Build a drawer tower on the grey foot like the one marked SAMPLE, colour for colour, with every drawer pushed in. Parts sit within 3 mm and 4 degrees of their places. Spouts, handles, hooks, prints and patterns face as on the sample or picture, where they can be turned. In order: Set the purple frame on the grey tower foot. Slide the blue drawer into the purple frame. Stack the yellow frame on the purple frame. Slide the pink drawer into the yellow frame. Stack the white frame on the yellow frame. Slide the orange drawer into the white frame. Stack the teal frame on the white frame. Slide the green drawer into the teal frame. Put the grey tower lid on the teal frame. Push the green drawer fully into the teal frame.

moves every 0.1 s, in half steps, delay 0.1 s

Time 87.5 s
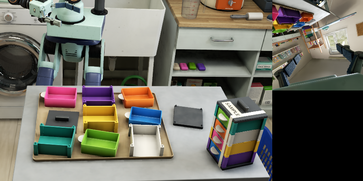C533 R444685677590507457544493590138e406600736

hold
B505498503
B518494510
B531491517
B538489521
B534490519
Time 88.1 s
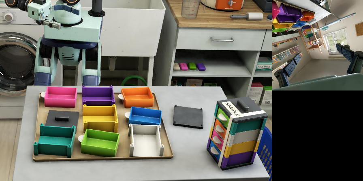C533 R444685668591508460541493591138e404600728

B521493512
hold
B500500500
B500500500
B502500501
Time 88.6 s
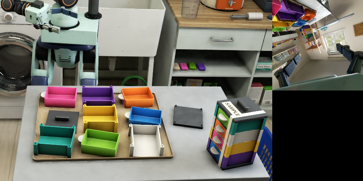C533 R444685661593507463538493592138e402601717

B503499502
B504499502
B505498503
B506498504
B507498504
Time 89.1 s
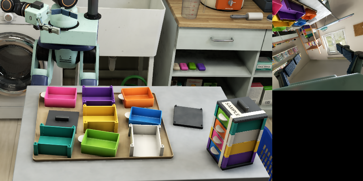C533 R445685659593507463537493593138e402600716

B508498504
B508497504
B508497505
B509497505
B509497505
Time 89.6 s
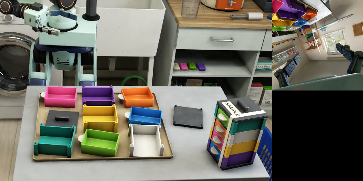C533 R445685655593507465535493593138e401600711

B510497505
B510497505
B510497506
B510497506
B510497506
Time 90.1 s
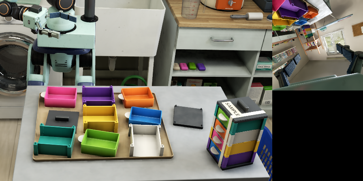C533 R445685649594507467533493594138e400600705

B510497506
B510496506
B510496505
B510497505
B510498505
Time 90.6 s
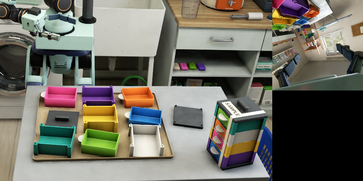C533 R445685644595507469532493595138e400600699

B509498505
B508497505
B507497504
B507498504
B507498504
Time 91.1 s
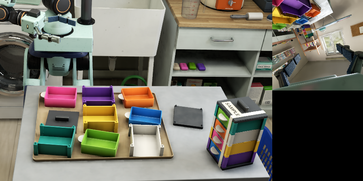C533 R446685640595507471530493595138e399600693

B506498503
B505498502
B504499502
B503499502
B502499502
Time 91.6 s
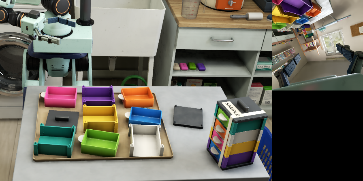C533 R447685637596507472529493596138e399600690

hold
hold
hold
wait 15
R502506497493496503500
R506512495485488504500
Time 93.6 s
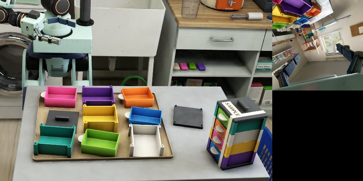C533 R447685637596508472528494596138e399600689

R513520489473476507500
R519528484460464511500
R522536479449452513500
R526542477443446514500
R528542478442444515500
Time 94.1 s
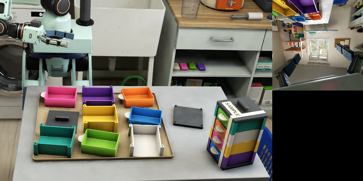C533 R451692633599512502495530595138e393607677

R528540478442444515500
R526542477441442514500
R526544477441444514500
R527542480439448510500
R524540483437452506483
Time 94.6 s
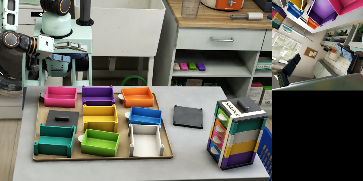C533 R459704626584537540446569549138e395616661

R522540486434456499500
R524540490430458491500
R526540491429460486500
R526540491427460485500
R523538492429462486500
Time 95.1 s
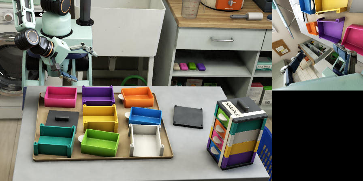C533 R466715623569560540446580474121e400616659

R523536492429462486500
R523538492427460485500
R524538490428460483500e470504511
R523536492430460484500
R523534492432460485500
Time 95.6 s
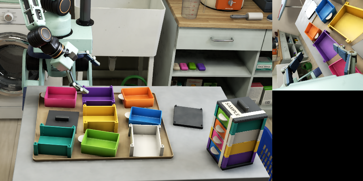C533 R472725620567571521478546414121e397615662

R522532494437460489500
R516528494449464495500
R511520498466472500500
R507512500480482500500
R502506501490492500500
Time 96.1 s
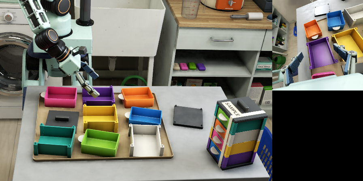C533 R477733619567574509511502401121e389620660

R500502500
hold
hold
R503508500
R505516496
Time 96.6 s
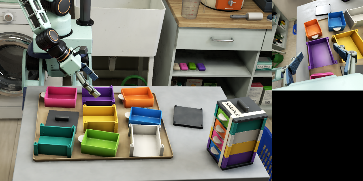C533 R477733619566574508513499401121e389620660

R510528497502502501500
R512538497
R511540498
R507534500
R504520501
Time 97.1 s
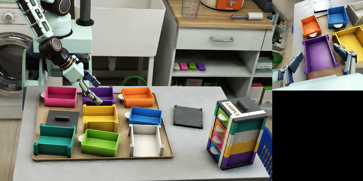C533 R480742618566575508512500401121e389626654

R502508501499500502475
R500504500
R500502500500500500500
hold
hold
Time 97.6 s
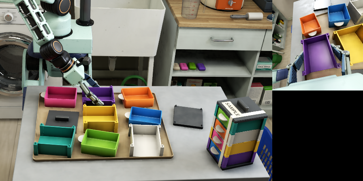C533 R480744618566575508512499401102e389628652

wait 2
R500492500
R500480500
R499460502
R502442501500502500500
R510438500500506500500
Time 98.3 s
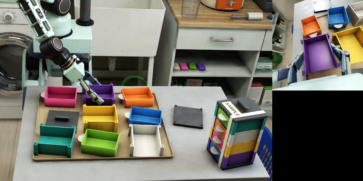C533 R480740618566575507512499401102e390624655

R522442496500512500500
R537456490501520498500
R551472487501528498500
R560482484501534498500
R566488483500538500500
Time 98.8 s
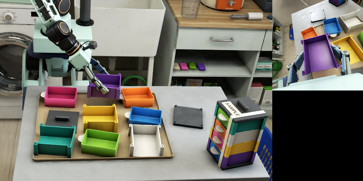C533 R488726616566575498497500400102e395615663

R567492482500538500500
R567490482500538500500
R567490482500540500500
R566492483500540500500
R566492481502538501500
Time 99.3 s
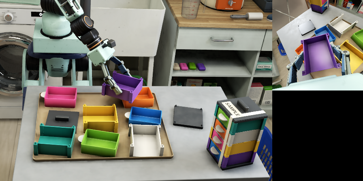C533 R507723611561575474461500408102e410610663

R568492480502538501500e602484516
R570494481500540500500e600490518
R569498483499540502500e598500514
R574502486499538502500e592514502
R576510490499538502500
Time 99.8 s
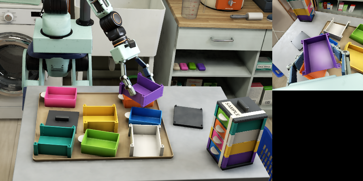C533 R526721606548575455430502428102e436608666

R577514489497538500500
R579516490498538499500
R579518490498538499500
R579516490497538500500
R579516490497538500500
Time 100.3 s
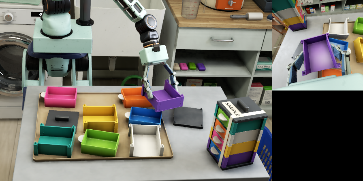C533 R547725603528575440409501459102e460619661

R579518493498538499500
R575522492498538499500
R566524493497536500500
R553530498497534500500
R535530503497528498500
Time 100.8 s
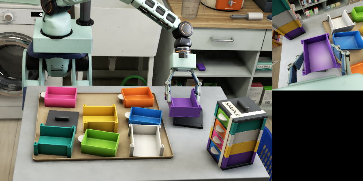C533 R567731602504575434400500495102e486643662

R519524504497520498500
R509516504498512499500
R503510502
hold
hold
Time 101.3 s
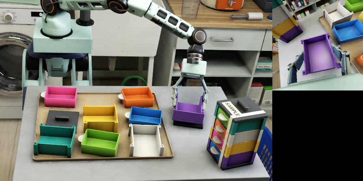C533 R572737603493574433401501512102e496656666

hold
R503502502
R506504505
R508504506498500499500
R506502502
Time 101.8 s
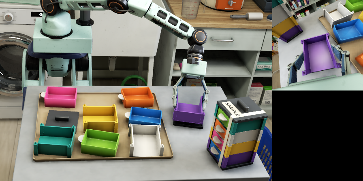C533 R573737603493574433401501511102e497657667

R502504501
R500508500
R500514500
R501518498
R500522500
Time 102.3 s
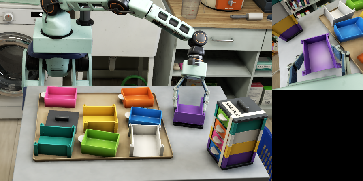C533 R574739604493574433401501512102e497658667

R497526500
R499520502
R499520502
hold
hold
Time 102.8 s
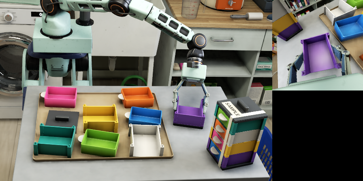C533 R574742604494573432401502511102e498660667

R499510502503500500513
R500504500
R500498497
R501490498
R500488500
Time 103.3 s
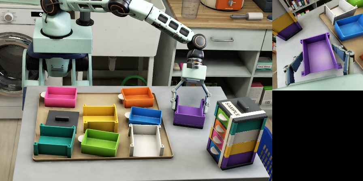C533 R574742603494574433401502511115e498660667

R500484500
R498472499500498500500
R496462499500494500500
R490452497501486498500
R482450494501478496500
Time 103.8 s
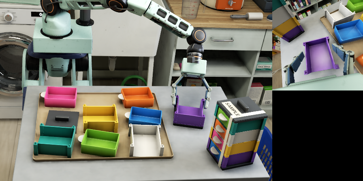C533 R573735603496574433400502508115e496655666

R471454489500470493500
R464460489499462492500
R458462490499458492500
R458466490500456490500
R458468490500456490500
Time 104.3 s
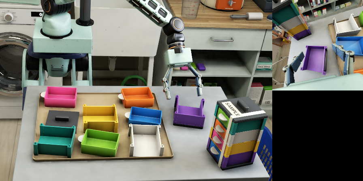C533 R565723601524572434404509475115e476631661

R457468489501458491495
R460466491501458491500
R459468488500456490500
R455474490499458492500
R451486489498458496500
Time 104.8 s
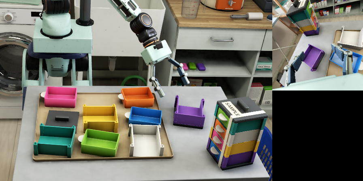C533 R553714598554568450423516438110e451616660

R441504487496458502500
R430522484495458506500
R424536485495458511500
R420546484495458514500e477506488
R418548483492460514500e482512484
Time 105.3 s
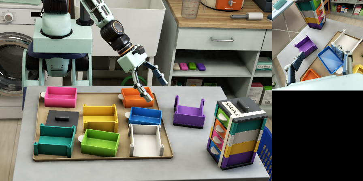C533 R534718594566569471453508412110e435615656

R420546482493460513500
R432542485493464510500
R447538492495468506500
R467526494496478502500
R481516496497486500500
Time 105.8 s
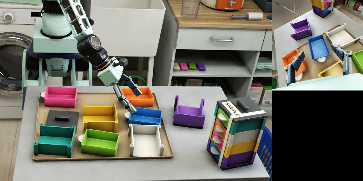C533 R516730590566574489485500401110e429620650

R494506501
hold
hold
R503510500
R506524499
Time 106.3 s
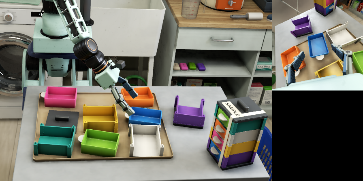C533 R514731590566574491488499401110e427622648

R511538498
R513548499
R512548501
R508538499
R504522498
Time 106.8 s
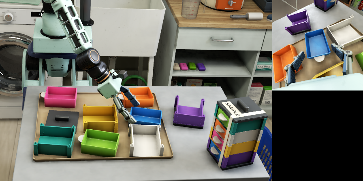C533 R517742590566574492488499401110e427629642

R500510500500500500475
R499504502
hold
R500502500
hold
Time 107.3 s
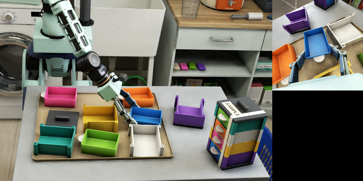C533 R517745590566574491488499401092e427631640

hold
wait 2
R503494502500504500500
R505482506500508500500
R511462513500516500500
R519446518500522500500
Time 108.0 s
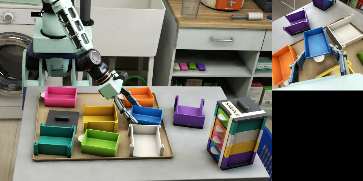C533 R518742591566575488484499401092e427630641

R529440528500528500500
R536440538500532500500
R542446548500536500500
R546452555498536499500
R548454557498536499500e525470540
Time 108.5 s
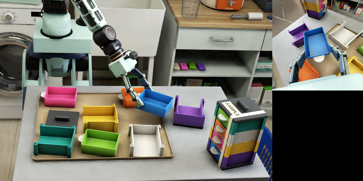C533 R528727601560574469455499411092e430616654

R548456557500536500500e542470548
R549462555500534500500
R552466557500536500500
R554478561500536500500
R559494565498536499500
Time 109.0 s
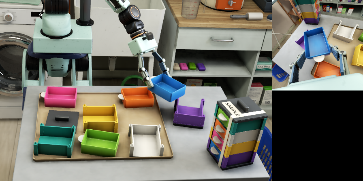C533 R542716617546573450427499431092e441609666

R561510566498536499500
R563520567500536500500
R566524569500536500500
R566526569498536499500
R566526569498534499500
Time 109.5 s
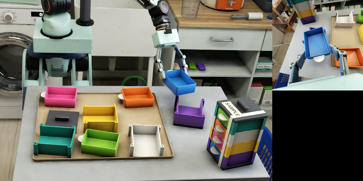C533 R559720635526574438408500461092e466618668

R565526571501534498500
R563528567501536498500
R558530559498534499500
R550536541498530499500
R534540517500528497500
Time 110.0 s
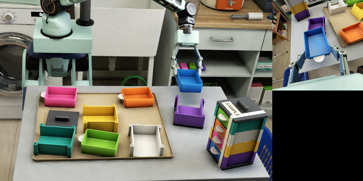C533 R576728653504574433400500494092e494638679

R519542491500522497500
R506540477498516499500
R501530478498510499500
R499518484501506498500
R499508492
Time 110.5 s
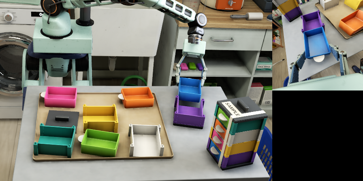C533 R579738651493574433401501511092e504654684

hold
hold
hold
R501500496497500500500
R500500490
R499502477
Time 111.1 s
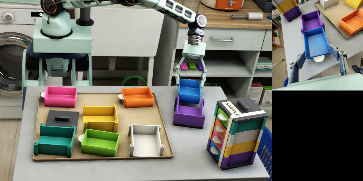C533 R579739650493574433401501512092e504655683

R498502464498500499500
R496504450
R494504444
R493504441
R492504445
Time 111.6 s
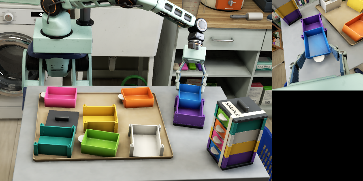C533 R578740639493573432401501512092e502655679

R494506454
R497506463
R499504474
R499502484
hold
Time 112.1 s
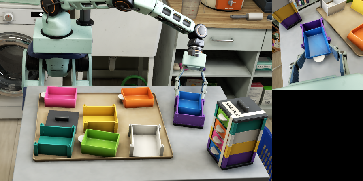C533 R577741627493573432401501512092e501657674

hold
hold
R500500500501500498510
hold
R500500500
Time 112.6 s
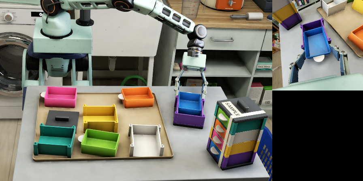C533 R577741627493573432401502512098e500657673

hold
R501500506
R501498516
R504494532
R507492552499500502500
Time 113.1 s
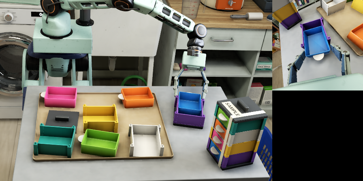C533 R577741629493573432401502512102e500656674

R508494555
R505496538
R502498518500500500460
R500500507500500500460
R499500504500500500460
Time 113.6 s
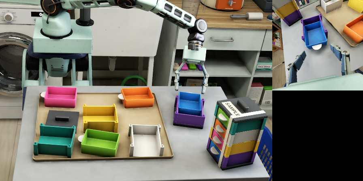C533 R578740639493573432401502512099e502656679

R500500503500500500460
R502500501500500500470
hold
hold
hold
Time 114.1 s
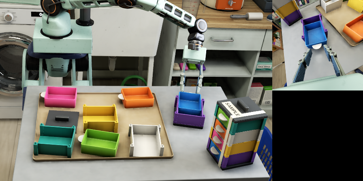C533 R579740639493573432401502512052e503656679

hold
R499500492
R497500483
R495500472
R496500465
R495500462
R497500463
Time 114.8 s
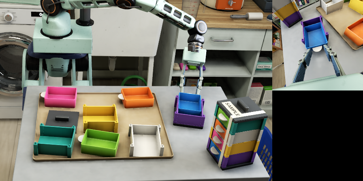C533 R578740634493573432401501512052e502656676

R498498469
R497500476
R499500484
R500500490
hold
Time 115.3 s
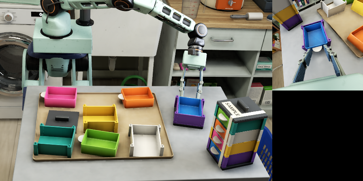C533 R577740626493573432401501512052e500656674

R498500499
hold
hold
R502496504
R501490508
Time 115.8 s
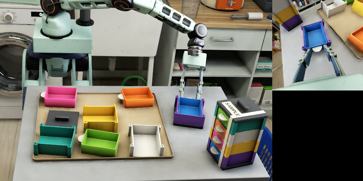C533 R577740626493573432401501512052e500656673

R495480514
R487472515502496501500
R471466506503490502500
R452468495504482501500
R432476481506474499500
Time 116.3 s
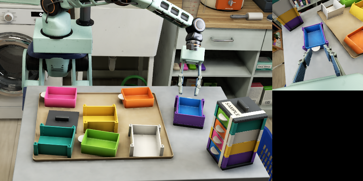C533 R574734629495573432400501508052e496649672

R416486469507466500500
R408496464507460500500e387418451
R405504461507458500500
R406506460509458501500
R406506460509458501540
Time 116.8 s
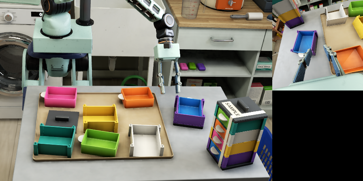C533 R552731620518576438403502475052e469625661

R406504460507456500540
R408504461507456500540
R409504459507456497540
R411502456505456496540e405482498
R417500455502456497529e415494495
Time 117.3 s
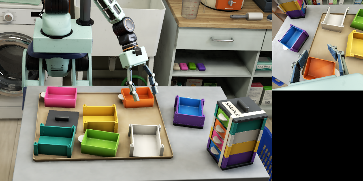C533 R526732609541579454422504437091e439613659

R419498452498454496500
R419496449496454495500
R420494447496452495500
R426494449496454495500e458520480
R424496448496454492500e459530471
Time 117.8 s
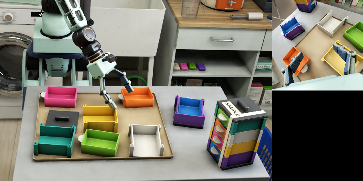C533 R503731596559577475457504410120e419614656

R426496452496452492500
R432496458494454491500
R448500473494460491500
R464502484496466492500
R480502493497474493500
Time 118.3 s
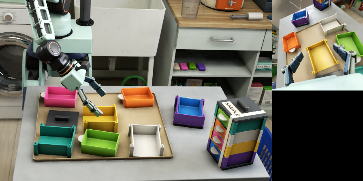C533 R483730584569572500499501400120e408625647

R491502499498486496500
hold
R502500501498500499500
hold
hold
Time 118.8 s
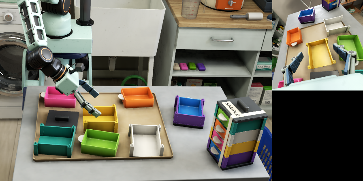C533 R480731584571570508512499401120e405629644

R506508499
R507520500
R512538501
R515548503503500500500
R513546502
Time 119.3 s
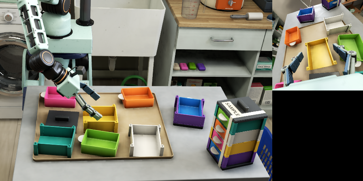C533 R482735584571570507512498401120e405632642

R510538500500500500500
R504524501
R502510501500500500475
R500504500
hold
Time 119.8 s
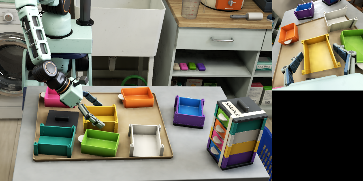C533 R484744584571569508512500401120e406638638

hold
hold
hold
hold
R503492500499504502500
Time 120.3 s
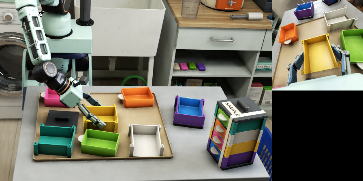C533 R484744584571570508512500401101e406638638

R506480499500510500500
R513460499500518500500
R523444499500524500500
R541436505500530500500
R560434509500536500500
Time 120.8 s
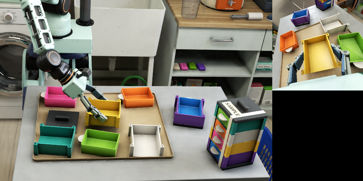C533 R488734584572570497496499400101e406630643

R574438514500538500500
R586442517500538500500
R589446520500538500500
R591448521498540499500
R585456519498538499500
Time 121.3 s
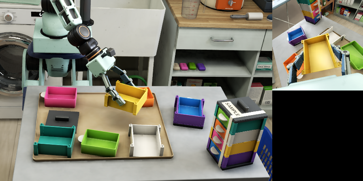C533 R510718588566569471461499408101e416615656

R583466518501538498500
R576484515500538500500e564492514
R574498516500540500500e558508495
R567510516500540500500e560520482
R566516515498540499500e570528479
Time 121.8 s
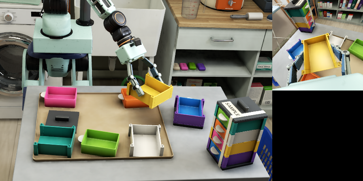C533 R532712593552569449430500429101e432611661

R567518516498540499500e580536478
R566518515500540500500e586540483
R566518515500540500500e593546488
R564518517498540499500e595554494
R564518517498540499500
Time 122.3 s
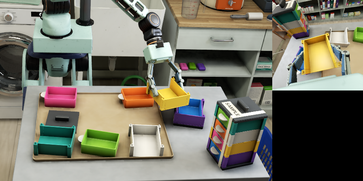C533 R550718597529569433408501460101e455621656

R566516518498538499500
R564516517500538500500
R563516515500538500500
R558514515498534499500
R547508514497530498500
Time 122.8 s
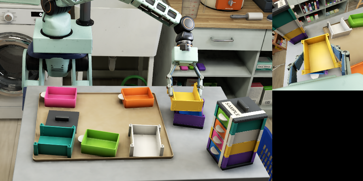C533 R568722602503569428400501497101e482640660

R530502509498520499500
R518500506498512499500
R507498500
hold
hold
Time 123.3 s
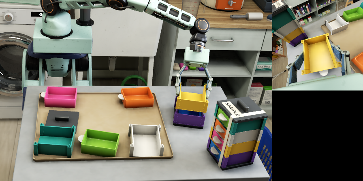C533 R574723604493568427401502512101e495653666

hold
hold
R502508501
R500514503
R502516501499502502500
R500512500
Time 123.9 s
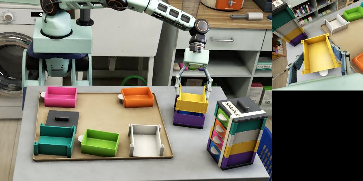C533 R574725604493568427401502511101e495654666

R500514500500500500500
R499516502
R499522502
R499528502
R500522500500500500504
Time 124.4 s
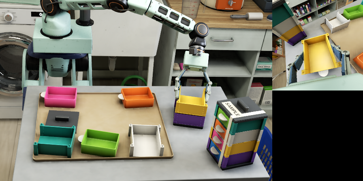C533 R574728604493568427401502512102e496656666

hold
hold
hold
hold
hold
R500510500503500500513
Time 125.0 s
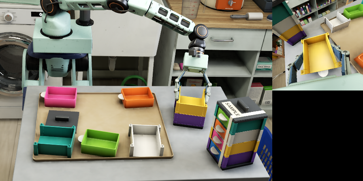C533 R574729604493567426401502512102e496657667

R500504500
R501498498
R500490500
R500490500
R500486500
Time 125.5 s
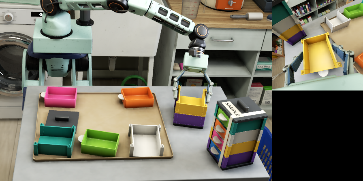C533 R574729604493568427401502512115e496656666

R500474500502498501500
R497462500502494501500
R490458500504486501500
R479460502504478501500
R456472500504472501500
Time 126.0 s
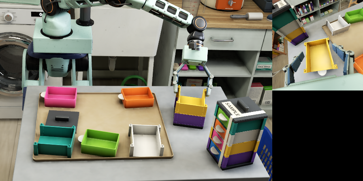C533 R573721604498570428400501504115e492649665

R432484498506468499500
R410496495505468496500
R396506494503468495500
R393510495503470495500
R389512494504470498500e386436502
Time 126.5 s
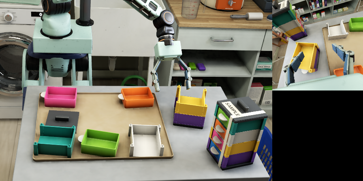C533 R551719603521571432403504474115e465625658

R391510493504470498500e393446509
R391512493505470496500e396452519
R395510496503470495500e400462519
R393510495502468497495e395474513
R395510499502470497500e389488507
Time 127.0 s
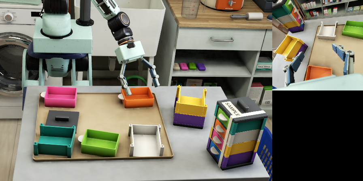C533 R521721602542571443416508447115e436611662

R400510502502472497500
R402508506500472500500
R397508510497470500500
R396508514496470502500
R395508516496470502500
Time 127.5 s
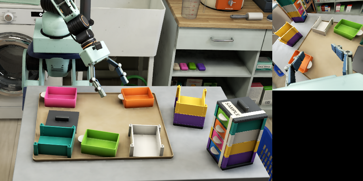C533 R493724604557571457434508426110e403612663

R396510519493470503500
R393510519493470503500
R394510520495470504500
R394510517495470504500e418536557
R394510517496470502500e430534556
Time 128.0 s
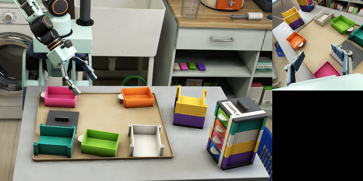C533 R464727610564571471458502409110e371621675

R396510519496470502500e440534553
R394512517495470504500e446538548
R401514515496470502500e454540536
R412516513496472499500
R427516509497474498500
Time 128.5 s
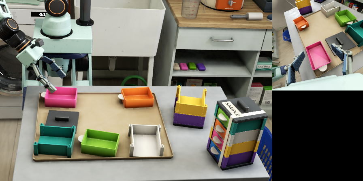C533 R436730616569571487485497401110e354632690

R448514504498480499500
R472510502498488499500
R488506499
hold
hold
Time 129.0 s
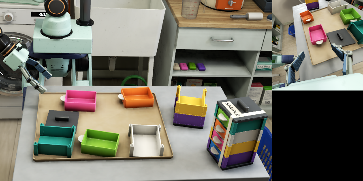C533 R426733617572570495498495400110e348640692

hold
R511498498
R524498497501498498500
R547498492505496496500
R565498485507496493500
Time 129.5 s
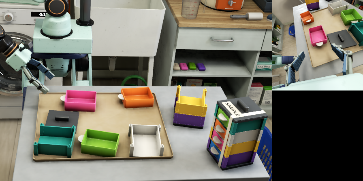C533 R429732617572569496499496400110e349640690

R573500484506496492500
R568500485505496494500
R549500491503496495500
R529500494
R512500497
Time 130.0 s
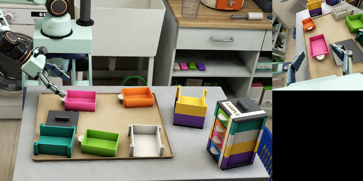C533 R446733613576565503503501400110e352644676

hold
hold
hold
R503510500
R507522500
R512538501
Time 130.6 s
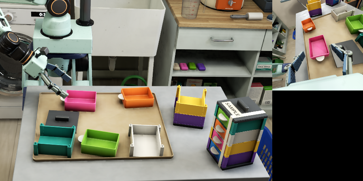C533 R447733613576565502503500400110e353644675

R513548502
R512546501
R509538501
R504522501
R500512500499502502475
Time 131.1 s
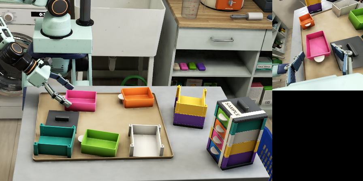C533 R450744613576565503503501400110e352651669

hold
R500502500
hold
hold
hold
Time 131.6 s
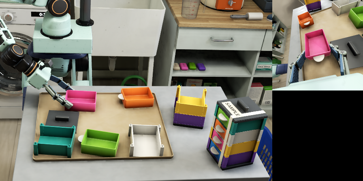C533 R450746613576565502502500400092e352652669

hold
R504494498500500500504
R511482495
R521464491
R530452489
R543448494
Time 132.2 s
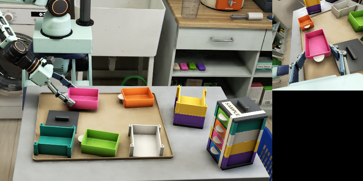C533 R453740612576566502502500400092e354649669

R558454505501504498500
R574468521501510498500
R584484533501512498500
R593494542501512498500
R597498547500512500500
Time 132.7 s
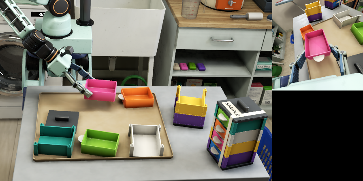C533 R473732616576565497495501400092e362639666

R598498548500514500500
R597498547501514498500
R598500548501514498500
R598500548500514500500
R595498549502514501500
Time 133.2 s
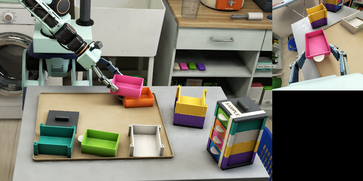C533 R500731629575565487481501402092e379631655

R592498546503514500500
R589500544501518498500e611482469
R580500540500522500500e616484480
R569496537499528502500e621480493
R562496534499532502500e623484504
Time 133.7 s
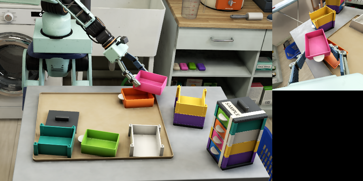C533 R525731640571565474464502407092e411624647

R557496534500536500500
R555496532498538499500
R554496531497538500500
R555496532499538502500e616518524
R557494534500538500500e610526525
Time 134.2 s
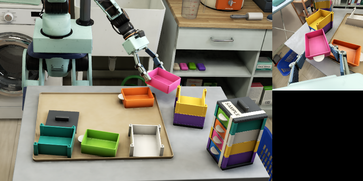C533 R541730649557565450433501425092e445622651

R555494532498536499500e607530530
R556496535498536499500e603536535
R554496534500538500500e598542538
R557494534500538500500e593544545
R557494534498536499500e588548549
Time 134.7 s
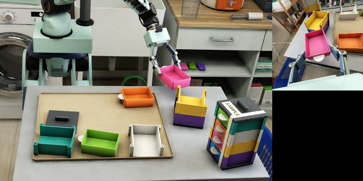C533 R556728659535565432411501454092e474631660

R557496534498536499500
R557496531498536499500
R552496517498536499500
R547494499498532499500
R543496472498528499500
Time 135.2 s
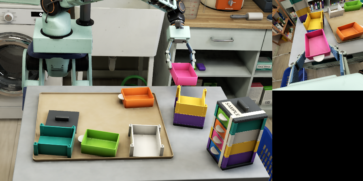C533 R571727666509565424401500488092e496645674

R536498450500526497500
R529498439500524497500
R524498446500518497500
R518496458497512498500
R510498475497506498500
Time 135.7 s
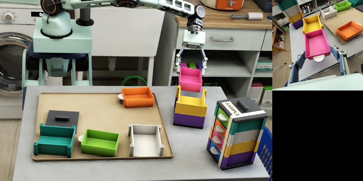C533 R579727653492565424401501511092e504656680

R504498491498502499500
hold
hold
hold
R501500496
R500500490
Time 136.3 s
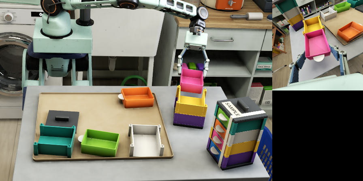C533 R579726651491564424401501513092e504658681

R498502482
R496502475498500499500
R496504465
R495504455
R495504449
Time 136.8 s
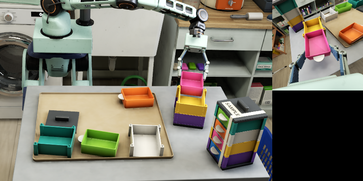C533 R579727645491564423401502513092e503658678

R495504449
R495504452
R494504457
R496504465
R497504473
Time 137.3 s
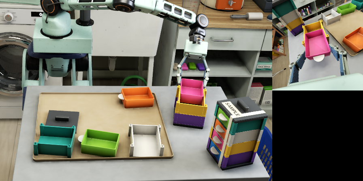C533 R577728632491564423401502513092e501658673

R498504482
R498502489
R499500494
hold
hold
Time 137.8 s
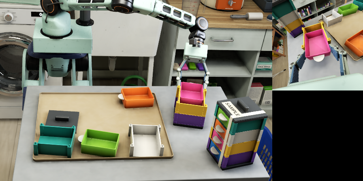C533 R577729627491564423401502513092e500659671

hold
R500500500500500500510
hold
hold
hold
R500500507e500504497
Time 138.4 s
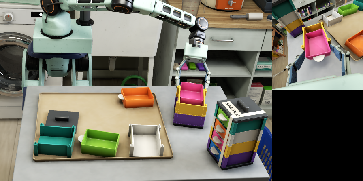C533 R577729627491564423401502513102e500659671

R503500517
R505498531
R507496549500498500500
R505496551
R505498538
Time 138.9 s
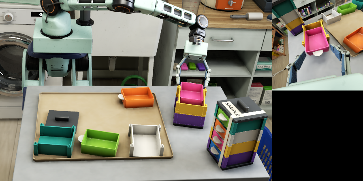C533 R578729633492564423401502512102e501659673

R502498521500500500460
R500500510500500500460
R500500503500500500460
R502500501500500500461
R500500500
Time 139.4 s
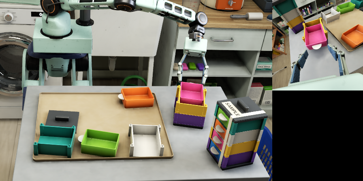C533 R578728639492564423401502512078e502658675

hold
hold
hold
hold
R500500493
R499500484
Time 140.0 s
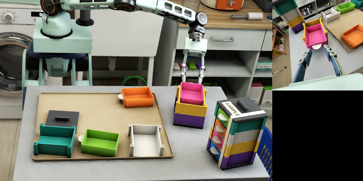C533 R578728639492564423401502512052e502658675

R495500472
R494500467500500503500
R496500465
R496500465
R497500470
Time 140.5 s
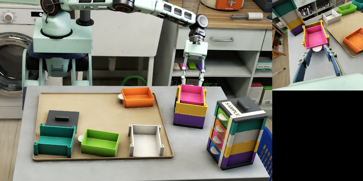C533 R577728631491564423401501512052e501658672

R497500476
R499500484
R500500490
hold
hold
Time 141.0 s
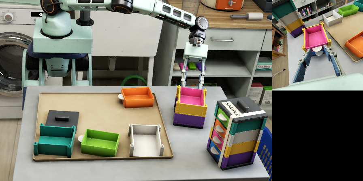C533 R577728626491564423401501512052e499659670

hold
R499496504
R500488507
R499478509501504496500
R495472506500508490500
R482464487498518479500
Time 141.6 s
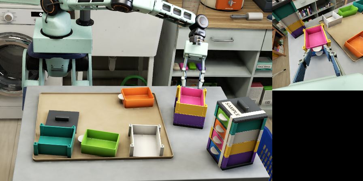C533 R577726627492564423401502513052e499657670

R470460466497530466500
R458458442496542450500
R451460428496548440500e444464448
R447458420495552438500
R445462419497552439500
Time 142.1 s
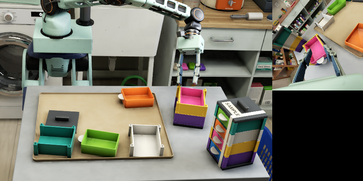C533 R568715617493564424417538540052e489647662

R447464423495552438500
R447466423497554436540
R450480422497554436540
R452498426495552438540
R454516430497550436540e448502460
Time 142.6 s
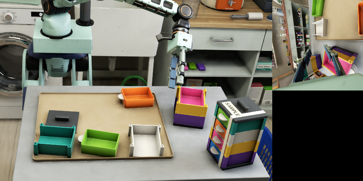C533 R553706595494566425479573566062e472639651

R456528431497550436540
R454538430499552436532
R456540431499550436500
R455538433497550436500
R456538434497550436500
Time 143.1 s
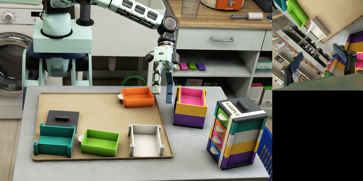C533 R540714576499566425553564556120e459642641

R458540435498550437500e457530467
R460542439498548437500e459536468
R469540451499544443500e467534474
R479536468499538450500e478532479
R490528483498528464500
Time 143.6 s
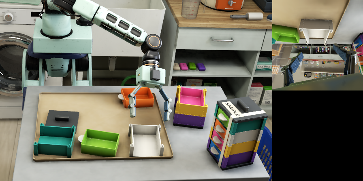C533 R529725559503564424596518519120e448650633

R496520495500516480500
R498508499500508490500
hold
hold
hold
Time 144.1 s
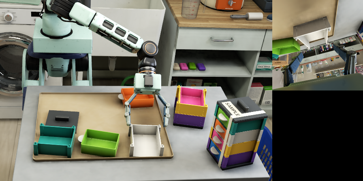C533 R528730557504563423600499504120e446653631

R501510496
R500522493
R501538488
R502546487
R501548488
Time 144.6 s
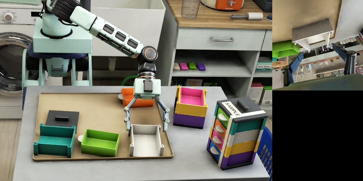C533 R528736555504563423600500504120e447656630

R501538491
R501522496
R500510497500500500475
hold
R500502500
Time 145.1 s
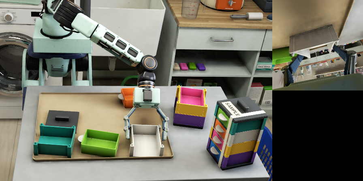C533 R528743553504563423600500504119e449662629

hold
hold
hold
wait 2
R498496503500494500500
R498488506500486500500
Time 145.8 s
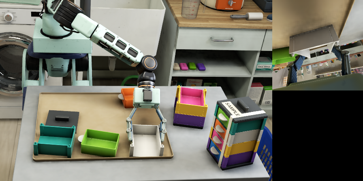C533 R528743553504563423600500504101e449662629

R495476511500474500500
R494470518500462500500
R493474527500452500500e412462499
R493478534500446500500
R495484538500444500500
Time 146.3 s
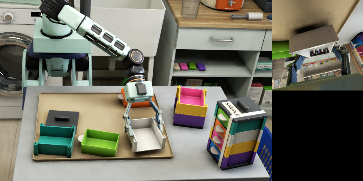C533 R527737557525563426595501532101e434653629

R495490541498444499500
R494494540498444499500
R489492539500442500500
R484494540500442500500
R478496538503444500500
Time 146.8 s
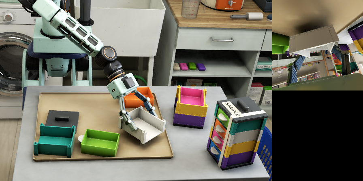C533 R525735568559562448565502576101e414646632

R470496535503444500500
R466492534502444501500
R463492535500442503500
R464496533500442503500
R463508530502444501500
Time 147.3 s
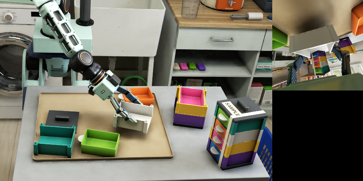C533 R516733579576563486516502599101e415635638

R466520527502446501500
R469532522502450501500
R476540517502458501500e513562468
R483540510500470500500e509554474
R491532506500482500500e507538483
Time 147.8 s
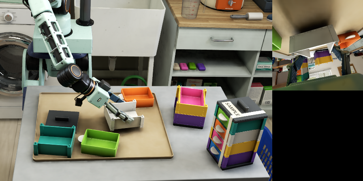C533 R507739586572565524469500595101e418646632

R498518503
R500508500
R500506500
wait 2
R500500500500500500500
hold
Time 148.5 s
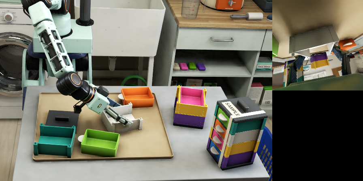C533 R506744587571565529461500592102e419651629

hold
hold
R501500498500500500521
hold
hold
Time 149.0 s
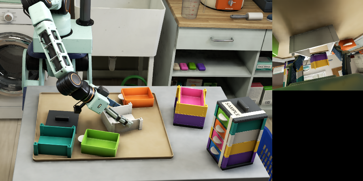C533 R506744586571564529461500592108e419651629

hold
R500500500
hold
R500502500499500502500
R500504500497500508500
R499504502493500517500
R499502502489500529500
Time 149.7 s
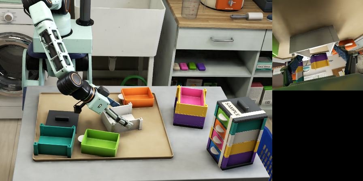C533 R506744586569566529461500592123e420650630

R499500502485500538500
R500498500481498548500
R498498499477498552500
R498496499476500554500
R496496499476500554500
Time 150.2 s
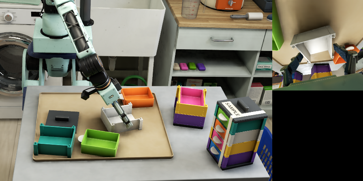C533 R506744586540590517461500592123e439635638

R497496498476500554500
R497498498476500554500
R497500498476500557500
R497500498476500557500
R497502498476498554500
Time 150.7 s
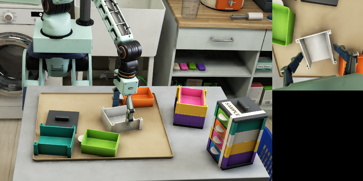C533 R505742586492600496461501592123e466632652

R497502498476498554500
R496502499476500554500
R497502498477500552500
R498502499481500548500
R497502500484500540500
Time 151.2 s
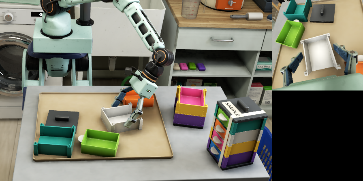C533 R505742585446581476461501592123e490649662

R497500500487500528500
R498500499492500514500
R500500500498500506500
R500500500
hold
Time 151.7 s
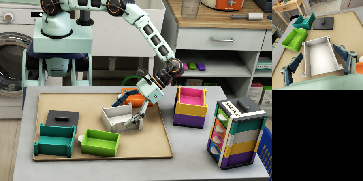C533 R505742586430565470461502592123e497662664

hold
R502504501499498502473
R503506502
R503504502499500502500
hold
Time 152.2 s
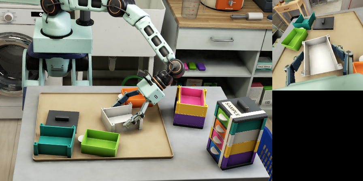C533 R505743586430564469460501592106e498663665

hold
hold
hold
R503494502500496500500
R511484505500490500500
R525466510500482500500e499456522
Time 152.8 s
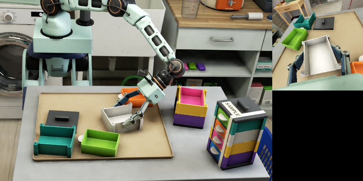C533 R506742586430563467459501591101e498663665

R539452514500476500500
R553440516500468500500
R563434515500464500500
R566428515500464500500
R567428513502464501500
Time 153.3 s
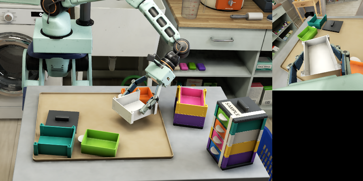C533 R519727590442563449435502576101e498648675

R568430515502462501500
R570436516500462500500
R576446515498462499500
R582462517500466500500
R593482518499466502500
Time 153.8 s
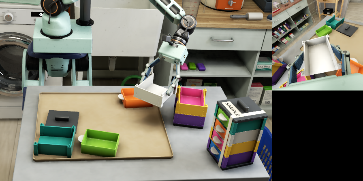C533 R538710594462563432413501549101e495636685

R601496521500466500500
R602506522498468499500
R601508523498468499500
R589510524498472499500
R572506522501476498500
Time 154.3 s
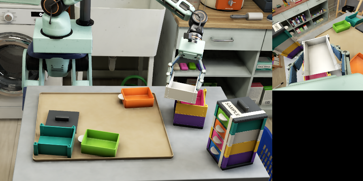C533 R565710600484563424402500521101e500641689

R546504518501484498500
R523502512500490500500
R510502507
hold
hold
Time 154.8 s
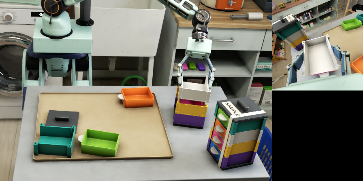C533 R574710604492563422401500511101e502644691

hold
R498506499500500497500
R498514499
R498514499
R500512500
R500514500
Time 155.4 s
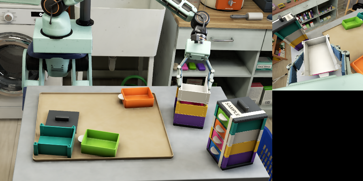C533 R574713603493563422401502511101e502644691

R500518503
R500522503
R499528502
R500522500
R499520502
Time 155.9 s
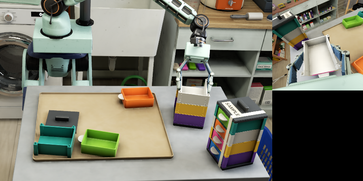C533 R574716604493562422401502511102e503645691

hold
hold
R500510500503500502513
R500504500
R500502500
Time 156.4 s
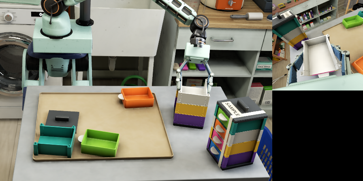C533 R574717604493562422401501510104e503646691

R498492499501500498500
R500490500
R500486500
R500476500502498501500
R498466499502496501500
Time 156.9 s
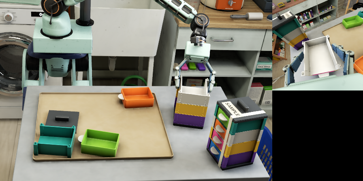C533 R574714603493563422401501510115e502645691

R494462498506486502500
R488464499510476503500
R474464499516468504500
R460468501521460508500
R447466502524458507500
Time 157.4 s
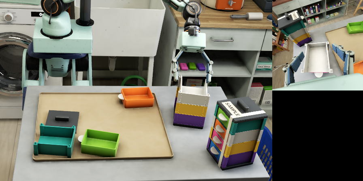C533 R570705603506570429401498489115e493630690

R442464505525458506500
R439464506525458506500
R439464506527456507500
R438464505527456507500
R438464505527456507495
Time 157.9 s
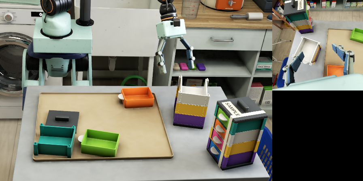C533 R553695604526584453414498450115e466611681

R437464506526456509500
R438468505525456506500
R440486508520456502500
R441510514513458495500
R445540522504460488500
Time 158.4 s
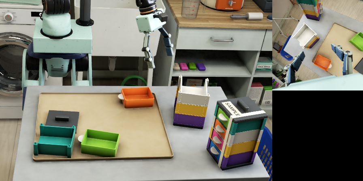C533 R536689606535592482441507419110e446607672

R445562525497460480500e423492487
R446578528492460477500e415502474
R446584528490462473500
R449582530490462473500
R447578529490462473500
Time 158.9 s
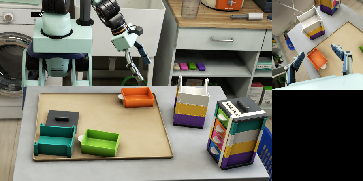C533 R522708614556582494476509403110e425606667

R445578529490460473500
R447576529489460475500
R457566526492464477500
R464554523496468482500
R474538516495476489500
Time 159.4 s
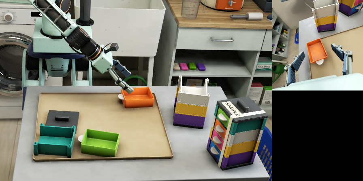C533 R509728621573567510512502401110e394630647

R486522509496486495500
R494510505501494498500
hold
hold
R500500500499500502500
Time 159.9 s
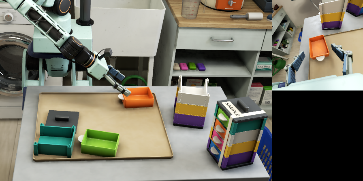C533 R506733623575564517522500402110e386641643

hold
R500502500
R503510500
R507520500
R510536503
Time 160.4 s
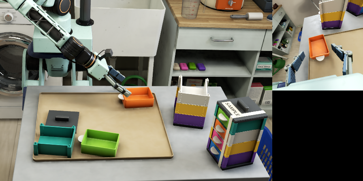C533 R506734623574565516522499402110e387641643

R515548503
R513546502500502500500
R509538501
R503522502
R500510500500500500475
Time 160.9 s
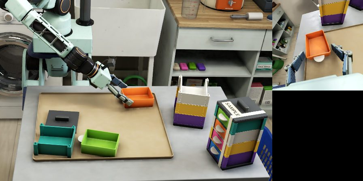C533 R509745624574565516521500402110e390649637

R500502500
R500502500
hold
hold
hold
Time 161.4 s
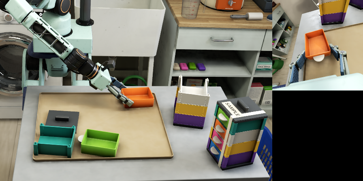C533 R509746624575565516521500402092e390650637

hold
R503492500500502500504
R507480500
R513462499500504500500
R516450502500506500500
R523448506499514502500
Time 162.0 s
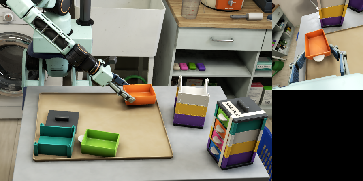C533 R511740624575565514519500402092e391646638

R531454515499520502500
R539464525500528500500
R542476530500536500500
R541484532499540502500
R540486534499540504500
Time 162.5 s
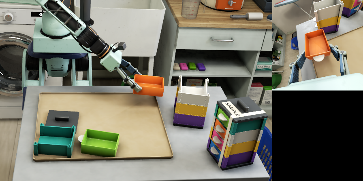C533 R521730629575566494493499400092e399631645

R540486534500540503500
R542486535500540503500e600446540
R540486534499540504500e605450549
R541486532498540503500
R541484532498540503500
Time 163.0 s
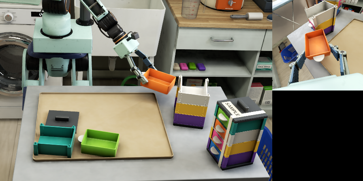C533 R533726639566567466456498410092e425614655

R541484532498540503500
R542484535498540503500
R540484534500538503500e579508527
R540484536500540503500e578520519
R542484538499540502500e583528515
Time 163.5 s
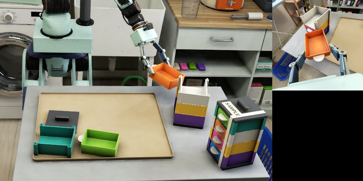C533 R544721648547568444425496434092e451610668

R544488534499540502500
R548490529498540499500
R553492526497538498500
R558494522496538495500
R562498520496540495500
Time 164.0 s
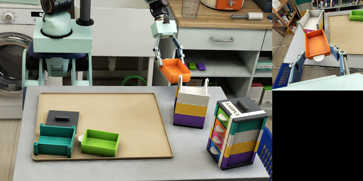C533 R558718657522568430406495467092e474621673

R564500517495538494500
R563498515495536494500
R560496509496534492500
R552492496496530492500
R542488479495522494500
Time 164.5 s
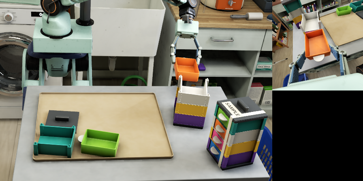C533 R574718660498565424400499502092e497639684

R527486463498512496500
R517486456
R508488461
R505492476498500499500
R503496490
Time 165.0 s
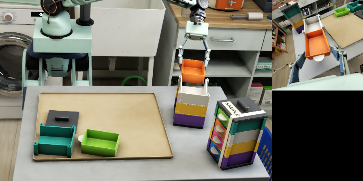C533 R579715651493565424401502511092e502647686

hold
hold
hold
R500498497
R497500493
R496502485497500500500
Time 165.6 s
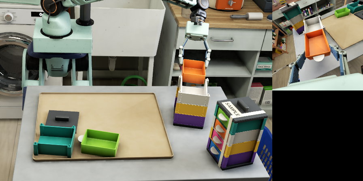C533 R579714650493564424401502511092e502647685

R496502475497502500500
R494504464
R494504454
R495504449
R495504449
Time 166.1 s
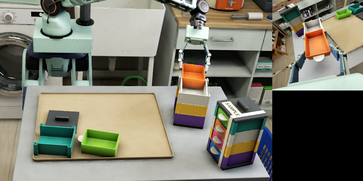C533 R578715641492563423401502511092e500647682

R493504451
R495504455
R496504465
R497504473
R497502480
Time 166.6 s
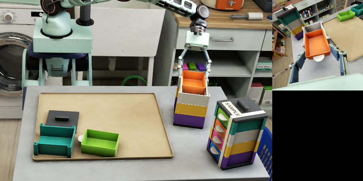C533 R577716629492563423401502511092e498647677

R498502489
hold
hold
hold
R500500500500500500510
hold
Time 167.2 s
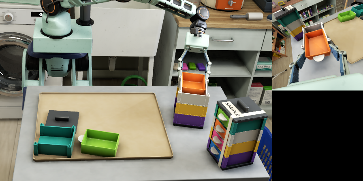C533 R576717627492563423401502512092e498648675

hold
hold
R500500507
R503498517
R504498532
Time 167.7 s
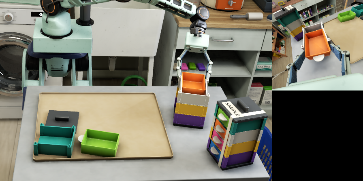C533 R576717627492563423401502512102e498648676

R507496549
R505496551499498502500
R505496538
R502500518502500501460
R500500507502500501460
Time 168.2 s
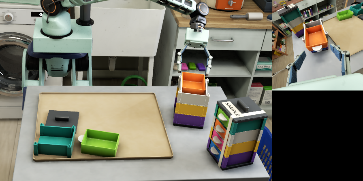C533 R578716638493563422401501510102e500647680

R500500503500500500460
R502500501500500500460
R500500500500500500468
hold
hold
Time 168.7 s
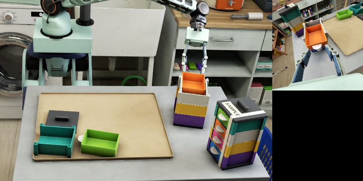C533 R578716639492563423401501511055e500647681

hold
hold
R500500493
R499500484
R497502473
R496500468
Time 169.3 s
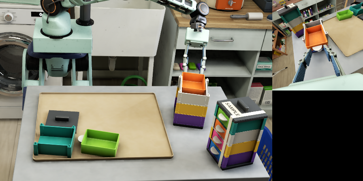C533 R578716637492563423401501510051e500647680

R496500465
R497500466498500499500
R498500472
R498500479
R498500486
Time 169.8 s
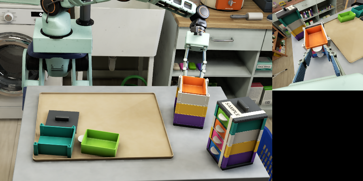C533 R577716628492563422401501511051e498647677

R500500493
R501500496
hold
R500500500
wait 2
R499496504
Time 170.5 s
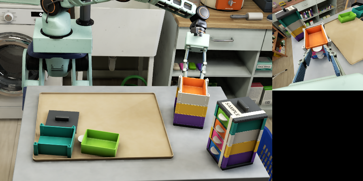C533 R577716626493563422401501511051e498648676

R500490510
R498480516502498501500
R494472518502492501500
R481466509502484501500e461452479
R467466494502476504500
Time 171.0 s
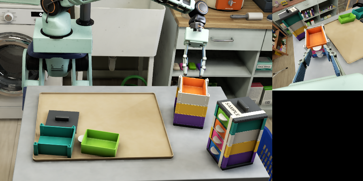C533 R576711630496563423400501506051e496644676

R449472471501468508500
R438478453499462512500
R428484436496460512500
R427490430493460513500
R425492426492460514500
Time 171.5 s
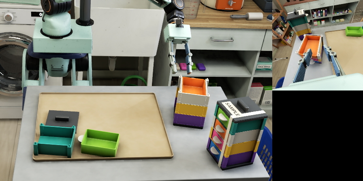C533 R560705618516562423404491473051e474624666

R425490426492462514500
R423490425492462514500
R425490429493462513500
R423496432495464511500e410470505
R421504438498466506540e416480501
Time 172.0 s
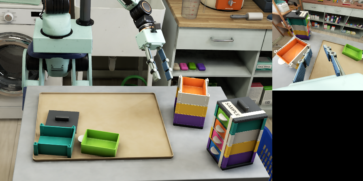C533 R539702598536559428422476442051e447611665

R418514443502470501540e419488496
R416520449506474499540e416500484
R415526451507476497540
R410528450508478496540
R411528453509478494540
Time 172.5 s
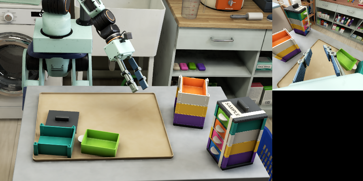C533 R516707584553561441441478423051e423609662

R412526451508478496540
R412526451506478495540
R412528451506478495540
R410528450509478494530
R412528451508478496500e449552478
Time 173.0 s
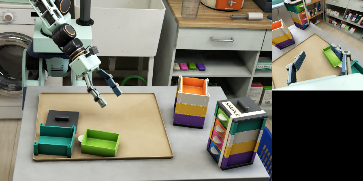C533 R491715571566563459458486411112e396622653

R410528450508478496500
R413526453508478496500
R411528453508478496500
R412528454506478495500
R411530453506478495500
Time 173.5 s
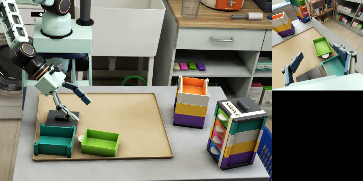C533 R466723558575563479478494403121e384638646

R415528454506478495500
R426524462505480496500
R438522470502484497500
R460516481500490497500
R478510489500494497500
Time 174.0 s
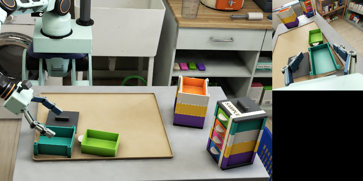C533 R445730548580560497496500400121e385661635

R492504494
hold
hold
hold
hold
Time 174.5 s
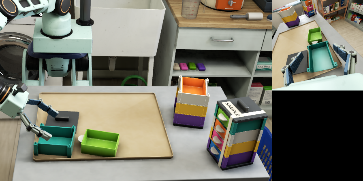C533 R443731547580559498498500400121e386666633

R504508501
R509522501
R513538499
R516546499
R516546499499498502500
R512538501
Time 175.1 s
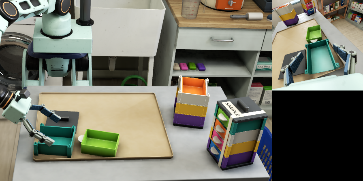C533 R446738547580559498498500400120e387670632

R506522499
R502512501500502500475
R500504500
hold
hold
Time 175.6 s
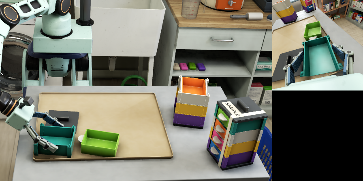C533 R447744547580560498498499400107e388673631

hold
R500492500
R500480500500502500500
R503460502500506500500
R511444505500510500500
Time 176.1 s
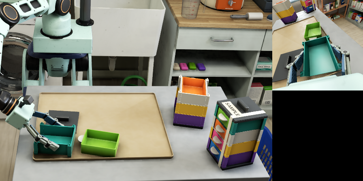C533 R447742547580560497498499400101e387671632

R529434511500514500500
R546436518500520500500
R568442529501526498500
R582446537501528498500
R588452539500530500500
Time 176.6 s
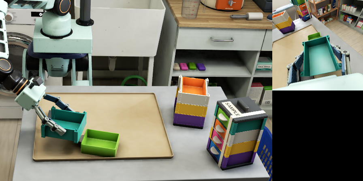C533 R457726551579559484481499402101e382650640

R591454538500532500500
R590454540500532500500
R588454539502530501500
R588454536500530500500
R589454537500530500500
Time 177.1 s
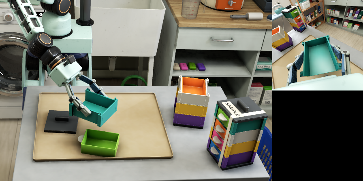C533 R482713561571559461452499412101e389629651

R586454537500530500500
R586456537500532500500
R591462538500532500500
R591472538500532500500e623450544
R594480538500534500500e624466540
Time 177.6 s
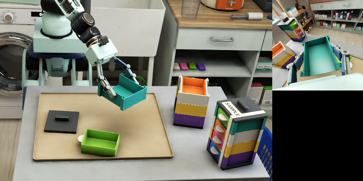C533 R507701571556559442429499430101e412612660

R594486540499534502500e612486526
R597492543499536502500e601506506
R599496544500536500500
R601498545500534500500
R597498543500534500500
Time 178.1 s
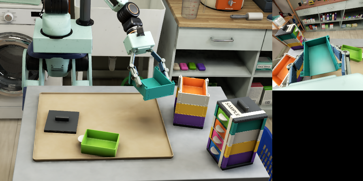C533 R533697582534558426410499457101e442610665

R597496543500534500500
R597496543498534499500
R596498544498534499500
R590502543498532499500
R577504540498530499500
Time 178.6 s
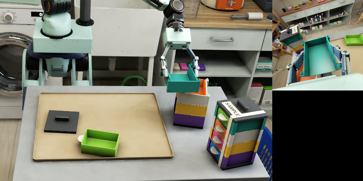C533 R560696594509559420401500489101e472626663

R558506536497524498500
R535506527497516498500
R518506516498510499500
R506502505
R502500501500502500500
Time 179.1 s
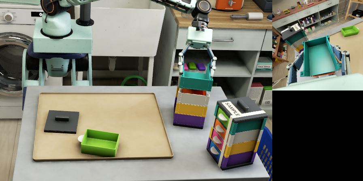C533 R573699603492558419401501510101e493644671

hold
hold
R501506498498502499500
R501514498
R500516500
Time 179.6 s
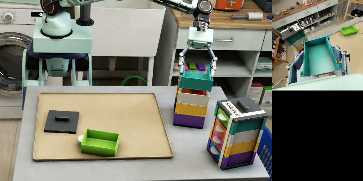C533 R574699603491558419401501512101e494645672

R500512500
R500512500
R499518502
R499522502
R499522502
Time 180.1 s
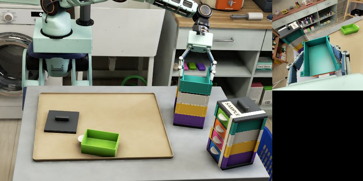C533 R574703603491558419401501512101e495646671

R499522502
hold
hold
hold
R500510500504500501513
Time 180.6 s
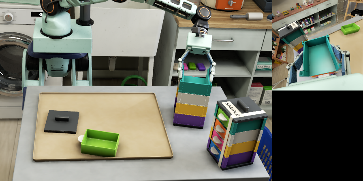C533 R574705603491557418401502512102e495647671

R500504500
R501498498
R500490500
R499490502
R500486500
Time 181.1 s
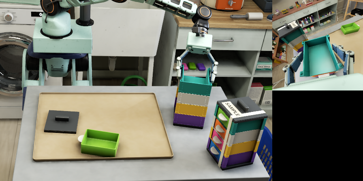C533 R574704603491558419401501512115e495647671

R498474499
R496464499502496501500
R491454499505488503500
R484452496508480503500
R468458487507474500500
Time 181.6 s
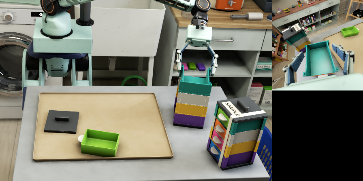C533 R572695603495560420400499505115e491641670

R450470477506470499500
R431482463504470498500
R421492456503472495500
R411500449502472494500e377436483
R409502449500472493500
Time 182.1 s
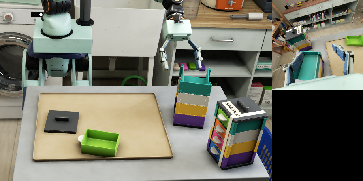C533 R556689594518562424402502478115e465620664

R411504449502472494500
R410506450502472494495
R413516453502472497500
R417526455503470500500
R415538457503468502500
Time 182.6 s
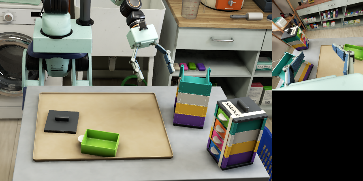C533 R531692580541561432412506453115e437608665

R416544462502470504500
R429542469502474504500
R441538470501476506500e498502499
R441536470501476506500e520500502
R435538468501474506500e511508488
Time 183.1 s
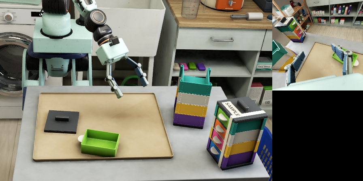C533 R511703571555564446428503431110e426608664

R421546463501470506500e491522469
R416550459503468507500e478534455
R416550459503468507500e473542449
R418548461503468507500e471548445
R418550461501468506500e470554442
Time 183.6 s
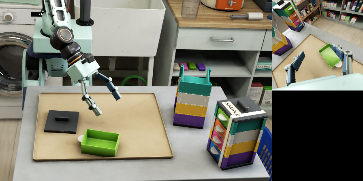C533 R489715561563568464450500413110e423615655

R426550462499468504500
R441548465500468503500
R459544471500470500500
R476538478498474499500
R491526486498480499500
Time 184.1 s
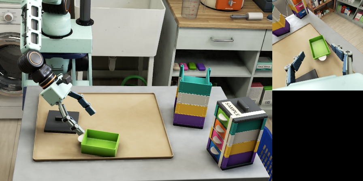C533 R472728552569571485479500402110e416633639

R497516490498488499500
hold
R501500498498500499500
hold
hold
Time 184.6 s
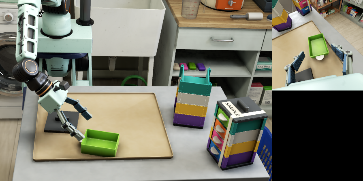C533 R472731550571570490487499401110e415641634

R504510501
R507522500
R513538499
R516546499
R513544499
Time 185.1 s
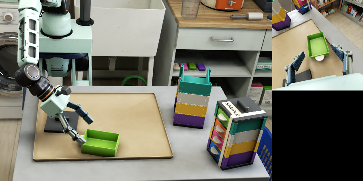C533 R474737550571570490487499401110e415644633

R508538499500500500500
R506524499
R503510500500500500475
hold
R500502500
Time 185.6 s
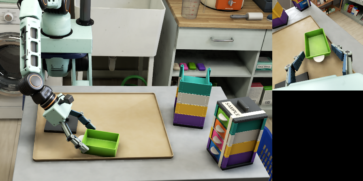C533 R475744550571570490487499401105e416649630

R500502500
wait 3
R500502500500500500504
hold
hold
R499492502
R500480503
R502458504
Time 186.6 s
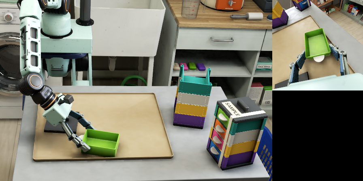C533 R475744550571570490487499401092e416648630

R504440508
R505424511
R505416513
R514416518501504498500
R527418524501508498500e520434544
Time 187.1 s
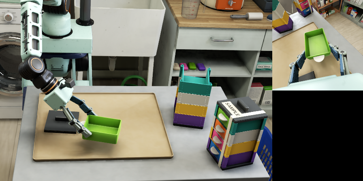C533 R476727552571570489486499401092e416637636

R543422533500514500500e528426554
R552426540500518500500
R559426545500520500500
R562428544502520501500
R563428545502520501500
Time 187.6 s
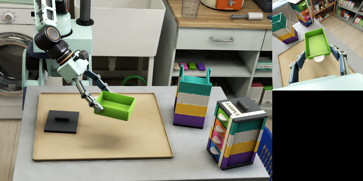C533 R488706561569569479472499404092e423617652

R562428544501522498500
R559428545501522498500
R561430546500520500500
R563428545500520500500
R562428544500522500500
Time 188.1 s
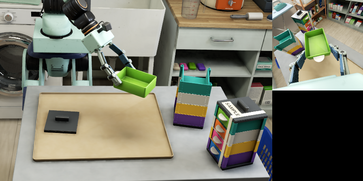C533 R505686574563569466453499412092e431603673

R560428543500522500500
R562428544500522500500
R562426544498522499500
R563428545500522500500
R562434547501524498500
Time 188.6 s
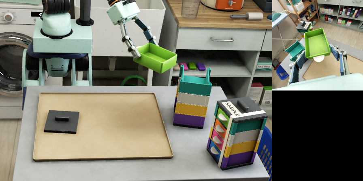C533 R522666586555569453436499423092e437597691

R563446550501524498500
R558472556498524499500
R558498564498524499500
R557524571500524500500
R555540571500526500500
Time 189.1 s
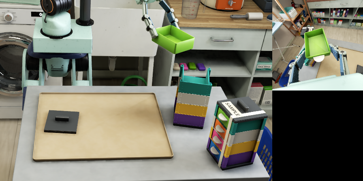C533 R539656601544568442420500440092e443596699

R555548574500526500500
R555546574500526500500
R556546577501526498500
R555546574501524498500
R557546575498524499500
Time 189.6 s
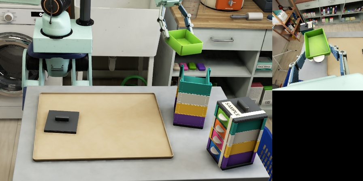C533 R554667621528569433408500461092e457600704

R556548577498526499500
R555546574500526500500
R555546574501524498500
R555548571501524498500
R549548565500524500500
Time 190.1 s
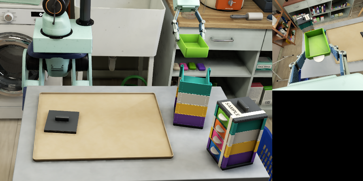C533 R570680642512569428401500484092e478611710

R539554545500522500500
R529560525498520499500
R514560505498518499500
R505554494501514498500
R501538488501510498500
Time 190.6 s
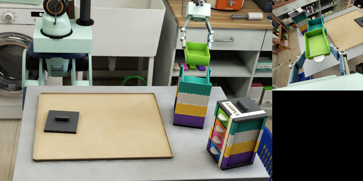C533 R579695653496568427400501505092e496629714

R500522490
R500510497500502500500
hold
hold
hold
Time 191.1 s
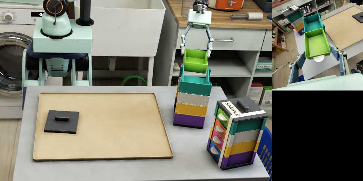C533 R579701651493569428401501511092e499634713

R500500497
R499500492
R498500482500502500500
R497502473
R497504463
R495504455
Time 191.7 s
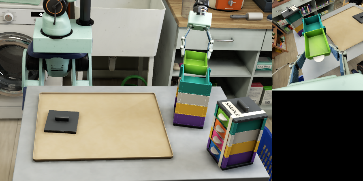C533 R579702646493569428401501512092e500634712

R495504449
R495506449
R495506452
R495504455
R497504463
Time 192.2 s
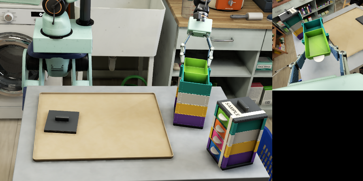C533 R577703633492569428401501511092e500635706

R497504473
R497504483
R498502489
hold
hold
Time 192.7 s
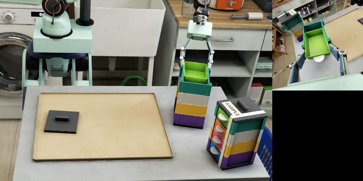C533 R577704627493569428401501511092e500636703

hold
hold
R500502500502500501510
hold
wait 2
R502498501
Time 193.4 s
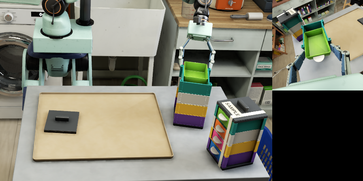C533 R577704627492569428401501511102e500636702

R503498510
R502498521
R504496540498500499500
R505494551
R506496546
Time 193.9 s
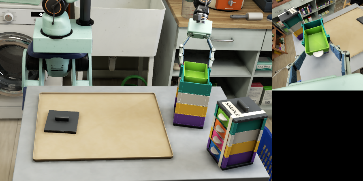C533 R578703633493569428401501511102e500635705

R503498530500502500460
R501500513500502500460
R501500506500500500460
R500500500500500500460
R500500500500500500470
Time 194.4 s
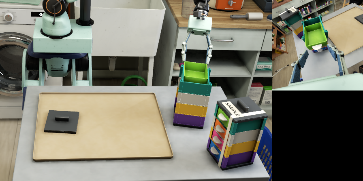C533 R578703639493569428401502512075e500635708

R500500500
hold
hold
hold
R499500492
R497500483
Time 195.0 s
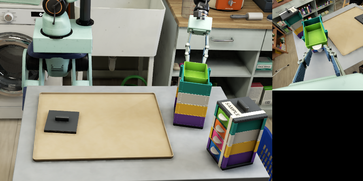C533 R578703639492569428401502512052e500635708

R495500472
R496500465
R497500463
R496500465
R497500470
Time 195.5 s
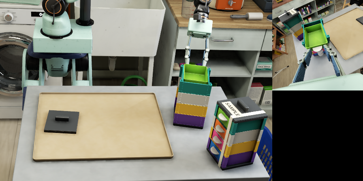C533 R577703631492569428401501512052e500636705

R497500476
R499500484
R499500492
R500500497
hold
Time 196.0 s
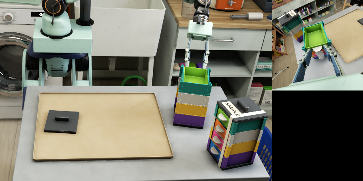C533 R577703626492569428401501512052e500636702

hold
R502504511
R504514522
R503538524
R501556513
R500552497
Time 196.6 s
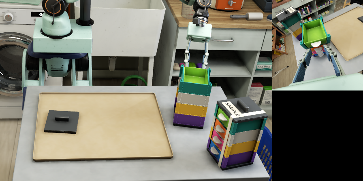C533 R577708630492569428401502512052e501637704

R499536484
R497520480
R499506484
R500498490
hold
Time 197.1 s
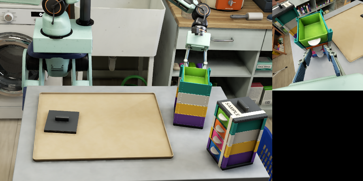C533 R577715626492569428401501512052e503640703

R500500497
R499500502
R501506513
R503514524
R502536521
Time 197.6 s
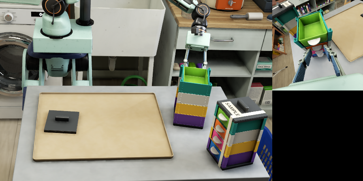C533 R577716628493569428401502512052e503640703

R502554511
R500554497
R498538486
R497518480
R499506484
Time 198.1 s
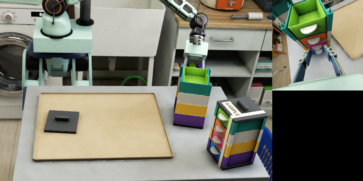C533 R577727628492568428401501512052e505645704

R500500490
hold
hold
hold
R502506511
R504514522
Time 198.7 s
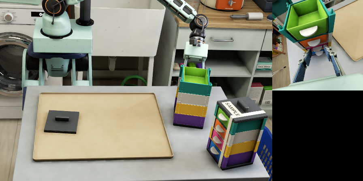C533 R577728626493569428401502512052e505646703

R503536524
R501554513
R499554494
R499536484
R497518480
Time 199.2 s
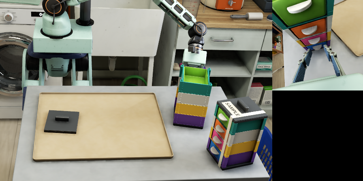C533 R577738629492568428401501512052e508651704

R497506483
R500500490
hold
hold
R501498506
R501494513
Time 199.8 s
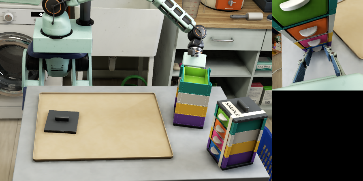C533 R577740626493569428401501512052e508652703

R499490526
R494484535
R480480538500496503500
R463478530501492506500
R444482516503484510500
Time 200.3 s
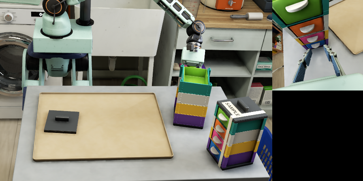C533 R575737633493569428401501510052e506647707

R433488501504478515500
R428494488503476520500
R425500481504472522500
R426502476504470522500
R427500475504472522500
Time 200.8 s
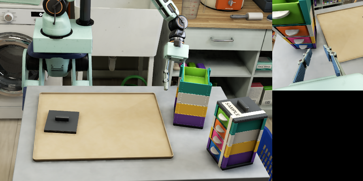C533 R558734633499570428402487489052e496630710

R426500476504472522500
R426500476504470522500
R426500476502470521500
R426502476502470521500
R428502478504472522500
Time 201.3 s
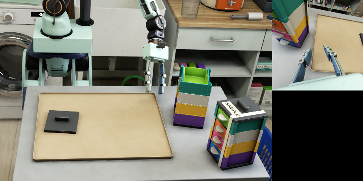C533 R537734626505572430414468461052e486618707

R426500476504472522500
R427500475504470522500e464474482
R426500476504470522500e464476482
R426500476502472521500e469480485
R426502476502470521517
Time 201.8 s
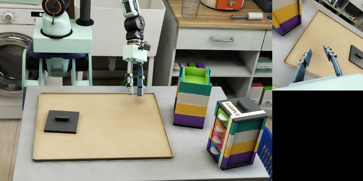C533 R517735620509575434437453438052e477611704

R428502478504472522500
R428502478505474521500
R432500478502482514500
R436498476501492506500
R444498475501506496500
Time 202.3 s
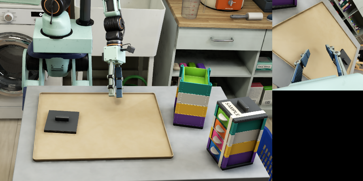C533 R497735613510578439463446425069e467606698

R447498474501518488500
R453496473500526483500
R454494475498530479500
R455494473498530479500
R454496475498530479500
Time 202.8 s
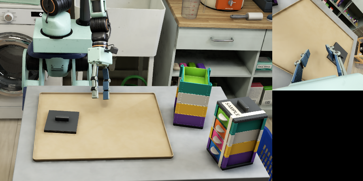C533 R483734606509577437445451432069e457603689

R453496473499530477500e476498483
R453494473499530477500e477498484
R455494473501530478500e474498481
R455496473500530480500
R453496473498532479500
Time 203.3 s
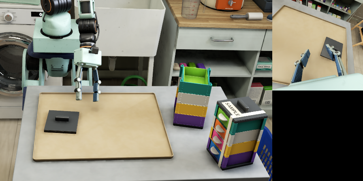C533 R470732599507575434420465452069e449602683

R453496473499530477500
R454494475499530477500
R454494475500530480500e461500482
R457494474500530480500e454500479
R457494474498528479500e455502480
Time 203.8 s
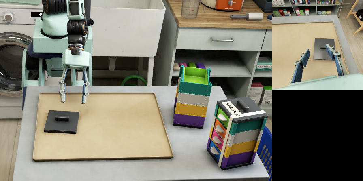C533 R457731592503573432404484478069e440602678

R464496479500524480500e460502484
R474500484500518486500e468502487
R486502492501512491500e477502491
R495502497502506494500
hold
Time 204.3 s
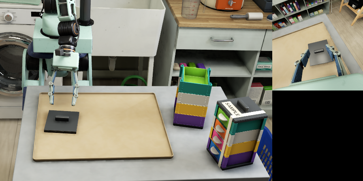C533 R448730587501573432400499498069e431603674

hold
hold
R500510497
R500522493e489514470
R501538488e478526452
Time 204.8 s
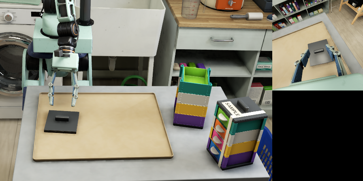C533 R448732586501573432400500499069e430603673

R502548487e470536439
R501548488e469538441
R501538491e471534452
R501522496e477522471
R501510498500500500477e483512486
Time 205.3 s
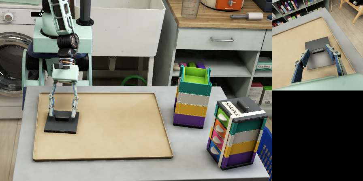C533 R449743583501573432400500499069e423612659

Re486506492
R500502500
hold
hold
R506494502
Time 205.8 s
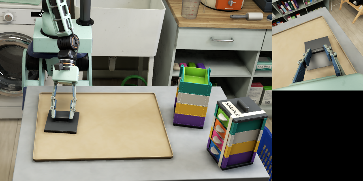C533 R449744583501573432400500499052e420613656

R512484504
R525468506
R537454510
R551442512
R561436512
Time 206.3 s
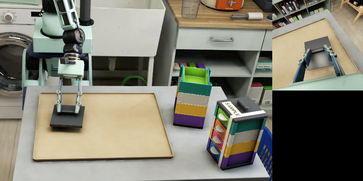C533 R455736585501573432400500499052e424609662

R570434509
R577436506
R581436507500502500500
R584436506
R587436506
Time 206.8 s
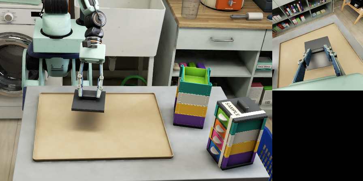C533 R476718587500573432400500500052e434602676

R587436506
R587436506498502499500
R587438506
R587438506
R587436506500502500500
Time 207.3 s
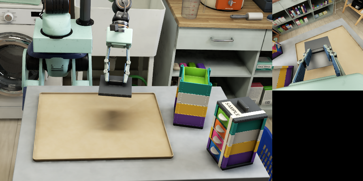C533 R500700589499573432400500501052e439601679

R589440507
R592446509e535522476
R593460515498502499500e543526472
R595474519498504499500
R603488525
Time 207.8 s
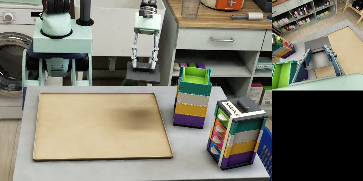C533 R524686592498574433400500504052e448606674

R604498530500504500500
R601502531498504499500
R604502530498504499500
R607502530498504499500
R607502530498504499500
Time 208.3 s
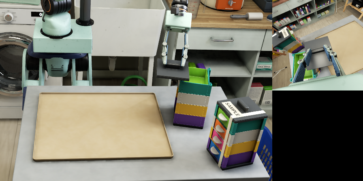C533 R553685600495574433400500508052e470619670

R592502526498504499500
R574502521498504499500
R552502513
R533502506
R512498501498500499500
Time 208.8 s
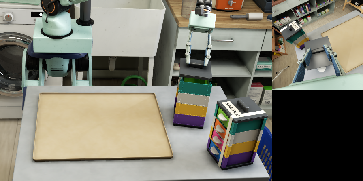C533 R573687606492574433401500512052e493639675

hold
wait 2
R500500500
hold
R500508500
R500514500498500499500
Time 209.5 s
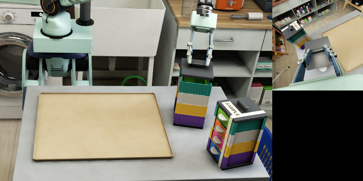C533 R574687606492574433401500512052e494641676

R500514500
R500512500
R500514500e501508491
R500518500
R499522502
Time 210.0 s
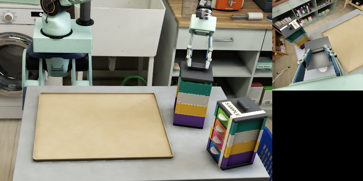C533 R574690607493574433401501512052e494641675

R500530503
R500530503
R500526500504500501504
hold
hold
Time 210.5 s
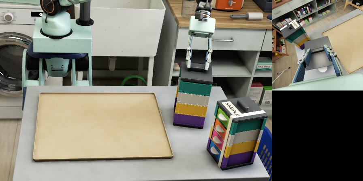C533 R574692607493572431401502512053e493641674

hold
hold
R503524500503500507500
R503524500500500510500
R500522500498500499500
R497522500500500490500
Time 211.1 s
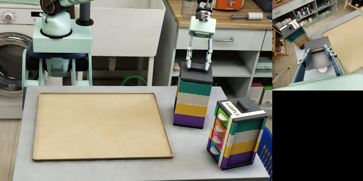C533 R574692607492571430401501512053e494642675

R500522500504500498500
R507524497505500511500
R506528499504500508500
R497534500504498498500
hold
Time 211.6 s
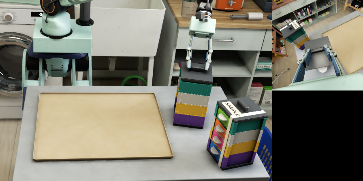C533 R574692607492571430401501512053e494642675

R500534500506500499500
hold
hold
R503534500504500505500
R503536500501500508500
R500534500500500500500
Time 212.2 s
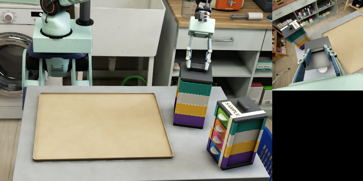C533 R574692607493570429401501511053e494641675

R497534500501500491500
R498534499506500499500
R504536498507500510500
R504544498507500507500
R497550500506500499500
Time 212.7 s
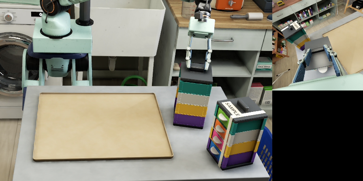C533 R574692607492569428401501511053e494641676

hold
hold
R500542500507500500500
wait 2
R500526500507500500513
R500512500
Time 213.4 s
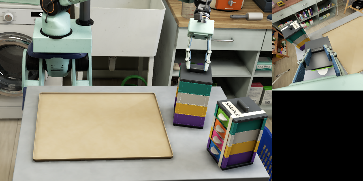C533 R573693607493568427401502511053e493640675

R502504501
R502498504
R500494503
R502488501
R502476501
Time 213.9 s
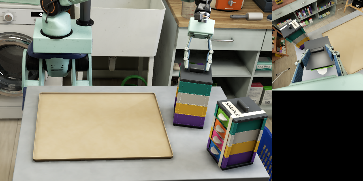C533 R573693607493570429401501511066e493639675

R501466508498500499540
R502464521497500500540
R503466537497500500540
R508472557497500500540e498484520
R508478572497500500540
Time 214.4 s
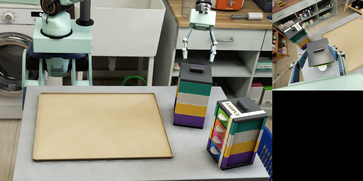C533 R574684611493570429401502511093e493636678

R507486569497500500532
R506488561
R503492544
R503496527
R503498510500500500500
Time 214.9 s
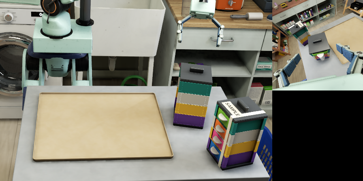C533 R576680628494568427401502511138e493632685

R500500503
hold
hold
R500506500500500500460
R500514503500500500460
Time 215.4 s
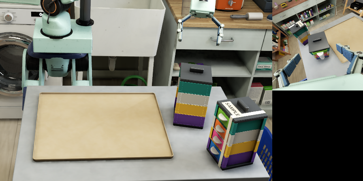C533 R576680630494568427401502511138e493632686

R502526504500500500460
R501536506500500500460
R501546508502500501460
R500550510502502501460
R502556511500502500460
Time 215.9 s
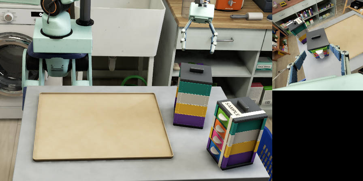C533 R576687631493568427401502511092e494633685

R503552510500500500500
R501546508
R500540507e509514491
R501530506
R500518503
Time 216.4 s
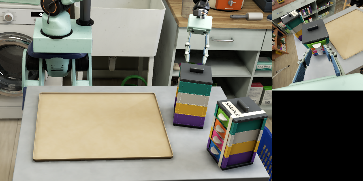C533 R577701634493568427401502512052e496637685

hold
hold
hold
R499500492
R497500480
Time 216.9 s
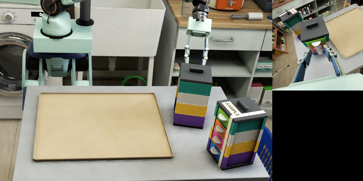C533 R577703634493568427401502512052e496638684

R497502470
R496502468502502501500
R497500473
R498500479500500500500
R499498487
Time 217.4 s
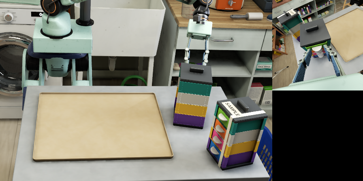C533 R576703627492569428401501513052e496639682

R500498493
hold
hold
R500500503
R500500510
R501500526
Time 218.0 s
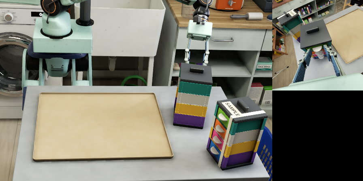C533 R576703626492569428401501512052e496639681

R504498540500500500540
R506494553500500500540
R507492562500500500540
R507488569500500500540
R509484570500500500540
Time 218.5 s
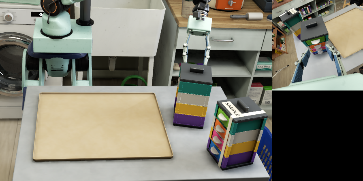C533 R577702637492569428401501512073e497637686

R508484565500500500540e510502524
R506488556502500501537
R505494538
R503496524
R500498510
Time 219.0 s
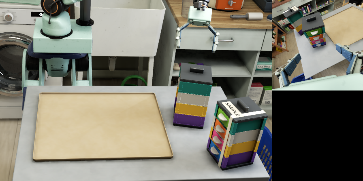C533 R579699653492569428401501512138e499637693

hold
hold
hold
hold
hold
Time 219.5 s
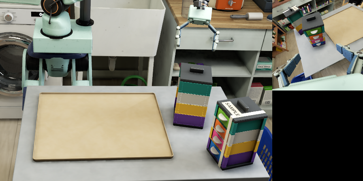C533 R579698654492569428401501512138e499637694

hold
hold
hold
hold
hold
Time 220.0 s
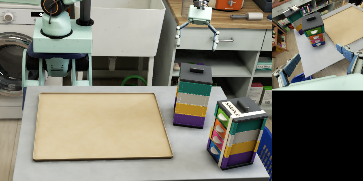C533 R579698654492569428401501512138e499637694

done
